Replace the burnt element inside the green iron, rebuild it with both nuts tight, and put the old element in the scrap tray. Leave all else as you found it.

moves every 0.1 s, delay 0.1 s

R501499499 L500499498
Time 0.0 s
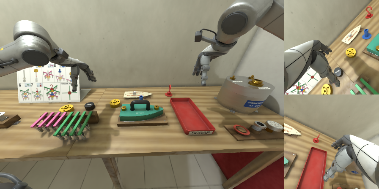C531 R564538361500600500525500597104t509490633i525612635m507613635r489613631e625522294 L425551368500600500475500403104t509510633i525388635m506387635r489387631e357535289

Li499500500m500502500
Li497500500m499521498r499511501
Li494500500m499547484r499545493
Li493500500m500558458r500563468
Lm501541454r501553444
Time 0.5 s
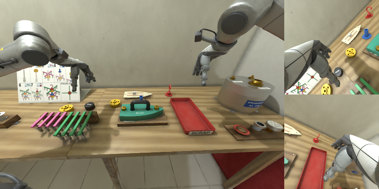C531 R564538361500600500525500597104t509490633i525612635m507613635r489613631e625522294 L425551368500600499475500403088t509510633i520388635m505425626r487419629e357535289

Lm501517468r502524451
hold
Lm500501493r500500492
Lm500500495r500499497
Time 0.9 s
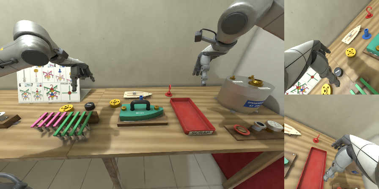C531 R564538361500600500525500597104t509490633i525612635m507613635r489613631e625522294 L425551368500600499475500403073t509510633i517389635m506453585r489457573e357535289

Ri499500500m500498500
Ri497500500m499479498r500489501
Ri494500500m498453484r499455493
Ri493500499m500442458r499437468
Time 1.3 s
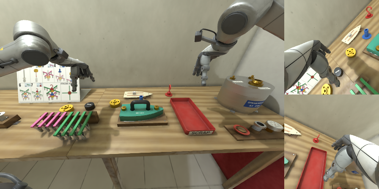C531 R564538361500600500525500597094t509490633i522612635m505588632r488595632e625522294 L425551368500600499475500403073t509510633i517389635m506453580r489456571e357535289

Rm501459454r500448443
Rm502483468r500477450
Rr501495477
Rm500499493r501499493
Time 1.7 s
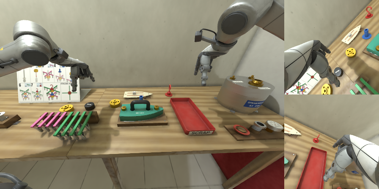C531 R564538361500600500525500597074t509490633i517612634m506547586r488543575e625522294 L425551368500600499475500403073t509510633i517389635m506453580r489456571e357535289

Rm500500495r501500497
hold
hold
R501498498 L500497498
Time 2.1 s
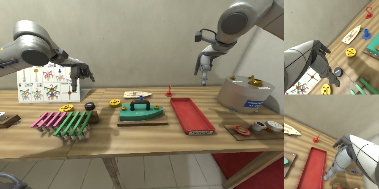C531 R564538361500600500525500597074t509490633i517612634m507547581r489543571e625522294 L425551368500600499475500403073t509510633i517389635m506453580r489456571e357535289

R501494498e500496501 L501493498e501492500
R500488499e500490501 L501488498e500486500
R500484499e500485501 L500484498e500482499
R501480498e500482500 L500480499e500478499
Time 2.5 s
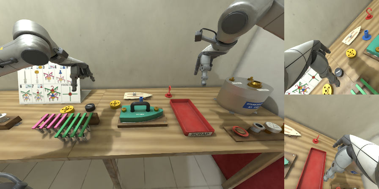C531 R563538361500600500525500597074t509490633i517612634m507547581r489543571e625523294 L425551368500600500475500403073t509510633i517389635m506453580r489456571e357535289

R501476498e499479500 L500475499e501473499
R501473499e498477501 L500472498e501471498
R501476499e499479501 L500476498e501475499
R500479498e500481501 L501479498e500478500
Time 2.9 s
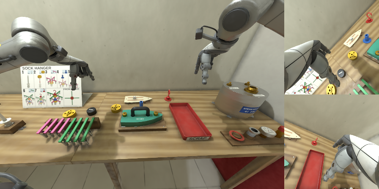C531 R564536361500600500525500597074t509490633i517612634m507547581r489543571e625522294 L425549368500600500475500403073t509510633i517389635m506453580r489456571e357534288

R501480499e500481501 L501480498e500478500
R501479499e500480501 L500479498e500477499
R501478498e500480501 L500478498e500477499
R501477498e500479501 L500477498e501476500
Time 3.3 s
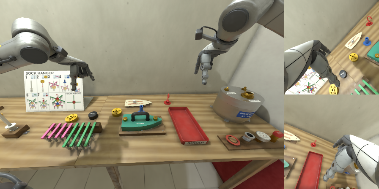C531 R564537361500600500525500597074t509490633i517612634m507547581r489543571e625523294 L425549368500600499475500403073t509510633i517389635m506453580r489456571e357534288

R501478499e500479501 L501477498e501475500
R501476499e499478501 L501476498e501473499
R501478498e499479501 L500477498e501476499
R500480498e500481501 L500480498e500479500
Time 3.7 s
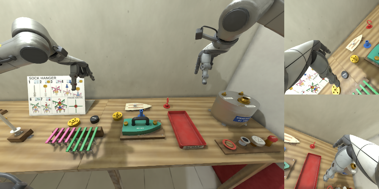C531 R564537361500600500525500597074t509490633i517612634m507547581r489543571e625522294 L425549368500600499475500403073t509510633i517389635m506453580r489456571e357534288

R500479499e500480501 L500479498e500477500
R501476499e499479501 L500476498e501474499
R501479498e500481501 L500479498e501477499
R501480498e500482501 L501480498e500478500
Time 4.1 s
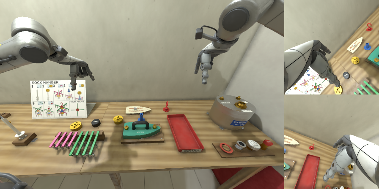C531 R564536361500600500525500597074t509490633i517612634m507547581r489543571e625522294 L425549368500600500475500403073t509510633i517389635m506453580r489456571e357534288

R501478498e500480501 L501478498e500476500
R501477498e500479501 L500477498e501475499
R501478498e500479501 L500478498e501476499
R501481499e500481501 L500480498e500479500
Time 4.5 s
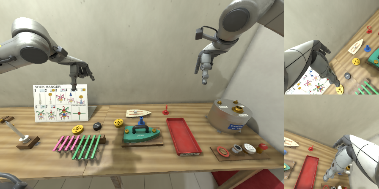C531 R564537361500600500525500597074t509490633i517612634m507547581r489543571e625522293 L425549368500600499475500403073t509510633i517389635m506453580r489456571e357534288

R501485499e501483501 L500484498e499483501
R501490499e501489501 L500490498e500488501
R501495498 L501495498
hold
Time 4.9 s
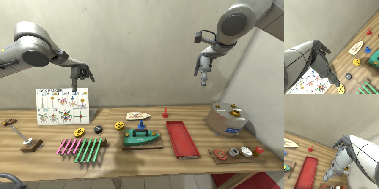C530 R564539361500600500525500597074t509490633i517612634m507547581r489543571e625523294 L425551368500600499475500403073t509510633i517389635m506453580r489456571e357535289

hold
hold
hold
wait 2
B497500509
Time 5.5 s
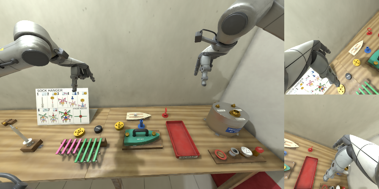C531 R564539361500600500525500597074t509490633i517612634m507547581r489543571e625522293 L425551368500600500475500403073t509510633i517389635m506453580r489456571e357535289

B492499524
B486498541
B481497554
R498497496 B478497562
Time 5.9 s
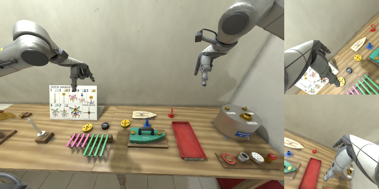C531 R563539361500600499525501597074t509490633i517612634m507547581r489543571e626522291 L425551367500600499475499403073t509510633i517389635m506453580r489456571e358535292

B478497563
B481497557
B485497546
L503499500 B490498531
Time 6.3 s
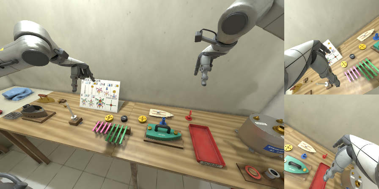C530 R564538361500600500525500597074t509490633i517612634m507547581r489543571e627522293 L426551368501600500475500403073t509510633i517389635m506453580r489456571e359535293

B495499513
hold
hold
hold
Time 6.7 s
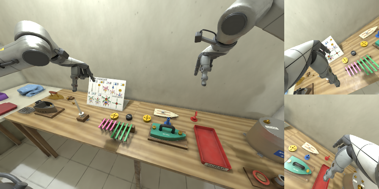C530 R564539362500600500525500597074t509490633i517612634m507547581r489543571e625522294 L425551368500600500475500403073t509510633i517389635m506453580r489456571e357534289

hold
hold
hold
hold
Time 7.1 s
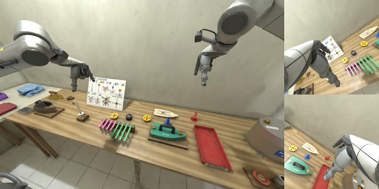C530 R564538361500600500525500597074t509490633i517612634m507547581r489543571e625522294 L425551368500600500475500403073t509510633i517389635m506453580r489456571e357535289

hold
hold
hold
hold
hold
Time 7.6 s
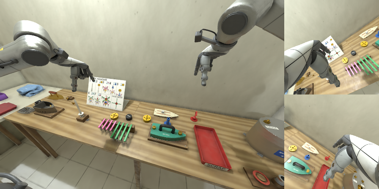C531 R564539361500600500525500597074t509490633i517612634m507547581r489543571e625522293 L425551368500600499475500403073t509510633i517389635m506453580r489456571e357535289

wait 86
R501506498t501505501i500491502 L510505498500502500500t501495501i500503501
R501515498500501500500t501508501i499488502 L520513498500505500500t501492501i499507501e504494506
R502525498500502500500t502511500i500487501 L531520499500507500500t502489500i500510500e505514522
R501532499500502500500t502510500i500489500 L540526500500509500500t502490500i500510500e509528536
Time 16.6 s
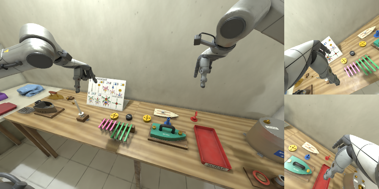C530 R564542361500600500525500597065t509495634i516604636m507547580r489543571e626524294 L429554368500600499472499404066t509505634i517393636m506453580r489456571e357533290

R500537500500503500500t502510500i500490500 L544528501501510500500t502490500i500509500e514535542
R500538499500503500500t502509500i500490500 L545529500501510499500t502490500i500509500
R500538497500503501500t502510500i500490500 L544528499500510499500t502490500i500510500
R501538496500503501500t502511500i500489500 L544528498500510500500t502490500i500509499
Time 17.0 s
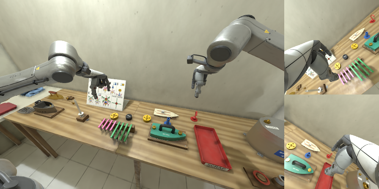C531 R563557361501600500529500596045t512508634i516590636m507547580r489543571e628531293 L447566368500600500459500409046t512492634i516406636m506453580r489456571e363546305

R502539497501503500500t502510500i500490500 L544528499501510500500t502490500i500510499
R501539498500503500500t502509500i500495500 L544528500501510499500t502491500i500510500
R500538498500503500500t500497500 L544529500500510499500t501493500i500505500
R500538499500502500500t500512498i501483496m500500498r500500498 L543529500500510500500t500500501i500504500
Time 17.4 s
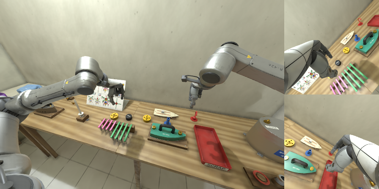C531 R563575361500600500534500594027t514520634i517579636m507547580r489543571e630539294 L466579369500600500445500416028t514480634i517419635m506453580r489456571e373560321

R500538499500502500500t500499500i500498500m500501500r500501500 L543528500500510500500t500499500
R500539498500503500500t500502500r500500501 L543528499501509499500t500497499i500504499
R500538498501503500500t500503500i500501500m500500501r500500501 L543528499501509499500t502480495i502520495m500500497r500500498
R500538498501503500500t500502500i499503500e499526501 L543528500500510499500t500499500i499500500m500499500r500501500
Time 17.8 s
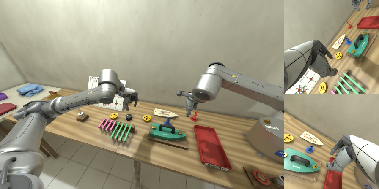C531 R563592361500600499537500593023t514522634i517574635m507547580r489544571e630548294 L485592370499600499434499425023t514477634i517423635m506453580r489456571e387572332

R500538498500503500500 L543528500500510499500t501488498i501510498m500500499r500500499
R500539498500503500500 L543529500501510499500t498509502i498490502m500500502r500500501
R500538498500503500500 L543529501501510499500
R500538498500503500500 L540530500501509500500i499491502
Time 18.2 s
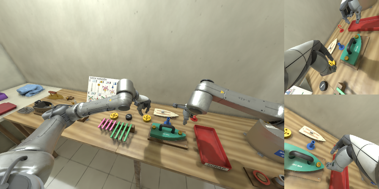C531 R563609360500600500542500591021t514525634i516577635m507547580r489544571e629558294 L504604370500600499423499436008t516467633i517431633m506453579r489456570e402582338

R500538498501503500500 L533536500501507500500
R500538498501502500500 L524543500500505499500
R499534499500502500500 L512546500500503499500
R499528499 L502544500
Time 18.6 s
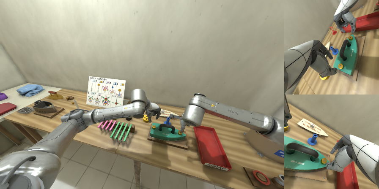C531 R563626360500600500545500589022t514525634i516577635m507547580r489544571e628567294 L519620371499600500416499446021t514475634i517423635m506453580r489456571e414592340

R499519499 L498534500
R499512498 L498522499
R500505498 L499511499
hold
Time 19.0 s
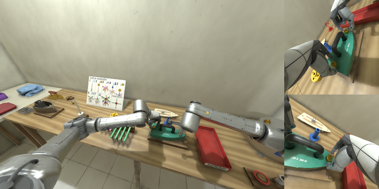C531 R563636360500600500546500589022t514524634i516577635m507547580r489544571e627572294 L520635371500600500416500446021t514476634i517422635m506453580r489456571e415601335

hold
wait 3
R499498499 L499498499
hold
L499498499
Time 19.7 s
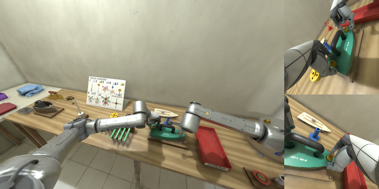C531 R563636360500600500546500589022t514524634i516577635m507547580r489544571e627573294 L520636371500600500416500446021t514476634i517422635m506453580r489456571e414601335

hold
hold
R500500500t500501500i500498500 L500500500t500498500i499502500
R500501500t500504500i500495500 L500501500t501495500i500505500
Re499507498 Lt501495500i500505500
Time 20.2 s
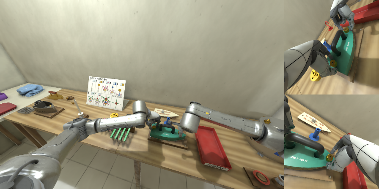C531 R563636360500600500546500589021t514525634i516576635m507547580r489544571e627573294 L520636371500600500416500446020t514475634i516423636m506453580r489456571e414601335

Rt500503500i500495500 Lt501496500i500506500
Rt500503500i500495500 L500499499t501496500i500505500
Ri500495500 Li500506500
Rt500503500i500495500 Lt500497500i500506500
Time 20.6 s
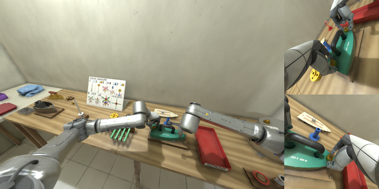C531 R563637360500600500546500589013t515529634i516570636m507547580r489544571e626575294 L520637371500600500416500446012t515469634i517429636m506453580r489456571e414602335

Rt500503500i500495500 Lt500493498i501509497m500500499
Rt500503501i500499500 Lt503474491i505526489m500500497r500500497
Rt501508498i502490497 Lt505458480i508541478m500500496
Rt502527490i505472488m500500497r500500497 Lt506455476i508544474r500500497
Rt505542479i509458476 Lt505461481i505538480m500500497r500500497
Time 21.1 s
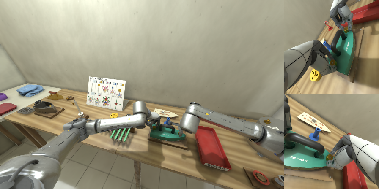C531 R563637360500600500546500589010t515531635i517568636m507547580r489544571e626575294 L520637371500600500416500446007t516467634i520433635m507453578r489456569e414602335

R499499500t506545476i508455472m500500496r500500497 Lt504465484i506536482m500500497r500500497
R499499500500496500500t506545476i506455472m500500497r500500497 L499498501500496500500t505461480i508540478m500500497r500500497
R499499500500478501500t506544476i509455472m500500497r500500497 L499499501500478500500t506457477i509543474m500500497r500499497
R500499500500458501500t506544476m500500497r500500497 L498499501500458500500t506457477m500500497r500499497
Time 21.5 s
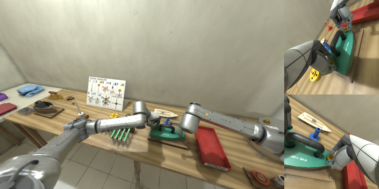C531 R563637360500600500544500590007t516534634i517566635m507547576r489544568e627575293 L520637371500600500417500445006t516465633i517434635m507453574r489456565e415602335

R500500499500448501500t506543477m500500497r500501497 L499499501501448500500t505458477m500500497r500499497
R500499499500450501500t506542477m500500497r500501497 L499499501501450501500t506459478m500500497
R500499500500469501500t505541478m500500497r500501497 L498498500501469501500t506459477m500499497r500499498
R500499500t505541478i511452471m500500497r500501497 Lt506459477
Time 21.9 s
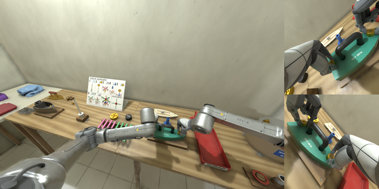C530 R562637360500600499478501598006t516536633i516568635m507547572r489544563e636567285 L520637372501600500470500404005t516464633i517433635m507453570r489455562e428615331

R499499499500498500500t505541478m500501497 L496499500500498501500t505459477m500499499r500498499
Rt505541478r500501499 Lt505459478m500499499
Rt505541478r500501499 Lt505459478
Rt504532485i508461481 Lt504468485i506535483
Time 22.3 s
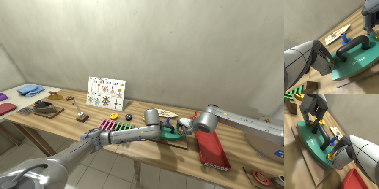C531 R563637360500600500469500595006t516536633i516568635m507548568r489546561e637567283 L520637371500600500481500402005t516464633i518433635m507452568r489453560e432616330

Rt501512497i502486496 Lt501488496i502513496
Rt500499500i500501500r500499501 Lt500500499i500499500m500501501
Lt500500499
Ri500501500 Li499499500
Rt500500499 Lt500499500
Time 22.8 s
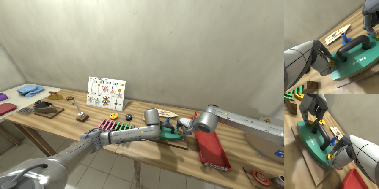C531 R563637360500600500469500595010t516533633i516570635m507548568r489545561e637567283 L520637371500600500481500402009t516466633i518431635m507452568r489453560e432616330

Rt500498500i500502500 L498499499t500501500i500498500
Rt500497500i500503500 Lt500502500i500498499
R499499498500501500500i500503500 L498499498500503500500
R500498491500507500500i500503500 L497498491500509500500
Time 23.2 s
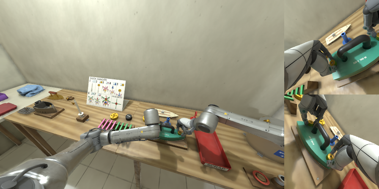C531 R563637360500600499469501595012t516532633i516572635m507548568r489545561e637567283 L520637372500600500481500402012t516468633i517428635m507452568r489453560e432616330

R500498484500514500500 L493498486500515499500t499500501i499501500m500501512r500504511
R489498484500518500500 L483499490500518499500t501487497i502516496m500501510r500503509e465491499
R479498490500518500500i500494499 L477499500500518500500t503471490i505536488m500500504r500501504e461486500
R482499509500513500500i501489499 L490500515499513500500t505459479i509552475m500500497r500500497
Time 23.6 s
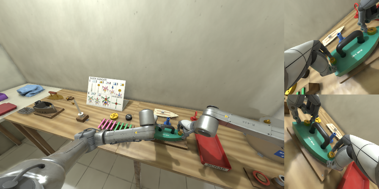C531 R562637356499600500486500599019t515530633i515583636m507548568r489545561e637568282 L516637368500600501463501407013t516466633i516420636m507454577r489456568e423614329

R495499526500507499500i501489498 L511499522499508499500t503473486i505540480r500500497
R521499528t500499500i501497499m500499505r500499504 L533499513500504500500t496521506i495485504m500500505r500501504
R538500517t500499501i500500501m500498508r500499506 L542500496m500500503
R534500493i500501501r500499506 L528500474t496521505
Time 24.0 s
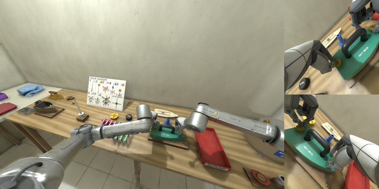C531 R561637363499600499498501600018t514525634i517571634m507548569r489545562e633570289 L519637376499600501451500413000t519452629i519441631m507454576r489456567e424610333

R513499473t503515499m500500502r500499504 L500500465t495526507m500499502r500500502
R480498470501500500500t501506500m500500502r500499503 L468500481t496524505i499498501e468504490
R458497482t500501500m500500502r500500502 L454499502t499505501e459495493
R466499508t500499500m500501504r500500502 L473501521t501496499
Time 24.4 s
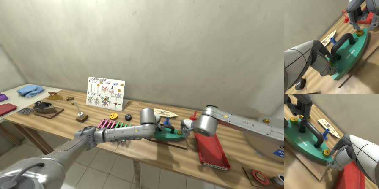C530 R564637357499600500499500600014t515530634i516574636m507546575r489543568e635569284 L519636368500600501451501413021t514476635i517426636m507453580r489457571e421612331

R486501525i502486499m500500502 L501502527i499511498
R520499526m500501502 L531499513t501496500
R540499514i500499500r500500501 L543498493i500501500
R535499493 L525498477
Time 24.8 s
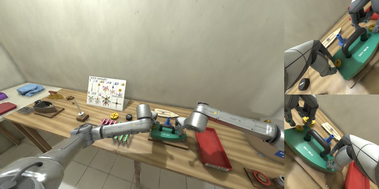C531 R561637363499600499499501600018t514525634i516572636m507546579r489543570e634569288 L520637375500600500451500413018t514474634i516427635m507453580r489457572e425610332

R511500475t502511499i500501500 L497499473t502488498
R479500472t501503500 L468500485t501495499e469502491
R459498483m499500501 L456499503t500499500e460494492
R467498506 L474500520e480491500
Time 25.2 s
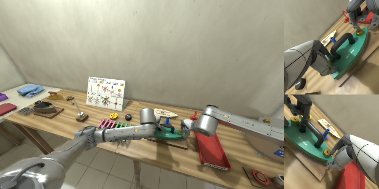C530 R564637357499600500499500600015t515529634i516574636m507547579r489543571e636568283 L519636368500600501450501413015t515470634i516425636m507453580r489457572e422612331

R487500524i502488498 L502501525i500512498
R520499527 L531499513i500504499
R540500515i500499500 L543498495i500501500
R535499493 L524498477i500499500
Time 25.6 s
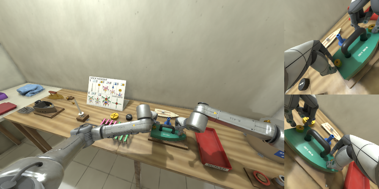C531 R561637363499600499499501600018t514525635i517572635m506547580r489543571e633569288 L520637375500600500451500413017t515474635i516428635m507453580r489457572e425610332

R511500475t502512498 L497499473t502488498
R479499472t501503499 L468500485t501495499
R459498482e487513515 L456499502t500499500e460495493
R467499506 L474499520t500501500
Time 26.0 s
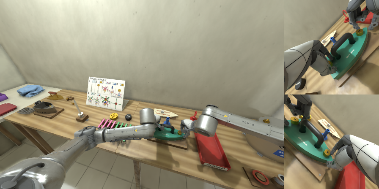C530 R564637357499600500499500600015t515530634i516574636m506547580r489543571e636568283 L519637368500600501450501413015t515470634i517425636m507453580r489457572e422613331

R487500524i502488499 L502500526i499513498
R520499527 L531499513i500505500
R540499515t500499501i500499500 L543499495i500501500
R535499493 L524498478
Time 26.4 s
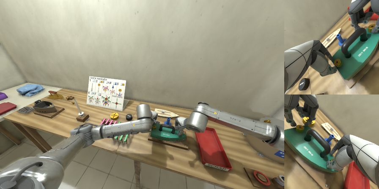C531 R561636363499600499499501600018t514526634i517573636m506547580r489543571e633570288 L520637375500600500451500413017t515473634i516428635m507453580r489457572e425610332

R512500475t502511499 L497499473t502489499
R479499472 L469500485e470502490
R459498482t500501500 L456499503t500499500e461494492
R467499506 L474499520i499501500e480491501
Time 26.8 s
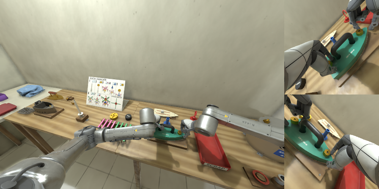C530 R564637357499600500499500600016t515529634i516574636m506547580r489543571e636569283 L519636368500600501450501413015t515471634i517426636m507453580r489457572e422612331

R487500524i502488498 L501501526i499512498
R519499527 L531499514i500504499
R540499516i500499500 L543498495i500501500
R535499493 L525498477
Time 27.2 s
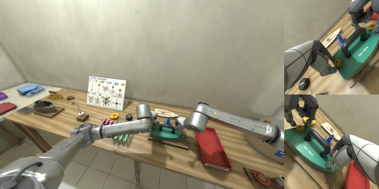C531 R561636363499600499499501600018t514526635i517572635m506547580r489543571e633570288 L520637375500600500451500413016t515473634i516428635m507453580r489457572e425609332

R514500475t502512498 L499499472t502489499
R490499475t501504499 L480500483
R478498487t500501500 L475499497t500499500
R483499503t500499500 L486499509e489493502
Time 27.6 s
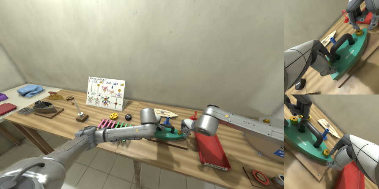C530 R566636358499600500499500600014t515530634i517573636m506547580r489543571e637568282 L521636367500600501451501413015t515471634i516427636m507453580r489457572e424613331

R491500512i501496499 L498500515
R496499509i501494499 L501500510i499506499
Ri500496499
Ri500499500 Li500501500
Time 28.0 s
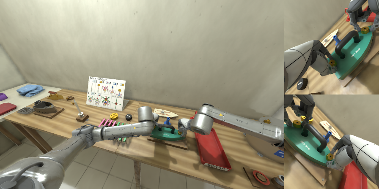C531 R563637360499600500499500600015t515529634i517573635m506547580r489543571e635569285 L520637371500600500450500413015t515471634i516427636m507453580r489457572e423611331

R500499499
hold
hold
R499500500 L500500500
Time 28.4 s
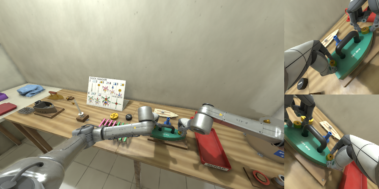C531 R563636360499600500499500600015t515529634i517573635m506547580r489543571e635569286 L520636371500600500451500413015t515471634i516428636m507453580r489457572e423611332

hold
hold
R500499499
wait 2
R499499491 L495499493
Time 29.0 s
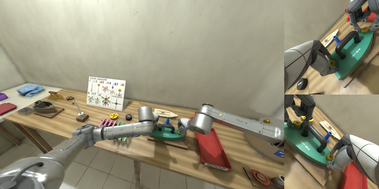C531 R563637360499600500499500600015t515529634i517573635m506547580r489543571e635569286 L520637371500600500451500413015t515471634i516428636m507453580r489457572e423611332

R497499484 L489499488
R488499484 L482499492
R480499490 L479500500
R483500508i501489498 L491500514i501509498
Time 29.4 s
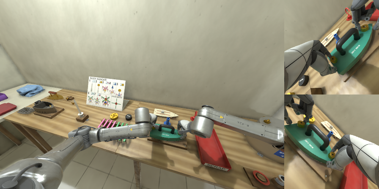C531 R560637356499600500499500600019t515529634i516582637m506547580r489543571e635570284 L515636369500600501451501413018t515471634i516421637m507453580r489457572e419611330

R496499525i500489498 L511499523i501508498
R521499528i500497499 L532499514i500501500
R539500517i500501500 L542500496
R534500493i500502501 L524499478e519505501
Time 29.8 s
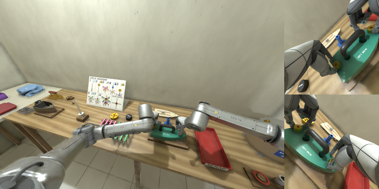C531 R563636364499600499499501600024t513519635i517571635m506547580r489543571e633570289 L522637375500600500451500413023t513480635i517429635m507453580r489457572e425610332

R512500474t502513499 L498499472t502488499i500499500e493506494
R480499471t501504500 L469499485t501494499
R459498482t500501500 L456499503t500499500
R467499506t500499500 L474500520
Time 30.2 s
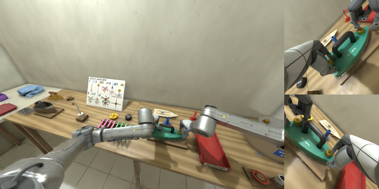C530 R563637357499600501500499600018t515530634i515579636m506547580r489543571e636569283 L517636368500600501450501413018t515470634i517419637m507453580r489457572e421612331

R487500524i502488498e485507517 L502500525i500511498
R520499527i500496499 L531498513i500504500
R540500515 L543499495i500501500
R534499492 L525499477
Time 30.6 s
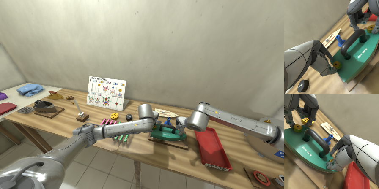C531 R563637364499600499499501600025t513518635i517572635m506547580r489543571e633571288 L522637375500600500451500413023t513480635i517428635m507453580r489457572e425610332

R511500475t502512499i499500500 L498499472t502487498e494507494
R479500472 L468500485e469501492
R459498482t500501500 L455499503t500499500
R467498506 L474500520i499501500
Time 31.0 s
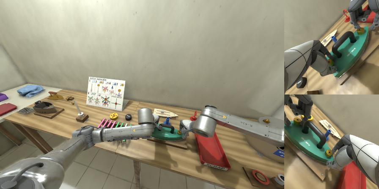C530 R562637357499600501499499600018t515530634i515580636m506547580r489543571e636570283 L518636368501600501450501413018t515470634i518419637m507453580r489457572e422612331

R487500524t500499500i502488499 L502501526i499511498
R510499524i501496500 L531498513i500503499
R522499511i500499500 L543499494i500501500
R517499495 L524498477
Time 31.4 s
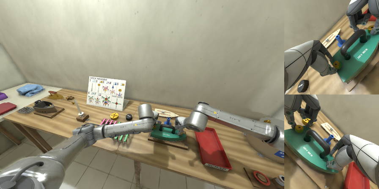C531 R560637364499600499499501600017t515526634i517572636m506547580r489543571e632571289 L522637375500600500451500413024t513480635i516428635m507453580r489457572e424610332

R511500488t501506499 L496498473t502487498
R501500491t502508499 L469500486t501496499e469502491
L457500504e460494493
Rt500501500 L475500520t500501500
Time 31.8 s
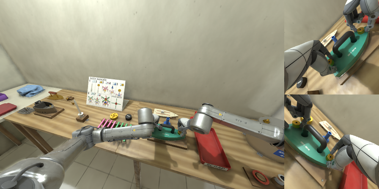C531 R563637361499600500499500600015t515529634i516573635m506547580r489543571e634570286 L518636369500600501450501413018t515470634i516420637m507453580r489457572e422612331

Rt500499500 L502500525i500509498
L520498515i500502499
L523499500
R500499498 L511499489
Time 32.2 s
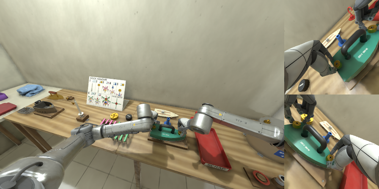C531 R563637361499600500499500600015t515528634i516573635m506547580r489543571e635570286 L519637376500600500451500413018t514474634i516428635m507453580r489457572e422609332

L500499484i500499501
L495499489t502492499
Lt501497500
Lt500499500
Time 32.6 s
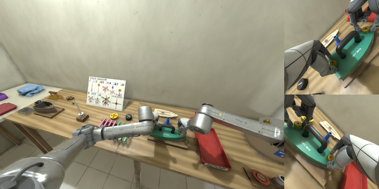C531 R563637361499600500499500600015t515528634i516573635m506547580r489543571e635570286 L520636372500600500450500413015t515471634i516427636m507453580r489457572e423611332

Lt500501500
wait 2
R499498499
R499498498 L499499499
hold
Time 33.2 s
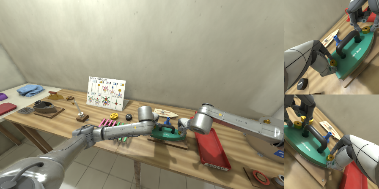C531 R563637361499600500499500600015t515528634i516573635m506547580r489543571e635570286 L520636372500600500451500413015t515471634i517427636m507453580r489457572e423611332

hold
hold
R500499499t500503500i500496500 L500499499t500498501i500505500
R501499499t501504500i500495500 L501499499t501496501i500506500
Ri500495500 Lt501496500i500507499
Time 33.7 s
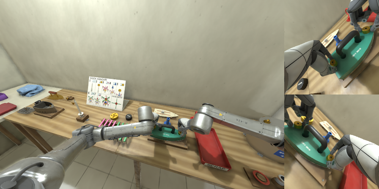C531 R563636360499600500499500600013t515530634i517571636m506547580r489543571e635570286 L520636372500600500451500413013t515470634i517429636m507453580r489457572e423611332

Rt500504500i500494500 Lt501494500i500507500
Rt500502500i500496499 Lt501496499i501505499
Rt501510497i502488496m500500498r500500498 Lt501488496i502512496m500500497r500499498
Rt501518494i503481493m500500496r500500497 Lt502480493i504520492r500500497
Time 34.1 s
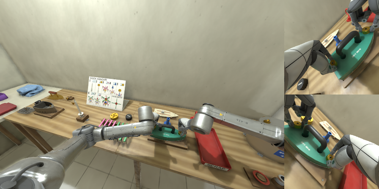C531 R563636360499600500499500600010t515532634i516568636m506547580r489543571e635570285 L520636372500600500451500413009t515468635i517432636m507453580r489457572e424611332

Rt502521493i504480492r500500497 Lt502478492i504522491m500500496r500500497
Rt502521493i504480492m500500497r500500497 Lt502478493m500500497r500500497
R499499499500498500500t502521493m500500497r500500497 L500498498500498500500t502479493m500500497r500500497
R499499498500484500500t502521494i502480493m500500497r500500497 L500499498500485500500t502479493m500500497r500500497
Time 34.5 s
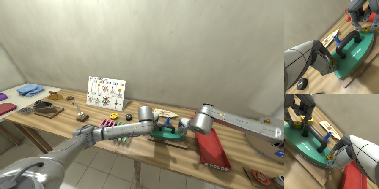C531 R563636360499600500498500600008t516533634i519566635m506547575r489543567e635570285 L520636372500600500452500412007t516467634i518433635m507452575r489456567e424611332

R499499498500473500500t502520494m500500497r500501497 L500499499500473500500t502479493m500500497r500499497
R500496499500480500500t502520493m500500497r500501497 L501496498500479500500t502479493i502521492m500500497r500499497e521506499
R500494500t502519494m500500497r500501497 L500494498t502479493m500500497r500499497
R499494500501498501500t502519494i504477492m500500497r500501497 L500495499t502479493m500500497r500499497
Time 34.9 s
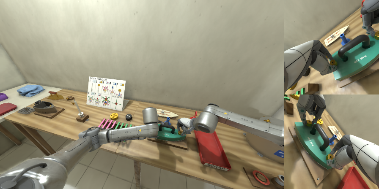C531 R563636360500600499473501596008t516534634i517568636m507547572r489544563e637567283 L520636372500600500476500403008t516467634i517433635m507452572r489455564e430614331

Rt502519494m500500497 Lt502478493m500500497
Rt502519493m500501497r500501499 Lt502478493m500499497r500499498
Rt502520493r500502499 Lt502478493r500499499
Rt502520493 Lt502478493
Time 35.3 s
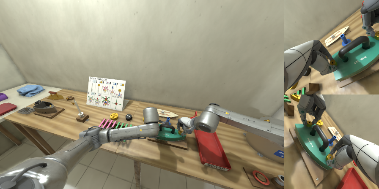C531 R563635360499600500472499596008t516534634i518567636m507548568r489546561e638566282 L520635372500600500476500403008t516467634i517434635m507452568r489454561e431614331

Rt502520493 Lt502478493
R499494499t502520493 L499494499t502478493
R499484498t502520494i502479492 L499485499t502478493
R502478490500502500500t503520494 L493479494500502500500t502478493
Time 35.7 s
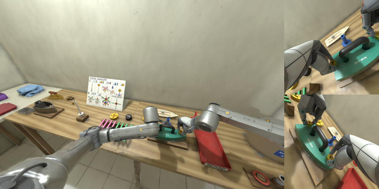C531 R563633360499600500472499596008t516534634i518567636m507548568r489547560e638566282 L520634372500600500476500403008t516467634i517434635m507451568r489454560e431614331

R507478478499506500500t503520494 L485477487500505500500t502478493
R512483467500509500500t502520493 L476482480500509500500t502478493
R514491459500511499500 L468491474500512500500t502478493
R516501455499512499500 L465503472500513500500t502478493e454500485
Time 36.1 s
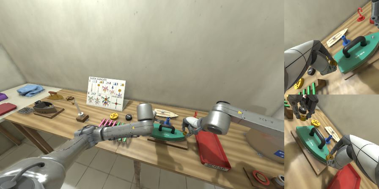C531 R567626350499600501481499598008t516533634i518567636m507548568r489547560e642560276 L513626365500600501467501406008t516467634i517434635m507451568r489454560e425611332

R516508457499512500500 L467513474500513500500t502478493
R512517465500510500500 L475522480499510500500t502478493
R508528476499506500500 L485530488499506500500t502478493
R505535487499503500500 L493534494t502478493
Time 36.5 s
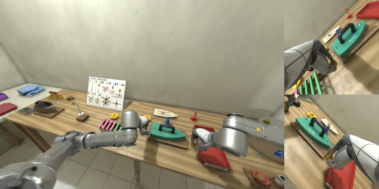C530 R574631334499600501497499600008t516533634i518567636m507548568r489547560e648560265 L501632356501600501452501412008t516467634i517434635m507451568r489454560e407613324

R502536495 L497535498t502478493
R500533498500501499500 L499531499t502478493
R499529498 L499526499t502478493
R499522498 L499520498t502478493
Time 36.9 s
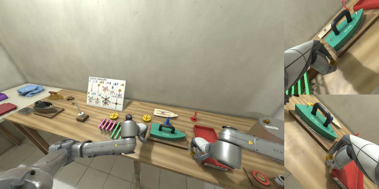C531 R575646332499600500499500600008t516533634i518567636m507548568r489547560e648569263 L500647355500600500451500413008t516467634i517434635m507451568r489454560e403619316

R499514499 L500513499t502478493
R500507499 L500507499t502478493
R500503499 Lt502478493
L499500499t502478493
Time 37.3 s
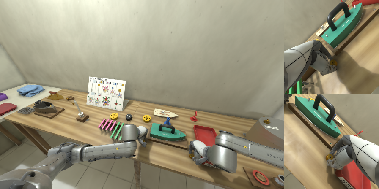C530 R575652332499600500499500600008t516533634i518567636m507548568r489547560e647574263 L500652355501600500451500413008t516467634i517434635m507451568r489454560e403621312

Lt502478493
Lt502478493
Lt502478493
Rt503514496i501485495 Lt501485495i502515495
R499500499500499500500t501504499i500496499 Lt500495499i500504499
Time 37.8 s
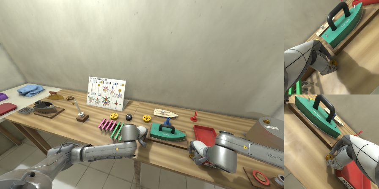C530 R575652332499600500499500600008t516533634i518567636m507548568r489547560e647574263 L500653355501600500451500413008t516467634i517434635m507451568r489454560e403621312

Rt500499500i500501500 Lt500501500i500499500
R500500500500499500500 L500499500500499500500
R500500500500498500500i500501500 L500499500500498500500t500501500
Rt500500499i500501500 Li500499500
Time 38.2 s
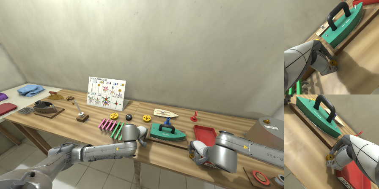C530 R575652332499600500498500600011t515531634i518568636m507548568r489547560e647574263 L500652355501600500452500412011t515469634i516431636m507451568r489454560e403621312

R500499499500499500500t500497500i500504500 L499499499500499500500t500503500i500497500e501499503
R499499499500499500500i500505500 L499499499500498500500t499505500i500494500m500500502r500501503e501499503
R499498499i500505500 L500497499m500502508r500501506
R499493500500501500500t500499500i500504500 L500488499500502500500t500502500m500501506r500501506
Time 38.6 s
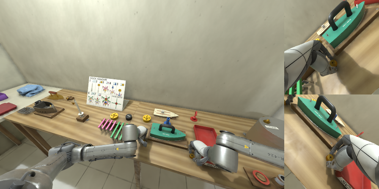C530 R575652332499600500496500600015t515529634i518572636m507548568r489547560e647573262 L500652355501600500454500411017t515473634i516427636m507451569r489454562e403621313

R500487500500503500500t500501500i500501500m500499504r500498504 L499476499500504500500m500500507r500501506
R501480500500503500500i499499500m500498507r500499505 L500463500r500501505
R501474501500502500500m500498508r500499506 L504454500r500501504
R504470504500502500500m500500507r500499506 L512451502500498500500m499500502
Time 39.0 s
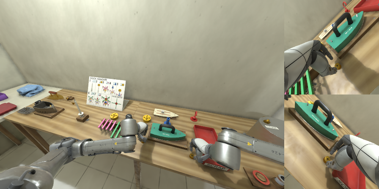C530 R575646332499600500499500600015t515529634i517573636m507547573r489546564e648570263 L500640355501600500451500413019t515474634i517425636m507452577r489456570e403617317

R507469507500502500500t500499500m500500502r500499505 L520454505500496501500e532483532
R510470509500502500500m500500502r500498504 L529461507500495501500m500500502e543483532
R512472511500503500500m500500502 L537469509500493500500m500500502e551487528
R513474513500504500500 L543477510500492500500
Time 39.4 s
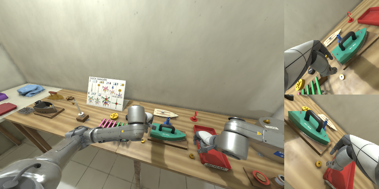C530 R579633336499600500503500600015t515528634i517573636m507546577r489544570e649562262 L511622358500600500457500410019t515474634i517425636m507452579r489456571e416611330

R514476513500504500500m500501502 L546483511500492500500
R512480511500503500500 L547487512501491500500
R508483509500503500500 L545493511501491500500
R506488506 L537507509501493499500
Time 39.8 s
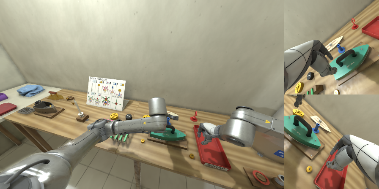C531 R584623341499600500508500600016t515528634i517573636m507547580r489543571e649556261 L531615364500600500469500405019t515474634i517425636m507453580r489456571e441606338

R503492504 L527521507501495499500
L513530504e506509494
L503533501e495511493
R498499499 L498529499
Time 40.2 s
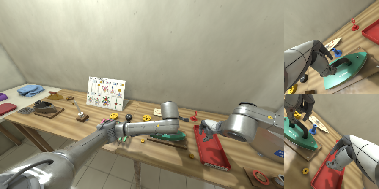C531 R585621343499600500509500600016t515528634i517573636m507547580r489543571e649554261 L541625366499600500475500403019t515474634i517425636m507453580r489456571e452607337

L497520499
L498509499
L499503499
hold
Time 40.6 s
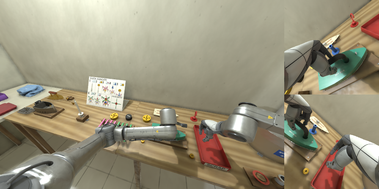C531 R586621343499600500509500600016t515528634i517573636m507547580r489543571e649554261 L541632366500600501475501403019t515474634i517425636m507453580r489456571e450611335

Lm500501501
Rt500501500i499499500 Lt501497500i500502500
Rt500504500i500495499 Lt501495500i500505500
Rt501511498i501488497m500500498r500501498 Lt501495500i500505500
Rt500501500i500498500m500500501r500500501 Lt501495500i500506500m500499500
Rt499497501i499504501r500500501 Lt501496500i500506500
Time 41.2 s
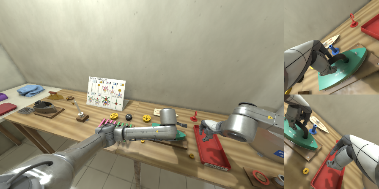C531 R586621343499600500509500600009t516533634i517568635m507547579r489544570e649554261 L541632366500600501475501403012t515469634i517429636m507454580r489456571e450611335

Lt501496500i500506500
Lt500496500i500506500m500500501
Rt500499500 Lt501496500i501506500
Lt501496500i501506500
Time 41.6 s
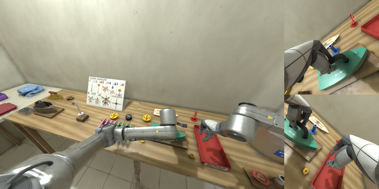C531 R586621343499600500509500600013t515530635i516571635m507547581r489543571e649554261 L541632366500600501475501403004t516464634i517436636m507453579r489456571e450611335

Lt501496500i501506500
Lt501496500i501506499
Lt500494498i501509497
Lt502483494i503519492m500500497r500500497
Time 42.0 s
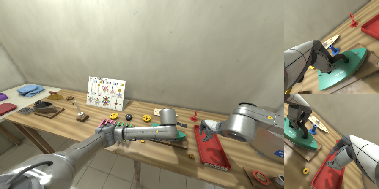C531 R586621343499600500509500600013t515530634i516571635m507547581r489543571e649554261 L541632366500600501475501403000t516462635i518440637m507453580r489456571e450611335

Lt503473488i505526487
Lt503471487m500500497r500500497
L499496499t503472488m500500497r500500497
L499494499t502474489m500500497r500500497
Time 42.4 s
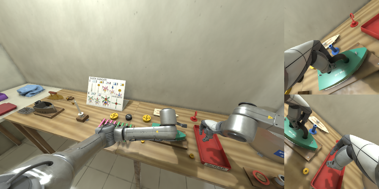C531 R586621343499600500509500600013t515530634i516571635m507547581r489543571e649554261 L541632366500600501475500403000t517459633i518446634m507453577r489456568e450611335

L499490499t502475489m500500497r500500497
L499487499t502475489m500500497r500499497
L499482499t502475489m500500497r500499497
L499478499t502475489m500500497r500499497
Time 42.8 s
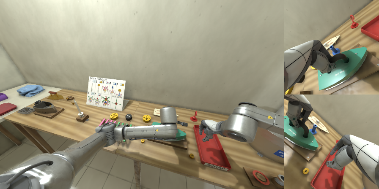C531 R586621343499600500509500600013t515530634i516571635m507547581r489543571e649554261 L541629366500600501475501403000t517459633i518446634m507453573r489456564e451610336

L499474499t502475489m500500497
L499472499t502475489m500499497r500499498
L497467500t502475489e506483510
L492465501t502475489r500499499e502482511
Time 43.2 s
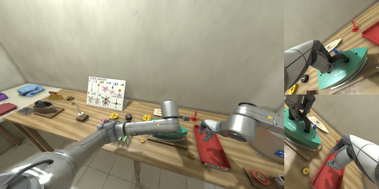C531 R586621343499600500509500600013t515530634i516571635m507547581r489543571e649554261 L541619366500600501475501403000t517459633i518446634m507452569r489455561e453606338

L479472505t502475489e486483511
L466482509t502475490i504521490e465479514
L458491510t503475490e450471515
R496498500500501500500 L456496511t503475489e445469512
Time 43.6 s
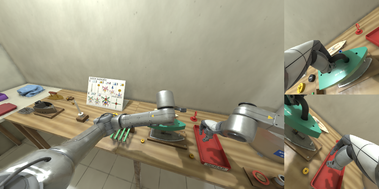C531 R585621343499600500509500600013t515530634i516571635m507547581r489543571e649554261 L533608368500600501475501403000t517459633i518446634m507452568r489454560e446598343

R488499505500502500500 L456498511t503474489e449479504
R478500511500502499500 L457499510t503474489e455492496
R466500518500503499500 L456499511t503475489e458497491
R457499523500505500500 L456499512t503475489e459497489
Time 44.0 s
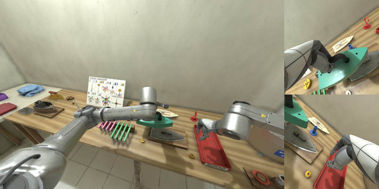C531 R581621345499600500511500599013t515530634i516571635m507547581r489543571e647556267 L514607373500600501475501403000t517459633i519446634m507452568r489454560e424589345

R453499524500505500500 L456499511t503474489e459496487
R452499524500505499500 L456498511t503475489e460495486
R453500524501505499500 L457498510t503475489e460494484
R455504523501505500500 L458498510t503475489e463492483
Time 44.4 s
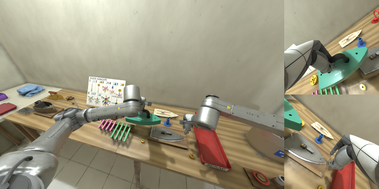C531 R562621355499600499519501598013t515530634i516571635m507547581r489543571e634561288 L496607378500600500475501403000t517458633i519446634m507452568r489454560e406587338

R462515520501504500500 L462498509t503475489
R470525515501503500500 L467498508t503475489
R483527508501502500500 L477499505t503475489
R494523502 L486498502t503475489
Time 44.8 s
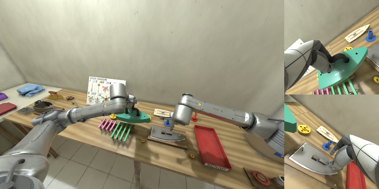C531 R545628365500600500525500597013t515530634i516571635m507547581r489543571e619568303 L479607382501600500475500403000t517458633i519446634m507452568r489454560e391584331

R500512499 L495498500t503475489
R502503498 Lt503475489
L500498499t503475489
Lt503475489
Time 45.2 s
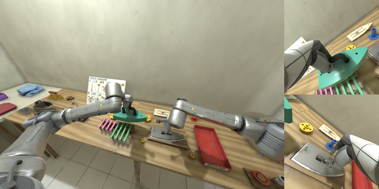C531 R543634365500600500525500597013t515530634i516571635m507547581r489543571e616572304 L475607383500600500475501403000t517458633i519446634m507452568r489454560e388583329

Lt503475489
Lt503475489
R502499499 L502499498t503475489
Lt503475489
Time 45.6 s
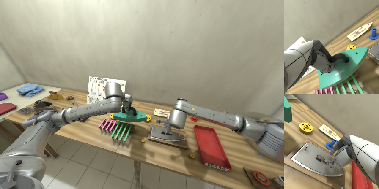C531 R543634365500600500525500597013t515530634i516571635m507547581r489543571e616572304 L475607383500600500475500403000t517458633i519446634m507452568r489454560e388583328

L502498498t503475489
R501499498 Lt503475489
Lt503475489
Lt503475489
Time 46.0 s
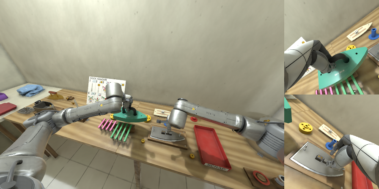C531 R544634365500600500525500597013t515530634i516571635m507547581r489543571e617572303 L475607383500600500475500403000t517458633i519446634m507452568r489454560e388583329

R500506499 Lt503475489
R500517498 Lt503475489i504521490
R500522498500499500500 Lt503475489
R500520499 Lt503475489
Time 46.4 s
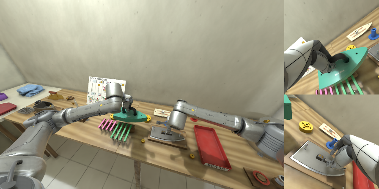C531 R544638365500600500525500597013t515530634i516571635m507547581r489543571e616574303 L475607383500600500475500403000t517458633i518446634m507452568r489454560e388583329

R500513499 Lt503475489
R500505498 Lt503475489
Lt503475489
Lt503475489
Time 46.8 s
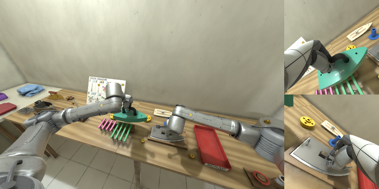C531 R543644365500600500525500597013t515530634i516571635m507547581r489543571e616577303 L475607383500600500475500403000t517458633i518446634m507452568r489454560e388583329

Rt500501500i500499500 Lt503475489
Rt501505500i500496500 Lt503475489
Rt501506500i500495500 Lt503475489
Rt501505500i501495500 Lt503475489
Rt501505500i501494500 Lt503475489
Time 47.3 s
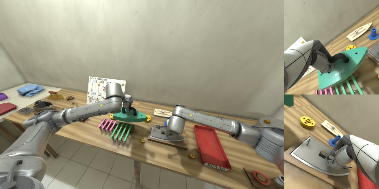C531 R543644365500600500525500597008t516533634i516568636m507547581r489543571e616577303 L475607383500600500475500403000t517458633i518446634m507452568r489454560e388583329

Rt501505500i501495500 Lt503475489
Rt500502500i500494500 Lt503475489
Rt501510496i501489496m500500499r500500499 Lt503475489
Rt503526489i505474488m500500497r500500497 Lt503475489
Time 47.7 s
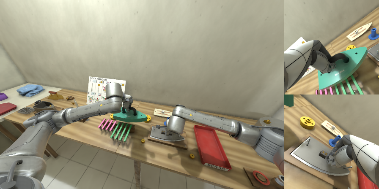C531 R543644365500600500525500597003t516537635i517564636m507547581r489543571e616577303 L475607383500600500475500403000t517458633i518446634m507452568r489454560e388583329

Rt505540479i508462477m500500496 Lt503474489
Rt506542478i509461476r500500497 Lt503474489
R501498498502500504500t506542477i509461475m500500497r500500497 Lt503474489
R503497498506500509500t506542478i509461476m500500497r500500497 Lt503474489
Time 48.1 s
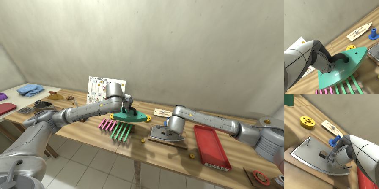C531 R543644365500600500525500597000t517538634i517561635m507547577r489544568e616577303 L475607383500600500475500403000t517458633i518446634m507452568r489454560e388583329

R503495497506500509500t506542478m500500497r500500497 Lt503474489
R502491498t505541478m500500497r500501497 Lt503474489
R501486499t505541477i509460475m500500497r500501497 Lt503474489
R500482499t505541478m500500497r500501497 Lt503474489
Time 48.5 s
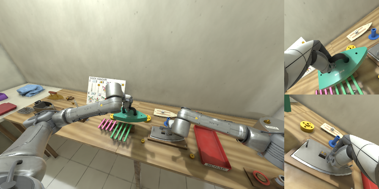C531 R543643365490599506525497597000t517539634i517562635m507547574r489544564e620579298 L475607383500600500475500403000t517458633i518446634m507452568r489454560e388583329

R500479499500500501500t505541478m500500497e502495500 Lt503474489
R500478499t505541478m500500497r500501498e501494501 Lt503474489i504520490
R501478498t505541478m500501497 Lt503474489
R501478499t505541478r500502499 Lt503474489
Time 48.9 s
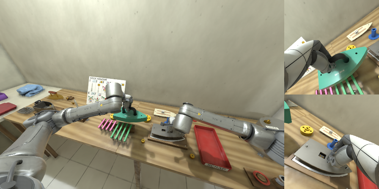C531 R544635365489599506525497597000t517539634i517562635m507547570r489545561e621575298 L475607383500600500475500403000t517458633i518446634m507452568r489454560e388583329

R500475498t505541478 Lt503474488
R499470496t505541478 Lt503475489
R496472484t505540478 Lt503475489
R492482466t505541478 Lt503475489
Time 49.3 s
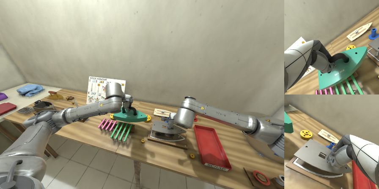C531 R543625364489599506525497597000t517539634i517562635m507548568r489547560e622569299 L475607383500600500475500403000t517458633i518446634m507452568r489454560e388583328

R488490455t505540478i509459475 Lt503474489
R487495450t505540478 Lt503474489
R487503452500501500500t505540478 Lt503475489
R487512456t505540478 Lt503475489
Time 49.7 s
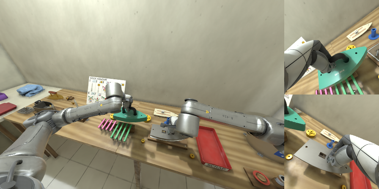C531 R539621347489599507525496597000t517539634i517562635m507548568r489547560e623567299 L475607383500600500475500403000t517458633i518445634m507452568r489454560e388583329

R490522466t505540478e494524499 Lt503475489
R495531479t505540478 Lt503475488
R498535489t505540478 Lt503475488
R500535495t504540478 Lt503475489
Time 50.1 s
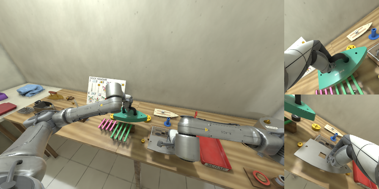C531 R535631333489599507526496597000t517539634i517562635m507548568r489547560e621577298 L475607383500600500475500403000t517458633i518445634m507452568r489454560e388583329

R500530498t504540478 Lt503475489
R500522498t504540478i509459474 Lt503475489
R501511498t504540478 Lt503475489
R501502498t504540478 Lt503475489
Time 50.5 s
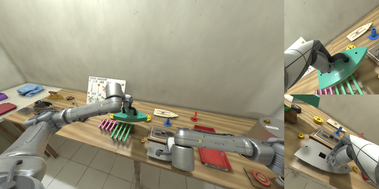C531 R535645332489599506526497597000t517539634i517562635m507548568r489547560e620585296 L475607383500600500475500403000t517457633i518445634m507452568r489454560e388583329

Rt504540478 Lt503475489
R500497499t504540478 Lt503475489
Rt504540478 Lt503475489
Rt504540478 Lt503475489
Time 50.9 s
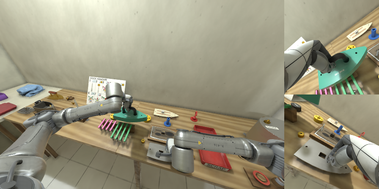C531 R535646332489599506526497597000t517539634i517562635m507548568r489547560e620585295 L475607383500600500475500403000t517457633i518445634m507452568r489454560e388583329

R500498499t504540478 Lt503475489
R500503499t504540478 Lt503475489
R501508498499500501500t504540478 Lt503475489
R501509498t504540478 Lt503475489
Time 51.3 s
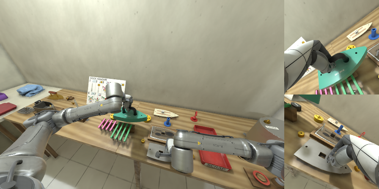C531 R535648333489599506526497597000t517539634i517562635m507548568r489547560e620586295 L475607383500600500475500403000t517457633i518445634m507452568r489454560e388583329

R501506498t504540478 Lt503475489
R500501498t504540478 Lt503475489
R500498499t504540478 Lt503475489
Rt504540478 Lt503475489
R500498499t504540478 Lt503475489
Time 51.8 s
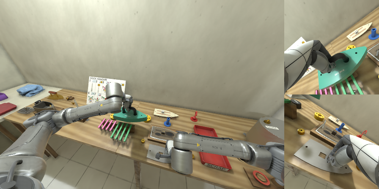C531 R535650332489599505526498597000t517539634i517562635m507548568r489547560e620588294 L475607383500600500475500403000t517457633i518445634m507452568r489454560e388583329

R500500499500500500500t502529487i506469484 Lt503475489
Rt500509497i501490497 Lt503475489
Rt500499500i500501500 Lt503475489
Lt503475489
Ri500501500 Lt503475489
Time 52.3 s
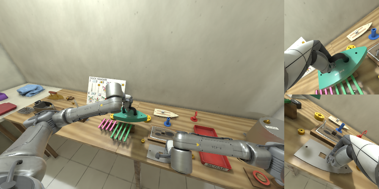C531 R535651333489599505526498597002t516538634i517563636m507548568r489547560e620588295 L475607383500600500475500403000t517457633i518445634m507452568r489454560e388583329

Rt500500499 Lt503475489
Rt500498499i500503499 Lt503475489
Rt499493500i499507499m500500502r500498504 Lt503475489
Rt499492500i499509499m500499508r500499505 Lt503475489
Rt499495501i499504501m500499505r500499506 Lt503475489
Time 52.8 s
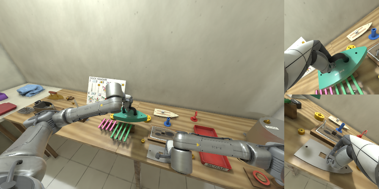C531 R535651332489599505526498597008t516534633i517568635m507548568r489546561e620588294 L475607383500600500475500403000t517457633i518445634m507452568r489454560e388583329

R500496499m500497505r500499506 Lt503475489
R500486499i500498500m500498504r500499505 Lt503475489
R500474500r500498504 Lt503475489
R501462504500500499500 Lt503475489
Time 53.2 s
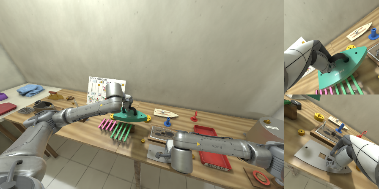C531 R535648333489599505526498597014t515529634i516572636m507545576r489545569e620586295 L475607383500600500475500403000t517457633i518445634m507452568r489454560e388583329

R502456512m500501502e500472511 Lt503475489
R502462526498500497500e497474513 Lt503475489
R503473539497499496500 Lt503475489
R503486548498499496500m499501502 Lt503475489
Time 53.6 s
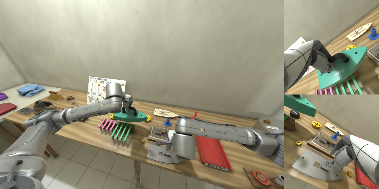C531 R536632339491600504526498597013t515529634i516572635m507546578r489543571e620576300 L475607383500600500475501403000t517457633i518445634m507452568r489454560e388583329

R504496550498500496500 Lt503475489
R504506547498500496500 Lt503475489
R503515540499500496500 Lt503475489
R502527524 Lt503475489
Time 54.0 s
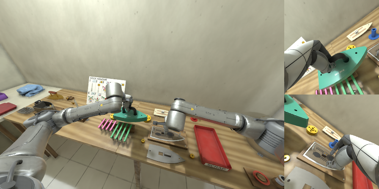C531 R537629360498600500525501597014t515529634i516572635m507546580r489543571e614570306 L475607383500600500475500403000t517457633i518445634m507452568r489454560e388583329

R502534509e494523498 Lt503475489
R502530501 Lt503475489
R501521498 Lt503475489
R500510498 Lt503475489
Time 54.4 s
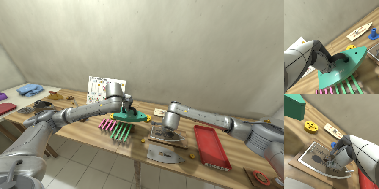C531 R537642367500600499525501597014t515529634i516572635m506546580r489543571e610576306 L475607383500600500475500403000t517457633i518445634m507452568r489454560e388583329

R500503498 Lt503475489
Lt502475489
Lt502475489
Rt500502500i500499500 Lt502475489
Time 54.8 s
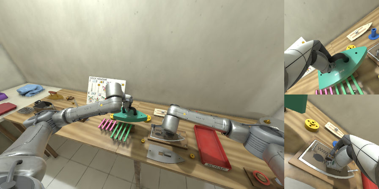C531 R537645367500600500525500597014t515529634i516572635m506546580r489543571e610578306 L475607383500600500475500403000t517457633i518445634m507452568r489454560e388583329

Rt501505500i500496500 Lt502475489
Lt502475489
Rt501505500i500496500 Lt502475489
Rt500504500i500496500 Lt502475489
Rt501504500i501496500 Lt502475489
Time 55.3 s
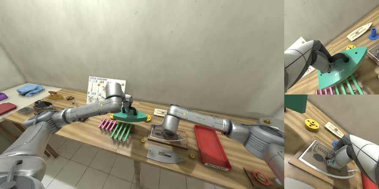C531 R537645367500600500525500597007t516534634i517568635m506547580r489543571e610578306 L475607383500600500475500403000t517457633i518445634m507452568r489454560e388583329

Rt500499500i500495500 Lt502475489
Rt500501500i500499500 Lt502475489
Rt501515495i502487495m500500498r500500499 Lt502475489i504520491
Rt503529489i504476489m500500496r500500497 Lt502475489
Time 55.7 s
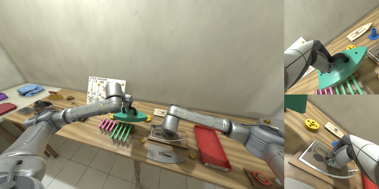C531 R537645367500600500525500597005t516535635i517565636m506547580r489543571e610578306 L475607383500600500475500403000t517457633i518445634m507452568r489454560e388583329

Rt504535484i506469484 Lt502474489
R501497499t504534484m500500497r500500497 Lt502474488i504521490
R501495499t504534484i506469484m500500497r500500497 Lt502475489
R500491499t504533484m500500497r500500497 Lt502475489
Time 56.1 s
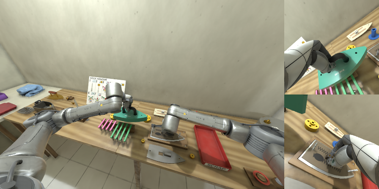C531 R537644367500600500525500597001t517538634i517564635m507547576r489543567e610578306 L475607383500600500475500403000t517457632i518445634m507452568r489454560e388583329

R500487499t504533484m500500497r500500497 Lt502475489
R500483499t504533485m500500497r500501497 Lt502475489
R500479499t504532485m500500497r500501497 Lt502475489
R501475498t504532485m500500497 Lt502475489
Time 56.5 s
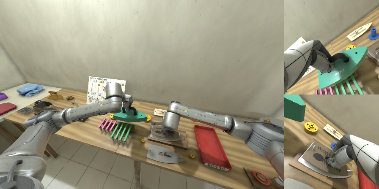C531 R537639367500600500525500597001t517538634i518564635m507547572r489544563e611575307 L475607383500600500475500403000t517457632i518445634m507452568r489454560e388583329

R502471498t504533485m500500497r500501498 Lt502475489
R507466498500504500500t504533485m500501497 Lt502475489
R514464497500509500500t504533485r500501499e506484499 Lt502475489
R523476495500514500500t504533485r500502499 Lt502475489
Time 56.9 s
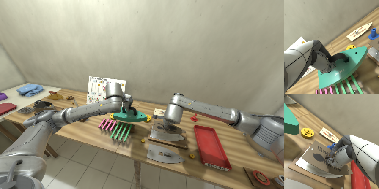C531 R539626367499600500529500596001t517538634i518564635m507548568r489545561e613568307 L475607383500600500475500403000t517457632i518445634m507452568r489454560e388583329

R529491493500517500500t504533485 Lt502475489
R532499493500519500500t504533485 Lt502475489
R532499494499519499500t504533485 Lt502475489
R531499494499519499500t504533485 Lt502475489
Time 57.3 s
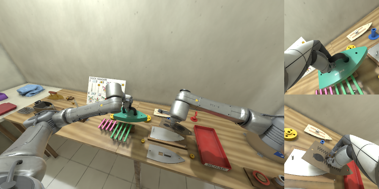C531 R551622365499600500553500585002t517538634i518564635m507548568r489547560e617565305 L475607383500600500475500403000t517457632i518445634m507452568r489454560e388583329

R531499493500519500500t504533485e508496494 Lt502475489
R531500493500519500500t504533485e508489495 Lt502475489
R532499493500519499500t504533485e508482496 Lt502475489
R531499494500519499500t504533485e506483497 Lt502475489
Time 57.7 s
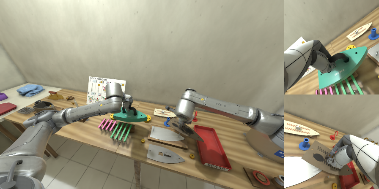C531 R565622362499600500575501566002t517538634i518564635m507548568r489547560e621563302 L475607383500600500475500403000t517457632i518445634m507452568r489454560e388583329

R531499494500519500500t504533485e506484496 Lt502475489
R531499494499518500500t504533485e507486495 Lt502475489
R531498493499518500500t504533485e504485496 Lt502475489
R531499493500519499500t504533485e505488496 Lt502475489
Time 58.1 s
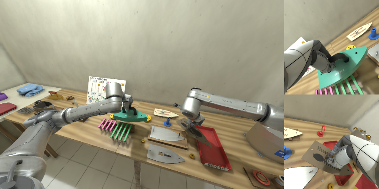C531 R579622360499600500590501543002t517538634i518564635m507548568r489547560e624555299 L475607383500600500475500403000t517457632i518445634m507452568r489454560e388583329

R531499493500519499500t504533485e503487497 Lt502475489
R531499493500519500500t504533485e504488496 Lt502475489
R531498494500519500500t504533485e503489497 Lt502475489
R531498494499519500500t504533485e504489495 Lt502475489
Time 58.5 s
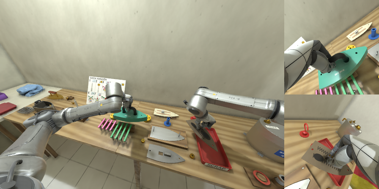C531 R592621358499600501599500514002t517538634i518564635m507548568r489547560e627549297 L475607383500600500475500403000t517457632i518445634m507452568r489454560e388583329

R531500493499518500500t505533485e503496497 Lt502475489
R531503494500518499500t505533485 Lt502475489
R529509494500518499500t505533485e501502499 L500498499t502475489
R522526494500514500500t505533485e498509503 Lt502475489
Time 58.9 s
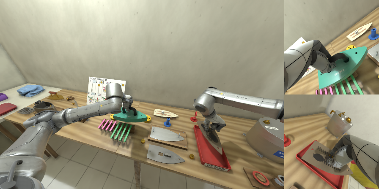C531 R606624356500600500599500486002t517538634i518564635m507548568r489547560e630547294 L475608383500600500475500403000t517457632i518445634m507452568r489454560e388583329

R514536497500509500500t505533485e496517505 Lt502475489
R507532498t505533485 Lt502475489
R502521498t505533485 Lt502475489
R499510498501500500500t505533485 Lt502475489
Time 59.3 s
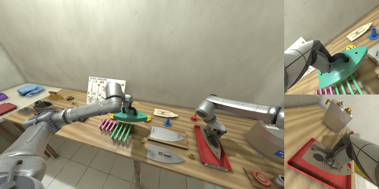C531 R611636355500600500597500475002t517538634i518564635m507548568r489547560e629552295 L475607383500600500475500403000t517457632i518445634m507452568r489454560e388583328

Rt505533485 Lt502475489
Rt505533485 Lt502475489
Rt505533485 Lt502475489
Rt505533485 Lt502475489
Rt505533485 Lt502475489
Rt505533485 Lt502475489
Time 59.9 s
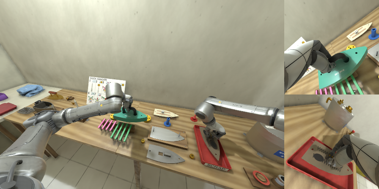C531 R611638355500600500597500475002t517538634i518564635m507548568r489547560e629553295 L475607383500600500475500403000t517457632i518445634m507452568r489454560e388583329

Rt505533485 Lt502475489
Rt505533485 Lt502475489
Rt505533485 Lt502475489
Rt505533485 Lt502475489
Rt505533485 Lt502475489
R499504499t505533485 Lt502475489
R499510499499501499500t505533485 Lt502475489
R499517499499502499500t505533485 Lt502475489
R499522499499502499500t505533485 Lt502475489
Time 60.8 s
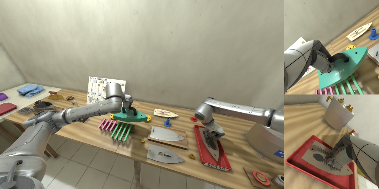C531 R611641355501600499597499474002t517538634i518564635m507548568r489547560e628555296 L475607383500600500475500403000t517457632i518445634m507452568r489454560e388583329

R499521499499502499500 Lt502475489
R499515499 Lt502475489
R499508499 Lt502475489
R500502499 Lt502475489
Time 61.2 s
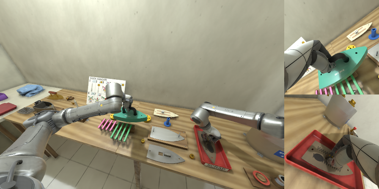C531 R610650355502600498596498472002t517538634i518564635m507548568r489547560e625560298 L475607383500600500475500403000t517457632i518445634m507452568r489454560e388583328

Lt502475489
Lt502475489
Rt505531486i505470485 Lt502475489
Rt503516495i502485495 Lt502475489
Rt500499500i501500500 Lt502475489
Ri500501500 Lt502475489
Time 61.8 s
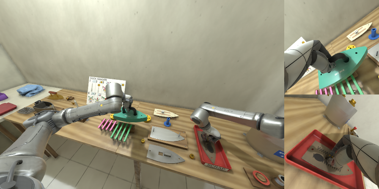C531 R610650355502600498596498472002t516538634i518564635m507548568r489547560e625561298 L475607383500600500475500403000t517457632i518445634m507452568r489454560e388583329

Lt502475489
Rt500500499i499500500 Lt502475489
Rt500499500i500501500 Lt502475489
Rt499495500i500505500m500500501r500499501 Lt502475489
Rt499492500i500507499m500499505r500498505 Lt502475489
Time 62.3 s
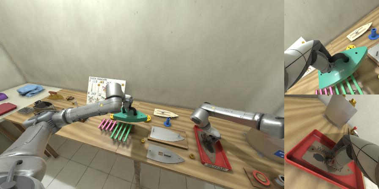C531 R610650355502600498596498472006t516535634i518567635m507548568r489547560e625561298 L475607383500600500475500403000t517457632i518445634m507452568r489454560e388583329

Rt499494500i499505500m500499504r500497507 Lt502475489
Rt500498500i499501500m500498508r500498507 Lt502475489
R500492499m500500507r500499506 Lt502475489
R500480499m500500506 Lt502475489
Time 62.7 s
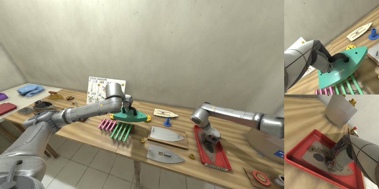C531 R610650355502600498596498472014t515529634i517572635m507546575r489544568e625561298 L475607383500600500475500403000t517457632i518445634m507452568r489454560e388583329

R500465499 Lt502475489
R499454499500499500500m500500502r500500501 Lt502475489
R494451505500496500500 Lt502475489
R487457513499491500500 Lt502475489
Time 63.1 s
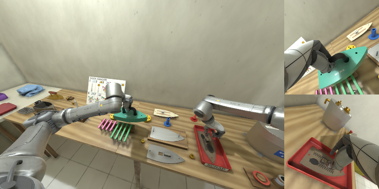C531 R610634356502600499596498473014t515530634i517572635m507546579r489543571e627553296 L475607383500600500475500403000t517457632i518445634m507452568r489454560e388583329

R481471521499486500500 Lt502475489
R476487525500483500500 Lt502475489
R474496527500481500500 Lt502475489
R474499527500481501500 Lt502475489
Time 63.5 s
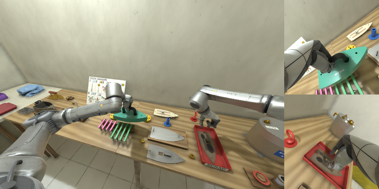C531 R601624365502600498600498495014t515530634i517572635m507546580r489543571e623545300 L475607383500600500475500403000t517457632i518445634m507452568r489454560e388583329

R474499527501481501500 Lt502475489
R475499526501481501500 Lt502475489
R475500526501481500500 Lt502475489
R475500527501481500500 Lt502475489
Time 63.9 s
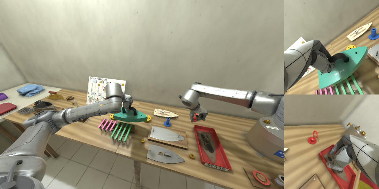C531 R590624377502600498597499523014t515530634i517572635m507546580r489543571e616545306 L475607383500600500475500403000t517457632i518445634m507452568r489454560e388583329

R474500527501481501500 Lt502475489
R474499527501481501500 Lt502475489
R475499527502481501500 Lt502475489
R475499527502481501500 Lt502475489
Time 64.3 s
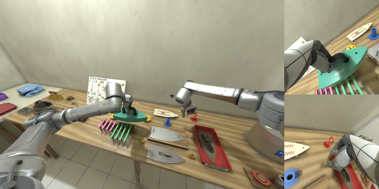C531 R578624390502600498587499550014t515530634i517572635m507546580r489543571e608545311 L475607383500600500475500403000t517457632i518445634m507452568r489454560e388583328

R475500526501481501500 Lt502475489
R475500526501481501500 Lt502475489
R475500527501481501500 Lt502475489
R475500527501481501500 Lt502475489
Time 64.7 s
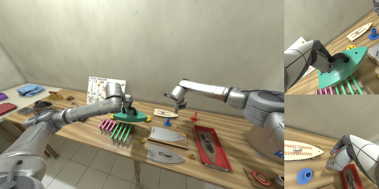C531 R567624402501600499569500572014t515530634i517572635m507546580r489543571e601547315 L475607383500600500475500403000t517457632i518445634m507452568r489454560e388583328

R475500526501482501500 Lt502475489
R475500526501482501500 Lt502475489
R475502526501481501500 Lt502475489
R476505526502481501500 Lt502475489
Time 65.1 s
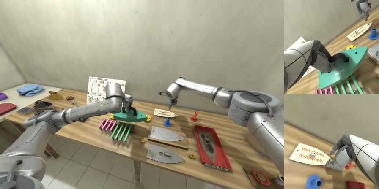C531 R555624414501600499546501589014t515530634i517572635m507546580r489543571e591550319 L475607383500600500475500403000t517457632i518445634m507452568r489454560e388583328

R480517523502484501500 Lt502475489
R485532516501488501500 Lt502475489
R492536508501493501500 Lt502475489
R498529502 Lt502475489
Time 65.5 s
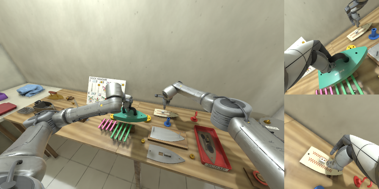C531 R547633423501600499526501597014t515530634i517572635m507546580r489543571e580560322 L475607383500600500475500403000t517457632i518445634m507452568r489454560e388583328

R501517498 Lt502475489
Lt502475489
Lt502475489
Lt502475489
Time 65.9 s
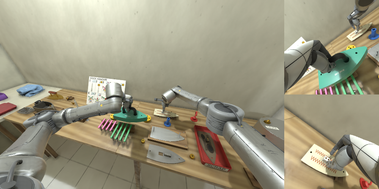C531 R547640424500600500525500597014t515530634i517572635m507546580r489543571e577565322 L475607383500600500475501403000t517457632i518445634m507452568r489454560e388583328

Lt502475489
Lt502475489
Lt502475489
R501499497 Lt502475489
Lt502475489
Lt502475489
Lt502475489
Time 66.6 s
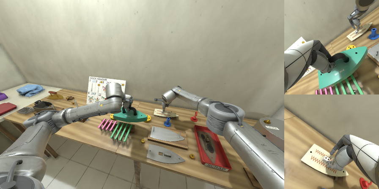C531 R547640423500600500525500597014t515530634i517572635m507546580r489543571e577565322 L475607383500600500475500403000t517457632i518445634m507452568r489454560e388583328

Lt502475489
R501500497 Lt502475489
R501507497 Lt502475489
R501514498 Lt502475489
R500515498 Lt502475489
R501512498 Lt502475489
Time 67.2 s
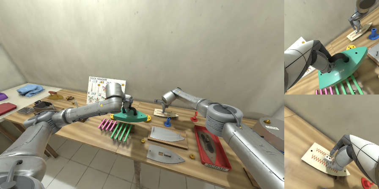C531 R547643423500600500525500597014t515530634i517572635m507546580r489543571e576567322 L475607383500600500475500403000t517457632i518445634m507452568r489454560e388583328

R501506497 Lt502475489
Lt502475489
R501498498 Lt502475489
Lt502475489
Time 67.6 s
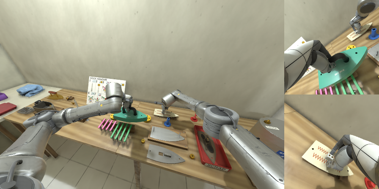C531 R547647423500600500525500597014t515530634i517572635m507546580r489543571e575570322 L475607383500600500475500403000t517457632i518445634m507452568r489454560e388583328

Lt502475489
Rt500501500 Lt502475489
Rt501504500i500496500 Lt502475489
Lt502475489
Ri500496500 Lt502475489
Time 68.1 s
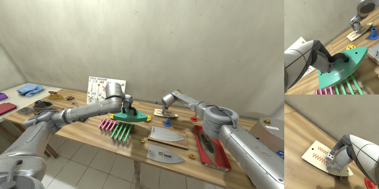C531 R547647423500600500525500597012t515531634i517571635m507546580r489543571e575570322 L475607383500600500475500403000t517457632i518445634m507452568r489454560e388583328

Rt500503500i500496500 Lt502475489
Ri500496500 Lt502475489
Rt500503500i500496500 Lt502475489
Rt500503500 Lt502475489
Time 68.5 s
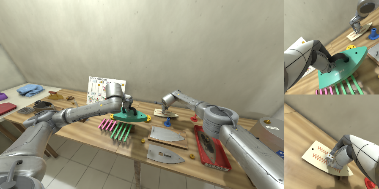C531 R547647423500600500525500597005t516535634i517566635m507547580r489543571e575570322 L475607383500600500475500403000t517457632i518445634m507452568r489454560e388583328

Rt500501500 Lt502475489
Rt501514496i502486495m500500498r500500498 Lt502475489
Rt503526489i505474488m500500496r500500497 Lt502475489
Rt504533485i507468484r500500497 Lt502475489
R500496497t503532485i506469484m500500497r500500497 Lt502475489
R500487497t503532485i506468484m500500497r500500497 Lt502475489
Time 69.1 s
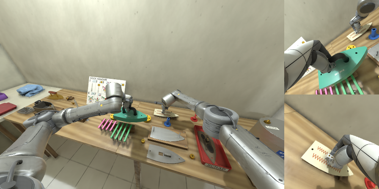C531 R547647423500600500525500597002t516537634i517563635m507547577r489544568e575570322 L475607383500600500475500403000t517457632i518445634m507452568r489454560e388583328

R501476498t503532486m500500497r500500497 Lt502475489
R501463498t503532486m500500497r500500497 Lt502475489
R500454495t503531485m500500497r500501497 Lt502475489
R498453485t503532485m500500497r500501497 Lt502475489
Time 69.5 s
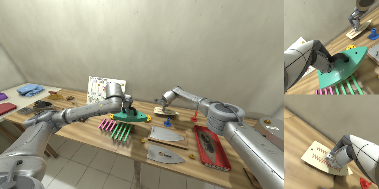C531 R547638423500600500525500597001t516538634i518563635m507547573r489544565e578564322 L475607383500600500475500403000t517457632i518445634m507452568r489454560e388583328

R496461474t504532485m500500497 Lt502475489
R494476461t504531485m500501497r500501498e531481491 Lt502475489
R492489452t504531485e531488489 Lt502475489
R492496449t504531485m500501498r500501499 Lt502475489
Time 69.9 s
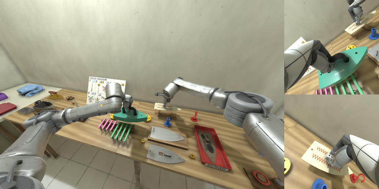C531 R545622413500600501525499597001t517538633i518563635m507547569r489545562e591551320 L475607383500600500475500403000t517457632i518445634m507452568r489454560e388583328

R492499449t504531486r500501499 Lt502475489
R491500449t504531486 Lt502475489
R491500449t504531486 Lt502475489
R491500449t504531486 Lt502475489
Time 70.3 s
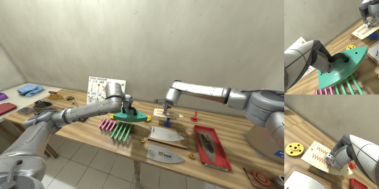C531 R542621392500600501525499597002t517538633i518563635m507548568r489546560e602546315 L475607383500600500475500403000t517457632i518445634m507452568r489454560e388583328

R492502450t504531486 Lt502475489
R493509456t504531486 Lt502475489
R494516464t504531486 Lt502475489
R497518479t504531486 Lt502475489
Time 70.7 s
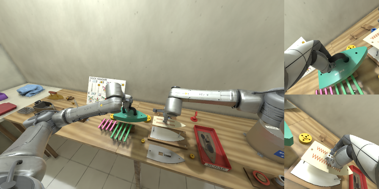C531 R538623372500600501525499597002t517538633i518563635m507548567r489546560e608543312 L475607383500600500475500403000t517457632i518445634m507452568r489454560e388583329

R499516491t504531486 Lt502475489
R500510497t504531486 Lt502475489
Rt504531486 Lt502475489
Rt504531486 Lt502475489
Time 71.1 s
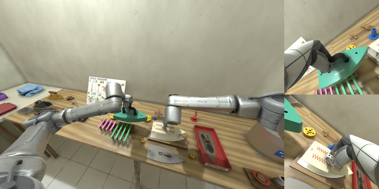C531 R537630366500600500525500597002t517538633i518563635m507548567r489546560e608547312 L475607383500600500475500403000t517457632i518445634m507452568r489454560e388583329

Rt504531486 Lt502475489
Rt504531486 Lt502475489
R500502499502502499500t504531486 Lt502475489
R500504499504504498500t504531486 Lt502475489
R500503499t504531486 Lt502475489
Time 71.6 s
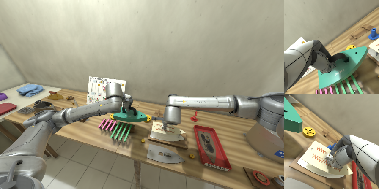C531 R537630366501600501526499596002t517538633i518563635m507548567r489546560e607547312 L475607383500600500475500403000t517457632i518445634m507452568r489454560e388583329

R500502498t504531486 Lt502475489
R501503498t504531486 Lt502475489
R501503498t504531486 Lt502475489
R500504499t504531486 Lt502475489
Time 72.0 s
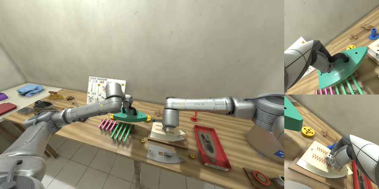C531 R537632367502600503529496596002t517538633i518563635m507548567r489546560e606549313 L475607383500600500475500403000t517457632i518445634m507452568r489454560e388583329

R500504499t504531486 Lt502475489
R501503498t504531486 Lt502475489
R501500498t504531486 Lt502475489
Rt505531486 Lt502475489
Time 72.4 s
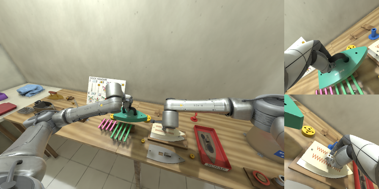C531 R537634366502600503529497596002t517538633i518563635m507548567r489546560e605550313 L475607383500600500475500403000t517457632i518445634m507452568r489454560e388583329

Rt505531486 Lt502475489
R501501499t505531486 Lt502475489
R501507499t505531486 Lt502475489
R500514499t505531486 Lt502475489
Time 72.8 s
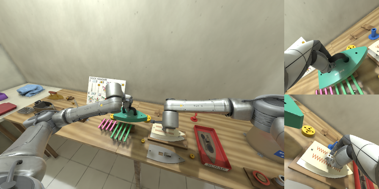C531 R537635367502600503529496596002t517538633i518563635m507548567r489546560e605550313 L475607383500600500475500403000t517457632i518445634m507452568r489454560e388583329

R500519499t505531486 Lt502475489
R501520498t505531486 Lt502475489
R501516498t505531486 Lt502475489
R500510499t505531486 Lt502475489
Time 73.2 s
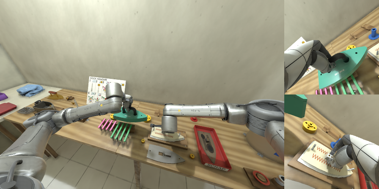C531 R537643366502600503529497596002t517538633i518563635m507548567r489546560e604555314 L475607383500600500475500403000t517457632i518445634m507452568r489454560e388583329

R501505499t505531486 Lt502475489
R501501498t505531486 Lt502475489
Rt505531486 Lt502475489
Rt505531486 Lt502475489
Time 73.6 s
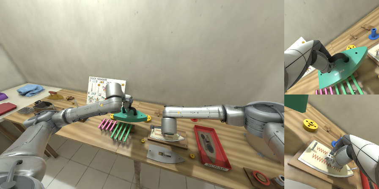C531 R537645367502600503529496596002t517538633i518563635m507548567r489546560e604557314 L475607383500600500475501403000t517457632i518445634m507452568r489454560e388583329

Rt503522491i503476489 Lt502475489
Rt501507498i501493498 Lt502475489
Rt500499500i499500500 Lt502475489
Ri497500500 Lt502475489
Rt500499500i499500500 Lt502475489
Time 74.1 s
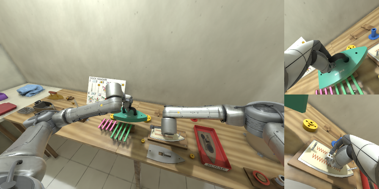C531 R537645367502600503529496596004t516537633i520565636m507548567r489546560e604557314 L475607383500600500475500403000t517457632i518445634m507452568r489454560e388583329

Ri499500500 Lt502475489
Rt500497500i499503499 Lt502475489
Rt499493500i498506499m500499504r500499504 Lt502475489
Ri498506499m500498507r500499506 Lt502475489
Rt499496500i498503500m500498508r500499506 Lt502475489
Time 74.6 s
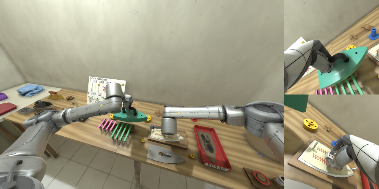C531 R537645366502600503529497596009t516533634i518568635m507548568r489546561e604557314 L475607383500600500475500403000t517457632i518445634m507452568r489454560e388583329

R500496499m500498505r500499506 Lt502475489
R501485499t500500501m500500502r500499505 Lt502475489
R501472497m500500502r500499504 Lt502475489
R499461488m500500502 Lt502475489
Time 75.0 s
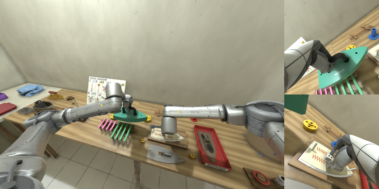C531 R537643366502600503529496596014t515529634i516572635m507545576r489544569e604556314 L475607383500600500475500403000t517457632i518445634m507452568r489454560e388583329

R498459475m500500502 Lt502475489
R497471460499499501500m500501502 Lt502475489
R497487450498498501500 Lt502475489
R496499445498498501500 Lt502475489
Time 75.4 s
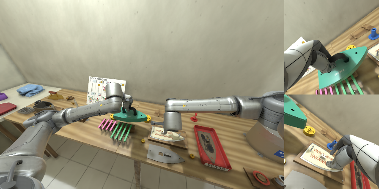C531 R537628357501600503528497596014t515529634i516572635m507546578r489544571e608545312 L475607383500600500475500403000t517457632i518445634m507452568r489454560e388583329

R496509447498498501500m499501502 Lt502475489
R497525459 Lt502475489
R498536473498499500500 Lt502475489
R499533486 Lt502475489
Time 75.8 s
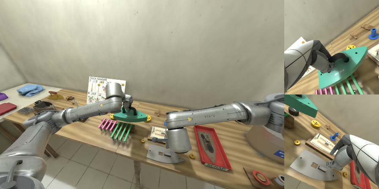C531 R535632336499600502526498597014t515529634i516572635m507547580r489544571e609549311 L475607383500600500475500403000t517457632i518445634m507452568r489454560e388583329

R500523495 Lt502475489
R501511498 Lt502475489
Lt502475489
Lt502475489
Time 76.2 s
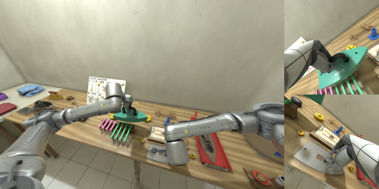C531 R535643333500600500525500597014t515529634i516572635m506547580r489544571e608557311 L475607383500600500475500403000t517457632i518445634m507452568r489454560e388583329

Lt502475489
Lt502475489
Lt502475489
R500499500 Lt502475489
Lt502475489
Lt502475489
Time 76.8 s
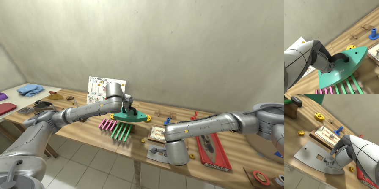C531 R535643333500600500525500597014t515529634i516572635m506547580r489544571e608557312 L475607383500600500475500403000t517457632i518445634m507452568r489454560e388583329

Lt502475489
Lt502475489
Lt502475489
R501505499 Lt502475489
R501513499 Lt502475489
R501517499 Lt502475489
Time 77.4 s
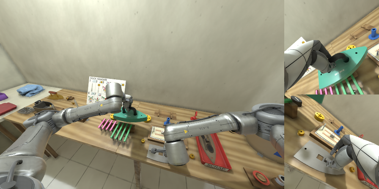C531 R535644333500600500525500597014t515529634i516572635m506547580r489544571e608558312 L475607383500600500475500403000t517457632i518445634m507452568r489454560e388583329

R501516498 Lt502475489
R501510498 Lt502475489
Lt502475489
R500500499 Lt502475489
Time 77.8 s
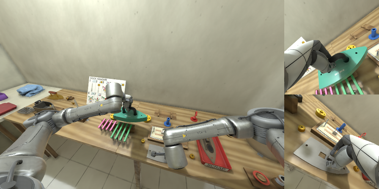C531 R535650333500600500525500597014t515529634i516572635m506547580r489544571e607562311 L475607383500600500475500403000t517457632i518445634m507452568r489454560e388583329

Lt502475489
Rt500501500 Lt502475489
Rt501505500i500497500 Lt502475489
Rt501506500i500496500 Lt502475489
Rt501505500i500495500 Lt502475489
Rt501505500i500495500 Lt502475489
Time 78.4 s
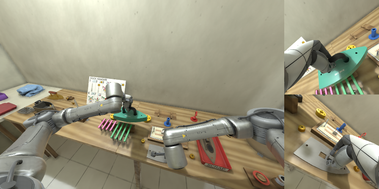C531 R535650333500600500525500597009t516533634i516570635m506547580r489544571e607563312 L475607383500600500475500403000t517457632i518445634m507452568r489454560e388583329

Rt501505500i501495500 Lt502475489
Rt500500499i501495500 Lt502475489
R501499499t500499499i501495500 Lt502475489
Rt501504499i500498499 Lt502475489
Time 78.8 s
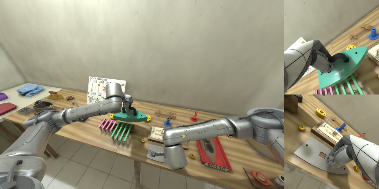C531 R535650333500600500525500597004t516536634i517564636m506547580r489544571e607562312 L475607383500600500475500403000t517457632i518445634m507452568r489454560e388583329

Rt502522493i502483493m500500498r500500498 Lt502475489
Rt505537484i506469484m500500496r500500497 Lt502475489
Rt506544477i508461477r500500497 Lt502475489
Rt506543477m500500497r500500497 Lt502475489
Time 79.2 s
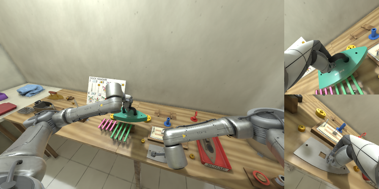C531 R535650333500600500525500597000t516538634i517562635m506547579r489544569e607563312 L475607383500600500475500403000t517457632i518445634m507452568r489454560e388583329

R501498499502500504500t506542477m500500497r500500497 Lt502475489
R503497498506500509500t505541477i508461476m500500497r500500497 Lt502475489
R504485497506500509500t505541478m500500497r500500497 Lt502475489
R502467498503500505500t505541478m500500497r500501497 Lt502475489
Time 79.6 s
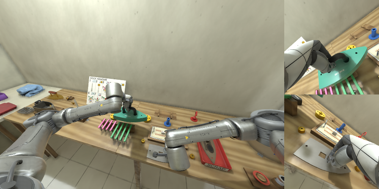C531 R535650333493600504525498597000t517539634i518562635m506547575r489544565e611564309 L475607383500600500475500403000t517457632i518445634m507452568r489454560e388583329

R500454501t505541478m500500497r500501497 Lt502475489
R501448504t505541478m500500497 Lt502475489
R504454515t505541478m500500497r500501498 Lt502475489
R508466529t505541478m500500497 Lt502475489
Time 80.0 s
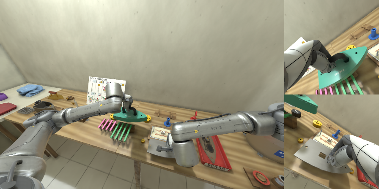C531 R536634334489599507525496597000t517539634i518562635m507548571r489545562e615552307 L475607383500600500475500403000t517457632i518445634m507452568r489454560e388583329

R512479540t505541478m500501498r499501499 Lt502475489
R514489545t505541478r499501499 Lt502475489
R513497545t505541478 Lt502475489
R512500544t505541478 Lt502475489
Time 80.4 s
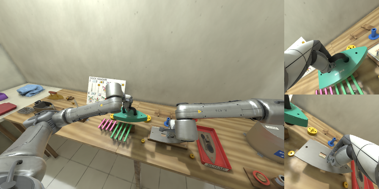C531 R540625350490599506525497597000t517539634i518562635m507548568r489546560e618543305 L475607383500600500475500403000t517457632i518445634m507452568r489454560e388583329

R510504533t505541478 Lt502475489
R506511518t505541478 Lt502475489
R503511506t505541478 Lt502475489
R501504500t505541478 Lt502475489
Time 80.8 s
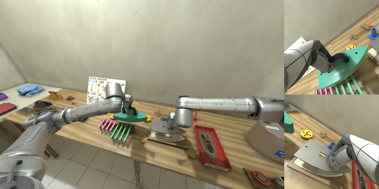C531 R543628365489599506525497597000t517539634i518562635m507549568r488546560e617545305 L475607383500600500475500403000t517457632i518445634m507452568r489454560e388583328

Rt505541478 Lt502475489
Rt505541478 Lt502475489
Rt505541478 Lt502475489
R501499498500500500500t505541478 Lt502475489
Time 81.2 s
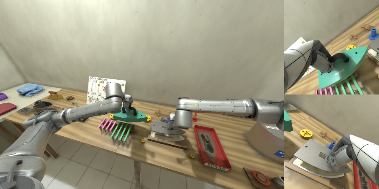C531 R543629365489599506525497597000t517539634i518562635m507549568r488546560e617547305 L475607383500600500475500403000t517457632i518445634m507452568r489454560e388583328

R501502498498500500500t505541478 Lt502475489
R500502498498501500500t505541478 Lt502475489
R500501498t505541478 Lt502475489
R500500498500500500500t505541478 Lt502475489
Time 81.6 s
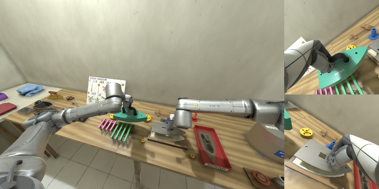C531 R543631365490599504526499597000t517539634i518562635m507549568r488546560e616547306 L475607383500600500475500403000t517457632i518445634m507452568r489454560e388583328

R500501498t505541478 Lt502475489
R501502498t505541478 Lt502475489
R501503498t505541478 Lt502475489
R500502498t505541478 Lt502475489
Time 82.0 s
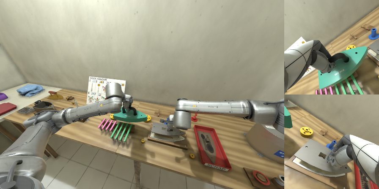C531 R543633365490599504526499597000t517539634i518562635m507549568r488546560e616548306 L475607383500600500475500403000t517457632i518445634m507452568r489454560e388583328

Rt505541478 Lt502475489
Rt505541478 Lt502475489
Rt505541478 Lt502475489
Rt505541478 Lt502475489
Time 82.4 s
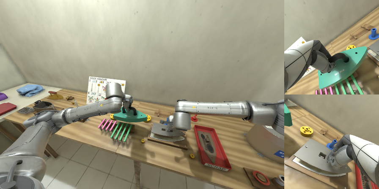C531 R543634365490599504526499597000t517539634i518562635m507549568r488546560e616549306 L475607383500600500475500403000t517457632i518445634m507452568r489454560e388583328

R501501499t505541478 Lt502475489
R501507499t505541478 Lt502475489
R501513498t505541478 Lt502475489
R500517498t505541478 Lt502475489
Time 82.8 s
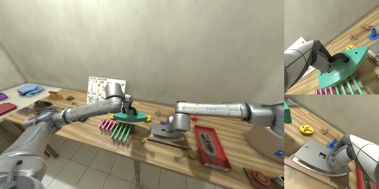C531 R543637365490599504526499597000t517539634i518562635m507549568r488546560e616550306 L475607383500600500475500403000t517457632i518445634m507452568r489454560e388583328

R500515499t505541478 Lt502475489
R500510499t505541478 Lt502475489
R501504498t505541478 Lt502475489
Rt505541478 Lt502475489
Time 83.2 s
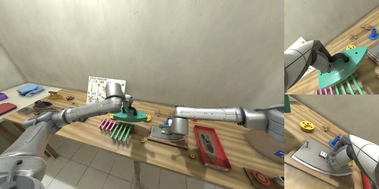C531 R543644365490599504526499597000t517539634i518562635m507549568r488546560e615555307 L475607383500600500475500403000t517457632i518445634m507452568r489454560e388583328

R501498498t505541478 Lt502475489
Rt505541478 Lt502475489
Rt505539480i508462477 Lt502475489
R500500499t502520493i504480492 Lt502475489
Rt500500499i500500501 Lt502475489
Rt500499500i499501500 Lt502475489
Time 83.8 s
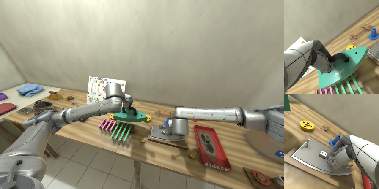C531 R543644365490599504526499597000t517539634i519562635m507549568r488546560e615556307 L475607383500600500475500403000t517457632i518445634m507452568r489454560e388583329

Ri498500499 Lt502475489
Rt500499500i499500499 Lt502475489
Ri499501499 Lt502475489
Rt499495500i498505500m500500501r500499501 Lt502475489
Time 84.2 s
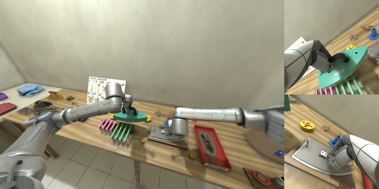C531 R543644365490599504526499597004t516537634i518565636m507549568r488546560e615556307 L475607383500600500475500403000t517457632i518445634m507452568r489454560e388583329

Rt498491500i498510500m500498504r500498505 Lt502475489
Rt499493500i499508500m500499504r501499506 Lt502475489
Ri500503500m500499507r501499506 Lt502475489
Ri500499500r500499506 Lt502475489
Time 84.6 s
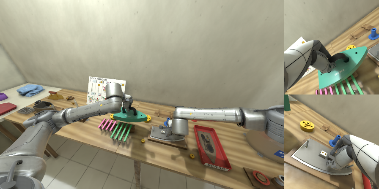C531 R543644365490599504526499597015t515529634i516573635m507547571r489545564e615556307 L475607383500600500475500403000t517457632i518445634m507452568r489454560e388583329

Rm500500503r500499505 Lt502475489
R501494498m500500502 Lt502475489
R501486498m500500502 Lt502475489
R501475498m500500502 Lt502475489
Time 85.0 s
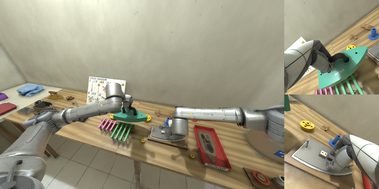C531 R543643365490599504526499597016t515528634i516573635m507547576r489544571e615556307 L475607383500600500475500403000t517457632i518445634m507452568r489454560e388583329

R503466496500499499500m500500502 Lt502475489
R509466489500497499500m500500502 L507498497t502475489
R518474479499496499500m500501502 L517499494t502475489
R526485472499494498500 L531499490500499501500t502475489
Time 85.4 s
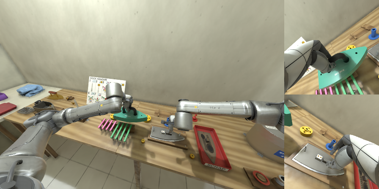C531 R545631363491599504524498597015t515528634i516573635m507546579r489544571e619547304 L476607383500600500475500403000t517457632i518445634m507452568r489454560e389584329

R529494468499493497500 L542499487t502475489
R529498467499493497500 L548500486t502475489
R528499467499493497500 L549501486500500501500t502475489
R528501468499493497500 L549501485t502475489e549504519
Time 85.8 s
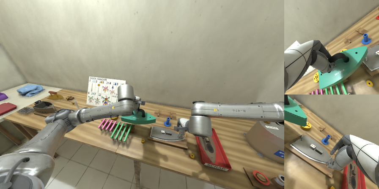C531 R557627350494600503515498599016t515528634i516573635m507547580r489544571e630541293 L492608379499600500476500403000t517457632i518445634m507452568r489454560e404588337

R528502468499493497500 L549500485t502475489
R526508469499493498500 L549500485500499500500t502475489
R524518472498494498500 L549501485t502475489e547492513
R518526480499496498500 L548501486499500501500t502475489e544484513
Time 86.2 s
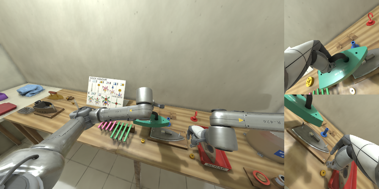C531 R569629337498600502504498600016t515528634i516573635m507547580r489544571e640538278 L514609373498600500476499403000t517457632i518445634m507452568r489454560e425589344

R510530488499497499500 L547501486t502475489e546487509
R503526494 L543506487500500500500t502475489e539486507
R500518497 L535514490t502475489e530492503
R499509499 L521518493t502475489e519504498
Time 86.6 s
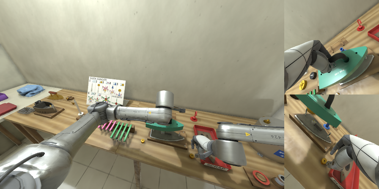C531 R575641331499600500499500600016t515528634i516573635m507547580r489544571e643544274 L535611367496600499477498403000t517457632i518445634m507452568r489454560e444583349

R498503499 L508517496t502475489e508510496
L500512498t502475489e500508497
Lt502475489e499503499
Lt502475489
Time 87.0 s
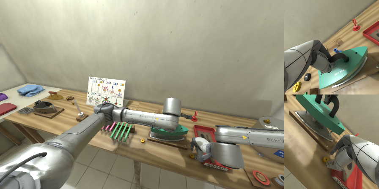C531 R575644331499600500499500600016t515528634i516573635m507547580r489544571e643547275 L541618366497600499477498403000t517457632i518445634m507452568r489454560e449585348

Lt502475489
Lt502475489
Lt502475489
Lt502475489
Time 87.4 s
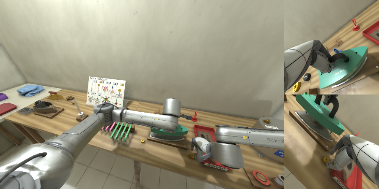C531 R575644331499600500499500600016t515528634i516573635m507547580r489544571e643546275 L541619366497600499477499403000t517457632i518445634m507452568r489454560e449585348

R498498500 L497498500t502475489
R497498500 L496498500t502475489
Lt502475489
Lt502475489
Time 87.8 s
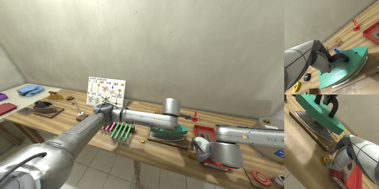C531 R574643331499600500499500600016t515528634i516573635m507547580r489544571e643546275 L540618366497600499477499403000t517457632i518445634m507452568r489454560e448585348

Lt502475489
L499499499500499500500t502475489
L500504499500499501500t502475489
L500509499500499502500t502475489
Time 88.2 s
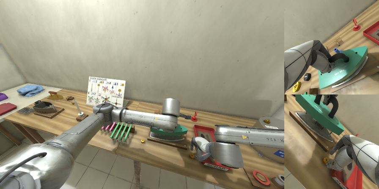C531 R574643331499600500499500600016t515528634i516573635m507547580r489544571e643546275 L540619366497600499477499403000t517457632i518445634m507452568r489454560e448585348

L499508499t502475489
L499504499t502475489
R499499499 L498502499t502475489
L498502499t502475489
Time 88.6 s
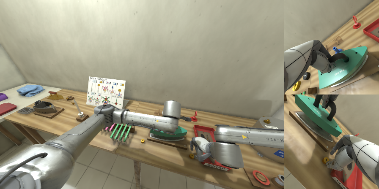C531 R574643331499600500499500600016t515528634i516573635m507547580r489544571e643546275 L540622366495600499478498402000t517457632i518445634m507452568r489454560e449587348

L499503500t502475489
L499504500t502475489
L499502499t502475489
Lt502475489
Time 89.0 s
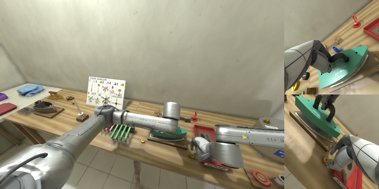C531 R574643331499600500499500600016t515528634i516573635m507547580r489544571e643546275 L540624366495600499478498402000t517457632i518445634m507452568r489454560e449588347

Lt502475489
Lt502475489
L499499499t502475489
L499507499t502475489
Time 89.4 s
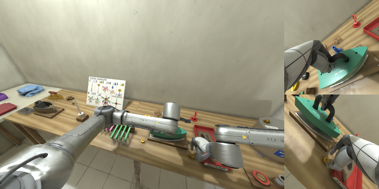C531 R574643331499600500499500600016t515528634i516573635m507547580r489544571e643546275 L540624366495600499478498402000t517457632i518445634m507452568r489454560e449588347

L499517499t502475489
L499519499t502475489
L498516499t502475489e498507497
L499508499t502475489e499502499
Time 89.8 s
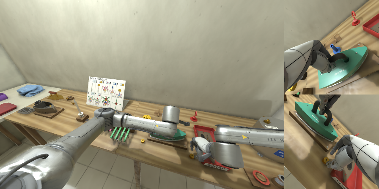C531 R574643331499600500499500600016t515528634i516573635m507547580r489544571e643546275 L540631366495600499478498402000t517457632i518445634m507452568r489454560e448592346

L499502500t502475489
L499499499t502475489
Lt502475489
Lt502475489
Lt502475489
Lt501486495i502512495
Lt500499500i500501500
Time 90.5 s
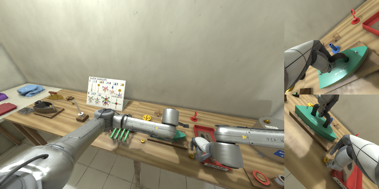C531 R574643331499600500499500600016t515528634i516573635m507547580r489544571e643546275 L540633366495600499478498402000t517457633i519444635m507452568r489454560e448592346

Lt500501500i500499500
hold
Lt500500499i500500499
hold
Lt499504500i499496500
Lt498511501i498487501m500502504r500502505
Lt498514501i498485501m500503505r500503507
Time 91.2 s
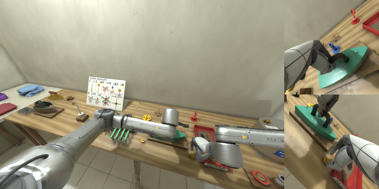C531 R574643331499600500499500600016t515528634i516573635m507547580r489544571e643546275 L540633366495600499478498402000t517460632i518442634m507452568r489454560e448592346

Lt499509501m500501508r500503507
Lt500503501m500500505r500501506
Lm500500504
L498495499m500500503
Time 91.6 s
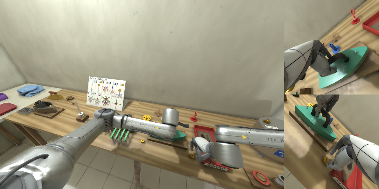C531 R574643331499600500499500600016t515528634i516573635m507547580r489544571e643547275 L540633366495600499478498402015t515472634i516427635m507454575r489457569e448592346

L498485500m500499504
L498472500r500500501
L498459499e503480508
L488460496500502500500e493480508
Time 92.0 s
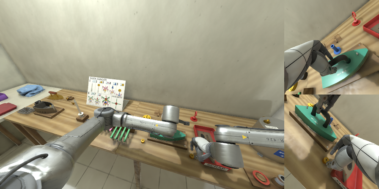C531 R574643331499600500499500600016t515528634i516573635m507547580r489544571e643547275 L540627366495600499478498402015t515472634i516427635m507453579r489457571e448590347

L471475492500506499500e470489504
L458493489500508498500e452499499
L451507487500509498500
L451515487500510499500
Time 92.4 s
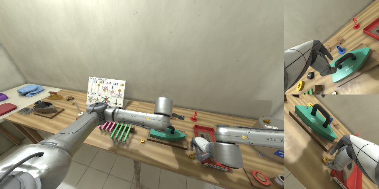C531 R574643331499600500499500600016t515528634i516573635m507547580r489544571e643547275 L530616363497600500471499404015t515472634i516427635m507453579r489457571e436585348

L452518487499510499500
L455523487499509499500
L460530488500508499500
L468536491500506499500
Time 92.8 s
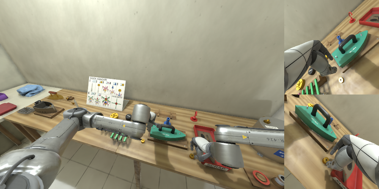C531 R575643331499600500499500600016t515528634i516573635m507547580r489544571e643546275 L510624358499600500457500410015t515472634i516427635m507453579r489457571e411589341

L478540494499504500500e472513479
L488537497499502500500e485513484
L495528498500501500500e494513489
L499517498e499509494
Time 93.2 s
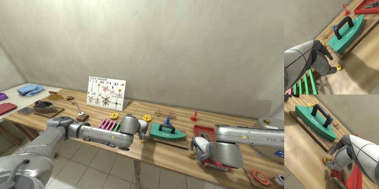C531 R575643331500600500499500600016t515528634i516573635m507547580r489544571e643547275 L500640355500600500451500413015t515472634i516427635m507453579r489457571e399595331

L500507499
hold
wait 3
L500499499
L501499499
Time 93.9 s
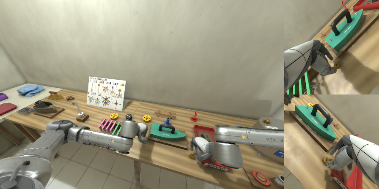C531 R575643331500600500499500600016t515528634i516573635m507547580r489544571e643547275 L500645355500600500451500413015t515472634i516427635m507453579r489457571e398597329

hold
hold
hold
R500509499 L500508499
R500519499 L499516499
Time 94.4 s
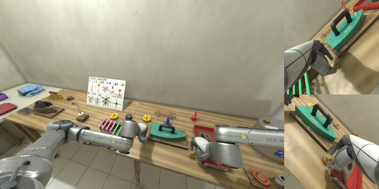C531 R575643331500600500499500600016t515528634i516573635m507547580r489544571e643547275 L500645355500600500451500413015t515472634i516427635m507453579r489457571e398598329

R499520499 L499517499
R499516499e497510507 L500514499
R500509500501500499500e497505506 L500508499
Re499504502
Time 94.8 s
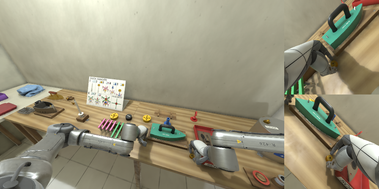C531 R575652331499600500499500600016t515528634i516573635m507547580r489544571e642552277 L500652355500600500451500413015t515472634i516427635m507453579r489457571e398601327

L499499499
hold
Rt500501500i500499500 Lt500498500i500501500
Rt501504500i500495500 Lt501495500i500504500
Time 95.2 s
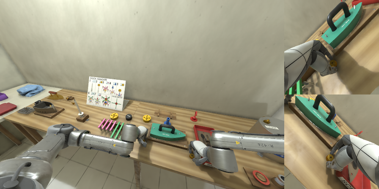C531 R575652332500600500499500600016t515528634i516573635m507547580r489544571e642553277 L500652355500600500451500413015t515472634i516427635m507453579r489457571e398602327

R499499499500499500500 L500499499500499500500t501495500
R499499499500498500500t500504500i500495500 L500499499500498500500t501495500i500504500
R500499499500498500500t501504500i501495500 L499499499500498500500t501496500i500505500
Rt500504499i501495499 L499499499500498500500t500496499i500505499
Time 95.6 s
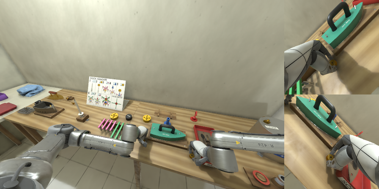C531 R575652331500600500498500600011t515531634i516569636m507547580r489544571e642553277 L500652355500600500452500412009t516467634i516430635m507453579r489457571e399602327

R500497499500499500500t501512497i502488496m500500497r500500498 L500498499t501488496i502512496m500500498r500499497
R499488499500501500500t502519493i503481492r500500497 L500490499500501500500t502480493i504519493m500500496r500500497
R499476499500503500500t502520493i503481492m500500496r500500497 L500478499500503500500t502479493i504519493r500500497
R499461500t502522493i503480493m500500497r500500497 L499465499501503500500t502479493i503520493m500500497r500500497e497478512
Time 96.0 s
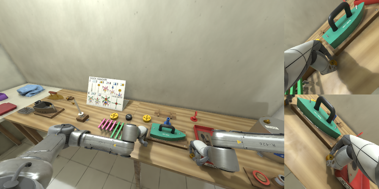C531 R575650331500600500497500600008t516532634i517566635m507547578r489544569e642551277 L500650355500600500453500412007t516466634i517432635m507453578r489456569e399602327

R498452503t502521493m500500497r500500497 L501456501t502480493m500500497r500500497e502473517
R493455514t502521493m500500497r500500497 L508456506t502479493m500500497r500500497
R488465528t502521493m500500497r500501497 L517462513t502479493m500500497r500499497
R484480541t502521493m500500497r500501497e481487529 L527475522t502479493m500500497r500499497
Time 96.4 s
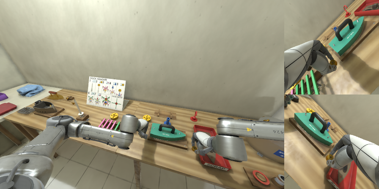C530 R574632334500600501499499600008t516533634i517566635m507548574r489544565e643539276 L502634356500600501451501413007t516465634i517432635m507453573r489457565e400592334

R482493547t502521493m500500497r500501497 L534489528t502479493m500500497r500499497
R482500546t502521493m500500497 L534500528t502479493m500500497
R483504540t502521493m500500497r500501498 L530506523500500500500t502479493m500499498r500499498
R488510525t502521493m500501498 L519510513t502479493m500499498
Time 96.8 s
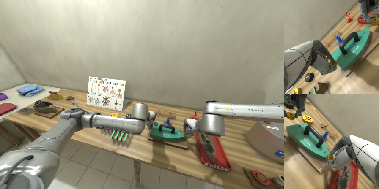C531 R566628353500600499499501600008t516533634i517566635m507548570r489545562e633536288 L515628367499600500451500413007t516465634i517432635m507453570r489455562e413588341

R495514510t502521493r500501499 L507513504t502479493m500499499r500498499
R499510502t502521493 L501509500t502479493
R499503499t502521493 Lt502479493
Rt502521493 Lt502479493
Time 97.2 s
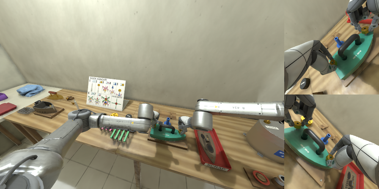C531 R563633360500600500499500600009t516533634i517566635m507549568r489546560e629541294 L520632371499600500451500413007t516465634i517432635m507452568r489453560e419591342

Rt502521493 L499500499t502479493
Rt502521493 Lt502479493
Rt502521493 Lt502479493
Rt502521493 Lt503479493
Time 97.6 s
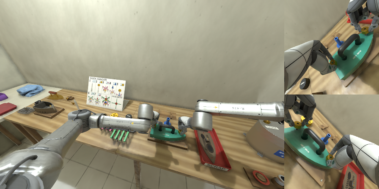C531 R563633360500600500499500600009t516533634i517566635m507549568r489546560e629541294 L520633371500600500451500413007t516465634i517432635m507452568r489453560e418591342

R501499498t502521493 Lt503479493
Rt502521493 Lt503479493
Rt502521493 Lt503479493
R499499499t502521493 Lt503479493
Rt502521493 L499500499
R499500499t502521493
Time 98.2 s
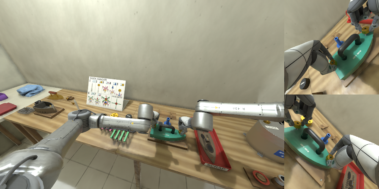C531 R563633360500600500499500600009t516533634i517566635m507549568r489546560e629541294 L520633371500600500451500413007t516465634i517432635m507452568r489453560e418591342

R499501499t502521493 L498501499
R500502499t502521493 L498502499501500500500
R500503499t502521493 L499502499
R499503499t502521493 L500502499e500499501
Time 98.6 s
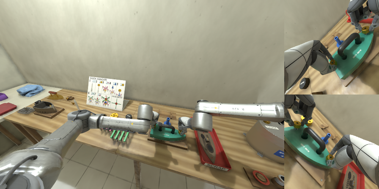C531 R563634360500600500499500600009t516533634i517566635m507549568r489546560e629542294 L519634371500600501451500413007t516465634i517432635m507452568r489453560e418592341

R499503499t502521493 L500503499
R500502499t502521493 L499503499
Rt502521493
Rt502521493
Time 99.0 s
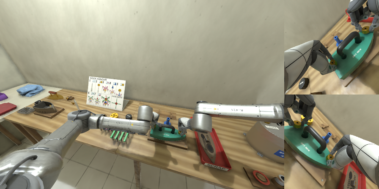C531 R563635360500600500499500600009t516533634i517566635m507549568r489546560e629543294 L519635371500600501451501413007t516465634i517432635m507452568r489453560e418592341

Rt502521493
Rt502521493
R499500499t502521493 L500499499
R499501499500501500500t502521493 L500500499
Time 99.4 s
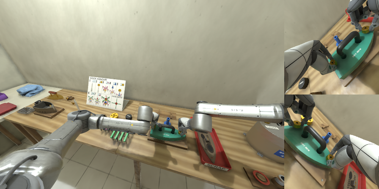C531 R563635360500600500499500600009t516533634i517566635m507549568r489546560e629543294 L519635371500600501451501413007t516465634i517432635m507452568r489453560e418592341

R500502499t502521493 L500502499
R500503499t502521493 L500502499
R499502499500507500500t502521493 L500501499499508500500
R499500499500520500500t502521493 L500500499499521500500
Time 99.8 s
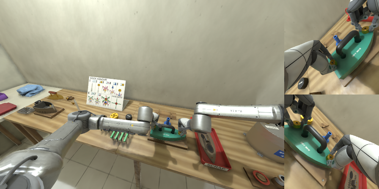C531 R563636360500600500501500600009t516533634i517566635m507549568r489546560e629543294 L519636371500600501449500414007t516465634i517432635m507452568r489453560e418592341

R499500499500529500500t502521493 L499499499500529499500
R499500499500532500500t502521493e480509520 L499499499500532499500
R499499499500525500500t502521493 L499499499500525499500
R500499499500513499500t502521493 L500499499500512499500
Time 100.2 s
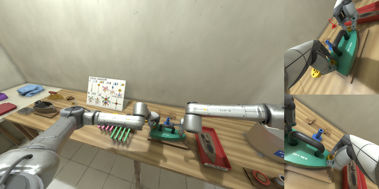C531 R563637360499600500541500591009t516533634i517566635m507549568r489546560e624547300 L520636371500600500419500442007t516465634i517432635m507452568r489453560e412586342

Rt502521493
Rt502521493
Rt502521493
Rt502521493
Rt502521493
Rt502521493 L500499498
Rt502521493
Rt502521493
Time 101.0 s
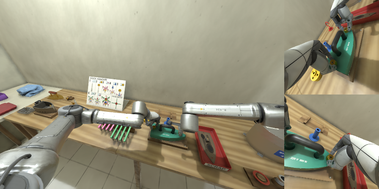C531 R563637360500600500547500588009t516533634i517566635m507549568r489546560e621547302 L519636371501600500416501446007t516465634i517432635m507452568r489453560e410584342

Rt502521493
Rt502521493
R499500499t502516495i503485495 Lt503485495i502515495
Rt501505499i501495499 Lt501495499i500505499
Rt500499500i499500500 Lt500501500i500499500
Ri499501500
R500500499t500499500 Lt500501500i501500500
Ri500501500 L500500499500500501500i501500500
Rt499497500i500502500 Lt499502500i500498500
Ri500503500 Li500498500
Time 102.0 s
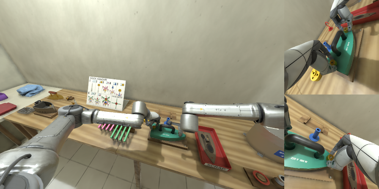C531 R563637360500600500547500588012t515531634i516569636m507549568r489546560e621548302 L520637371500600500416500446011t516467634i517429636m507452568r489453560e410584342

Rm500500501r500500501
Rt500501500i500502500m500501504r500498505 Lt500502500m500501505r500502504
R499499498500498500500t500501500m500499507r500499506 L499499498500499500500t500502500i499500500m500502507r500503507
R497498491500492500500m500496506r500499506 L494499494500492500500m500502508r500503507
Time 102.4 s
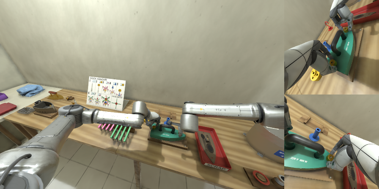C531 R563637360500600500547500588016t515528634i516572636m507549569r489546562e621548302 L519637371500600500416500446013t515469634i517427636m507452569r489454561e410584342

R496498484500486500500m499499506r500499506 L491499488500485500500m499500507r500501506
R506498482500482500500m499500505 L498499481500482500500m499500502e505515496
R517499486500481500500i500494499 L509500479500482500500i500508499m500499502
R517500505500481501500i500490498m500500502 L519500496500482500500i501513498
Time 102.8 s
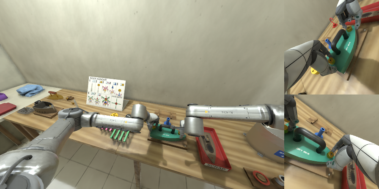C531 R563636355501600500530500595019t515529634i516580637m507547578r489544570e626545297 L518636366500600500427500432019t515471634i515418637m507454578r489456570e410588340

R508500526500482501500i501492498 L520499519500482501500i501511498
R484499531500486500500i500499500 L500500535500485501500i500502500m500500501r500500501
R464499521500490500500r500500501 L478500536501490500500i500498500m500500501
R468498495m500500501 L469499511501494500500
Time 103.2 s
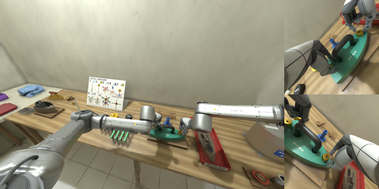C530 R564637363500600500505500600016t515527634i517571635m507547579r489544571e627544296 L523637373500600499446499416015t515473635i517430635m507453579r489456570e419592342

R487498476501498500500t502510499 L477499483t502489499i500498500e481501494
R518499471 L503499465t501496499e501506498
R539499480t500501500 L525499464t500499500
R533501504 L532499487t500501500m499500501
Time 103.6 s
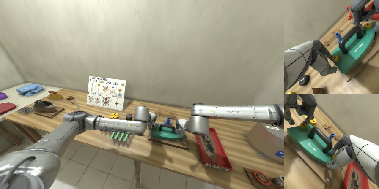C531 R561636357500600501499500600015t515529634i517574636m507547580r489544571e630543294 L517636369500600500451500413015t515470634i516425635m507453580r489456571e416593339

R512502523i500489498 L524500513i503514499
R480499527e477502526 L497499533i501506499
R460499518i500499500 L473500534i500502500
R467498494t500501500 L467499510i499500500e472493495
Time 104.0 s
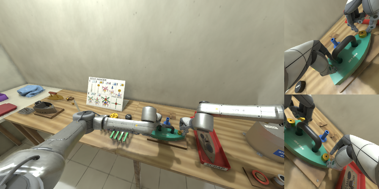C530 R564637364499600500499500600016t515528634i517572635m507547580r489544571e627543296 L523637373499600500451499413016t515472634i517428635m506453580r489456571e420593342

R488499476t502511498i500501500 L476500484t502489499e478499493
R520500471t501505499 L503500465e501508496
R539499480t500501500 L526499464t500499500e523512502
R532500504 L532499488
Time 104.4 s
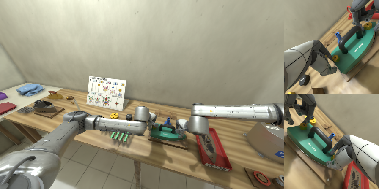C531 R561636357500600500499500600015t515530634i517574635m507547580r489544571e630543294 L517637369500600500451500413015t515471634i516425636m506453580r489456571e416593339

R511501523i499489499 L523500513i502514499
R480498527 L497499532
R460498517i500499500 L474500534i500501500
R467498494 L467499510
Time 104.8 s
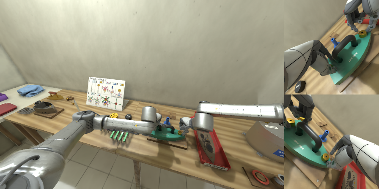C530 R564637364500600500499500600016t515527635i516572635m507547580r489544571e627542296 L523637373499600500451499413016t515472635i516428636m506453580r489456571e420593342

R488499476t502511499 L476500484t502489499e478500493
R519500471t501504499 L503499466t501496499e501507497
R539499480t500501500 L526498464t500499500e523511502
R532500504t500499500 L532499488t500501500e529505506
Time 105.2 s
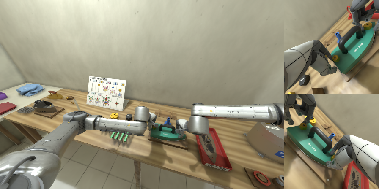C531 R561636357500600500499500600015t515529634i517574636m507547580r489544571e630543294 L517637369500600500451500413015t515471634i516425636m506453580r489456571e416593339

R512501522i499489498 L524500513i503515498e522498507
R480499527i500496499 L497499532i501506499e499491504
R460499518i500499500 L474500534i500501500e478490499
R467498494 L467499511e472495494
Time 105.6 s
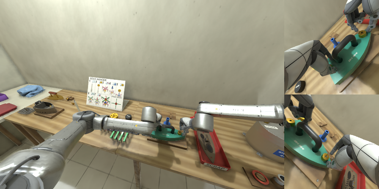C530 R564637364500600500499500600016t515527634i516572635m507547580r489544571e627543296 L523637373499600500451499413016t515473634i517428635m506453580r489456571e420593342

R488499475t502511499 L476500484t502489499e479502492
R519500471 L504499465t501496500e502509497
R539499480t500501500 L526499464t500499500e523512502
R532500504 L532499488e529506506
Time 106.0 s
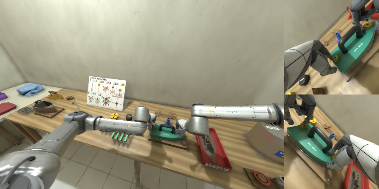C531 R561637357500600500499500600015t515529634i517574636m507547580r489544571e630543294 L517637369500600500451500413016t515471634i516425636m506453580r489456571e416593339

R512501522i499489499 L524500513i502515498e522498507
R480499527 L497499533e499491504
R460498518i500499500 L474499534i500501500e479488500
R467498494 L467499510
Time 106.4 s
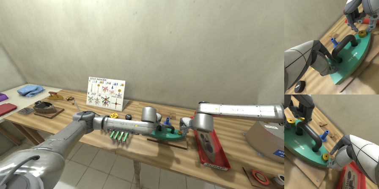C530 R564637364499600500499500600016t515527635i516572636m507547580r489544571e626542296 L523637373499600500451499413016t515473635i516428635m506453580r489456571e420593342

R488499475t502511499 L476500484t502489498
R520500471e519495480 L504499466t501496499
R539499480t500501500 L526498464t500499500
R532499504 L532499488
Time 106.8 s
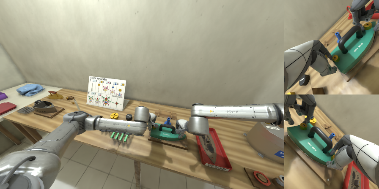C531 R561637357500600500499500600015t515529634i517574636m507547580r489544571e629542295 L517637369500600500451500413015t515470634i516425636m506453580r489456571e416593339

R512500522i499489498 L524500513t500501500i502515498
R480499527 L497499532
R460499518i500499500 L474499534i500501500e479487500
R467498494i500501500 L467499511t500499500e472491496
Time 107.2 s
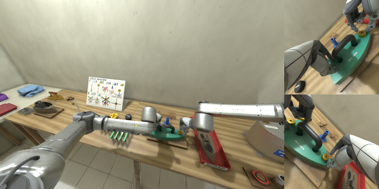C530 R562637364500600500499500600022t514521635i516572635m507547580r489544571e624542299 L521637374499600499451499413021t514478635i516428635m506453580r489456571e418592342

R488499476t502511498 L476499485t502490499
R520500471 L504499465
R540499480t500501500 L526498464t500499500
R532500503e510494488 L532499488
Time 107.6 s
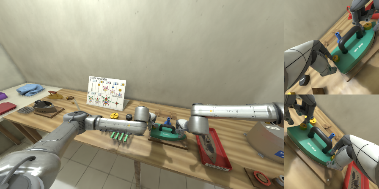C531 R562636357500600500499500600015t515530634i517574636m507547580r489544571e630542295 L517637369500600500451500413016t515471634i516425636m506453580r489456571e416593339

R512500522i500489499 L525500512i502515498
R489498524i500496500 L504499524i500506499
R478499513i500499500 L487499521i500501500
R483499497 L483499505
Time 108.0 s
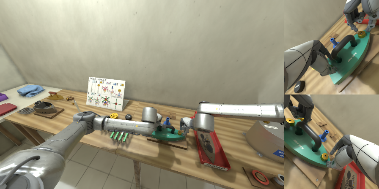C531 R566637363500600500499500600014t515529634i516572635m507547580r489544571e627541295 L524637372499600500451499413014t515471634i516428635m506453580r489456571e422594342

R492498487 L486499493
R498499489t501506499 L493499492t501495499e493498499
Rt501502499
Lt500499500
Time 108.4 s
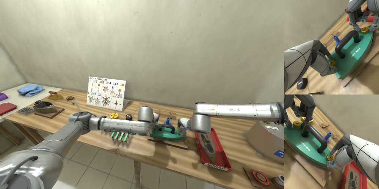C531 R563637361500600500499500600015t515529634i517573635m507547580r489544571e628541296 L520637371500600500451500413015t515472634i517427636m506453580r489456571e418594341

Rt500499500 L500499499t500501500
R500499497 L499499498
R499499491 L495499493
R501499485 L493499487
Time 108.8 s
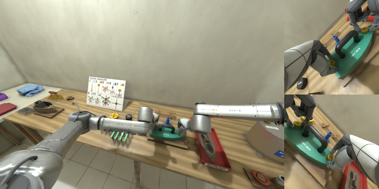C531 R563637360500600500499500600015t515529634i517573635m507547580r489544571e628541295 L520637371500600500451500413015t515471634i517427636m506453580r489456571e418593341

R510499485 L501499482
R517500490i500495499 L511500482i500507499
R514500508i500492499 L517500499i500511498
R502499526 L515499521i500508498
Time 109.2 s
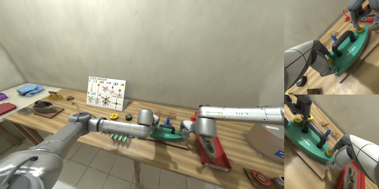C531 R567637355500600500499500600017t515529634i516576636m507547580r489544571e632541291 L521637365500600500451500413018t515472634i516422636m506453580r489456571e419595340

R478499529i500499500 L496500535i500501500
R461499518e472504529 L475500535e479486501
R468498493i500501500 L467499511t501496500i500499501
R487498475t502513499 L475499484t502487499
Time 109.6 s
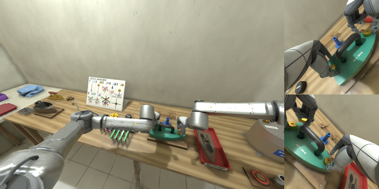C530 R560637365500600500499500600026t513518635i516572635m507547580r489544571e623542299 L520637376499600499451499413026t513482635i517428635m506453580r489456571e418592342

R518499471 L502500466t501495500
R539499480t500501500 L525498465t500499500
R532500504 L532499488i500502499
R515502522i499490499 L527500511i502512498
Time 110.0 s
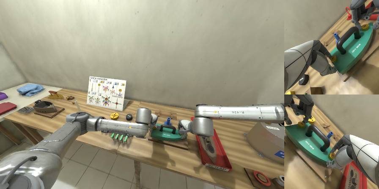C531 R565636356500600501499499600018t515530634i517582637m507547580r489544571e631540292 L519637367500600501452501412020t515471634i514416637m506453580r489456571e419595340

R492499523 L498499531i501506499
R479499513i500499500 L474499534i500501500e478487500
R482498497 L466499511e472491496
R488498487 L474498487t502488499e476499493
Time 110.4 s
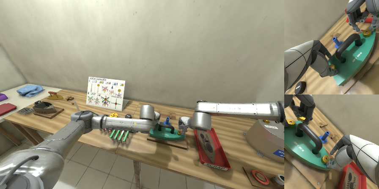C530 R564637364500600500499500600017t515527635i516573636m507547580r489544571e626541297 L520637376499600499451499413025t513482635i517428635m506453580r489456571e418592342

R494498489t501506499 L494499474e494506495
Rt501505499 L509499478t500499500e509506500
L515500494
L514500506i501505499
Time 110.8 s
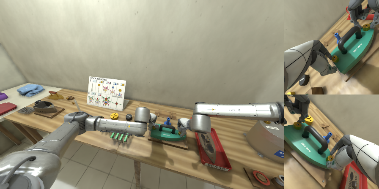C531 R563637361500600500499500600016t515528634i516573636m507547580r489544571e628541296 L517637369500600500451500413016t515471634i515423636m506453580r489456571e415593340

L507499506i501506499
hold
Li500501500
hold
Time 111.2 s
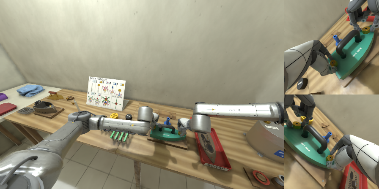C531 R563637361500600500499500600015t515529634i516573636m507547580r489544571e627541296 L519637371500600500451500413014t515471634i516428635m506453580r489456571e418593341

hold
hold
R500500498t500501500i500496500 L501500498t501496500i500503500
R500500497t500499500i500494500 Lt501495500i500504500
R500500497t500499500 L500500498t501495500i500505500
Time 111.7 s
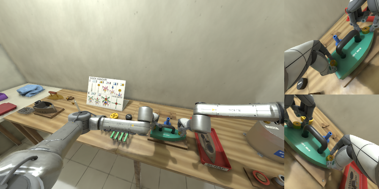C531 R563637360500600500499500600014t515529634i516571636m507547580r489544571e627541296 L520637371500600500451500413012t515469634i517429635m506453580r489456571e418593341

Ri501494500 Lt500500499i500505500
Rt501505499i501494498 Lt501491498i501508498
Rt502521494i503479492m500500498r500500498 Lt503473490i504526490m500500497r500500498
Rt504536486i506465482m500500496r500500497 Lt506457479i508540478r500500497
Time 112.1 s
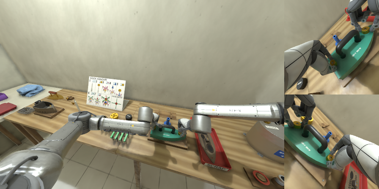C531 R563637360500600500499500600010t515530634i517567636m507547580r489544571e628541295 L520637371500600500451500413008t516467634i517432636m506453580r489456571e418593341

R500499498t506545477i510456473r500500497 Lt506453474i509543474m500500496r500500497
Rt506544477m500500497r500500497 Lt506453475i509544474m500500497r500500497
R499499498500503500500t506544478i509456473m500500497r500500497 L500499499500502500500t506454475m500500497r500500497
R499499499500514500500t505543478m500500497r500500497 L501499499500513500500t506455475i509544474m500500497r500500497
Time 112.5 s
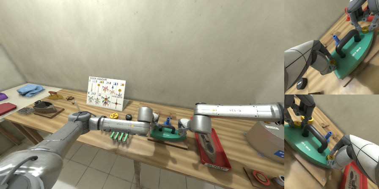C531 R563637360500600500500500600007t516534633i517566635m507547576r489544567e628541295 L520637371500600500450500413006t516465634i517432635m507453576r489456567e418594341

R500499499500526500500t505543478m500500497r500500497e487506514 L501499499500526500500t506455475m500500497r500499497
R499499499500532500500t505543477m500500497r500501497 L500499499500532499500t506455475m500500497r500499497
R499499499500531500500t505543477i509455472m500500497r500501497 L500498500500530499500t506456476i510545473m500500497r500499497
R499499499500519500500t505543477m500500497r500501497 L500498500500519499500t505458477m500500497r500499497
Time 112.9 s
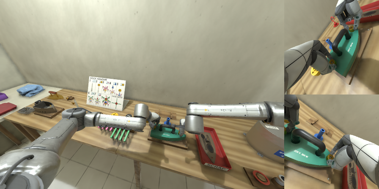C531 R563637360500600500536500593007t516534633i517567635m507547572r489544563e624544300 L520637371500600500422500437005t516463633i516430635m507453572r489455563e413588341

R499499499500507500500t505542478m500500497r500501498 Lt505458477i510547473m500500497
Rt505542478m500501498 L501498499500502500500t505458477m500499498r500499499
Rt505542478m500501498r500502499 Lt505458477m500499498
Rt503533486i506463482m500501499r500501499 Lt503467484i507537482m500499499
R499498499500502500500t501512497i502487496m500499500r500499500 Lt501488496i502514496m500501500
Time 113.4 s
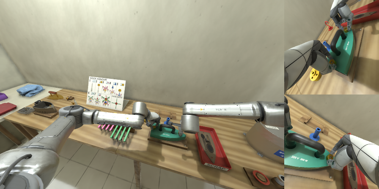C531 R563637360499600500546500589007t516534633i518567635m507548568r489546561e621545302 L520637371500600500416500446005t516463633i516430635m507452568r489454560e411584342

Rt500499500i500501500m500499501 L501498499500502500500t500501500i500499500m500501501
R499499499500502500500 L500498499500503500500
R499499499500502500500i499501500 Li500499500
R500499499500502500500t500500499 L500499500500502500500t500499500i500499500
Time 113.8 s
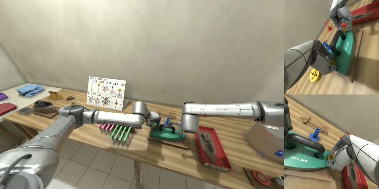C531 R563637360499600500547500588011t515532633i518569635m507547569r489545561e620545303 L520637371500600500415500447009t516466634i516429635m507453569r489454560e411584342

Rt500498500i500502500 Lt500501500i500497500
R500499499500502500500t499493500i500507500m500500504r500499503 L500499499500501500500t499507500i500493500m500500502r500502503
R500498499t498490500i499512499m500500507r500499506 L500498499500501500500t498514499i500491500m500500507r500501506
R500489499500498499500t498489501i499512500m500500507r500499506 L500489499500499500500t497515500i500489500r500501506
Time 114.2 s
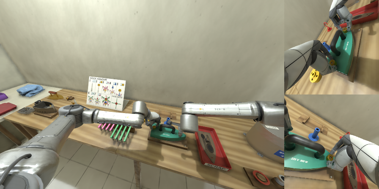C531 R563637360499600500550500587015t515529633i518572636m507547570r489545561e620545303 L520637371500600500414500449013t516468634i516425635m507453569r489454561e411583342

R500478499500495499500t498490501i499511500m500500506r500499506 L499478499500496500500t498513500i500489500m500500507r500501506e500488504
R504470497500495500500t498490500i499510500m500500504r500500505 L495470499500494500500t498510500i500489500m500500505r500501505e498481505
R511466495500494500500t499490500i500510500m500500503 L490466500500493500500t498509500i500489500m500500504
R521470491500489500500 L483469502500489500500t499507500i500493500
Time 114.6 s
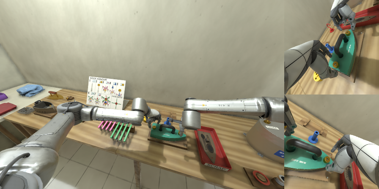C531 R564629360500600500545499589035t513516634i516587635m507547578r489543570e622540300 L519629371500600500417500445037t513485634i516411635m507453578r489456569e410579343

R529476488500484500500t499496500i500503500 L476476503500485500500i500497500
R533480486500482501500 L472480503500483501500i500501500r500500501
R533481487500482501500m500500501 L471482504500482501500i500502500
R532482488500483500500 L473483504500483500500
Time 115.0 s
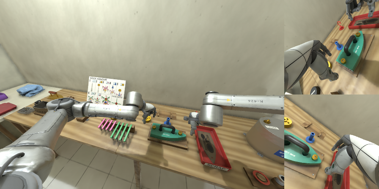C531 R575618356500600501525499597046t512508634i516593635m507547580r489544571e635531285 L509618373500600500430500429047t512492634i516405635m507453580r489456571e403573342

R529484489500485500500 L475485503500484500500
R522488491499488500500 L480488503500488501500
R514492494499492500500 L487492502500492501500
R507496497 L494496501
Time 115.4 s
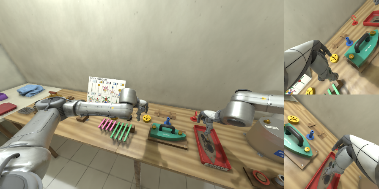C530 R587611352500600500503500600046t512508634i516593635m507547580r489544571e643527268 L499611374501600500448501415046t512492634i516406635m507453580r489456572e397570339

hold
hold
hold
hold
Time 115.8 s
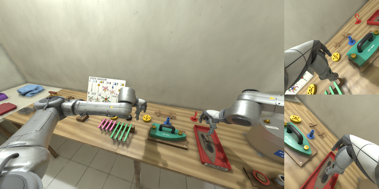C531 R589611351500600500500500600046t512508634i516593635m507547580r489544571e644527266 L497611375500600500451500413046t512492634i516406635m507453580r489456572e396569339

hold
hold
hold
hold
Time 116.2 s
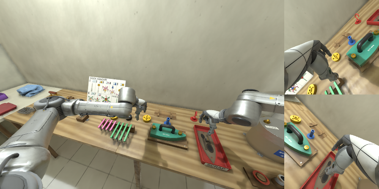C531 R589611351500600500500500600046t512508634i516593635m507547580r489544571e644527266 L497611375500600500451500413046t512492634i516406635m507453580r489456572e396569339

hold
hold
hold
hold
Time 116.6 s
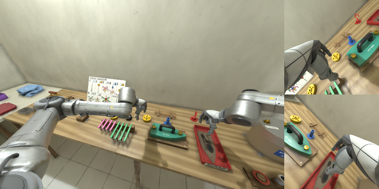C531 R589611351500600500500500600046t512508634i516593635m507547580r489544571e644527266 L497611375500600500451500413046t512492634i516406635m507453580r489456572e396569339

done
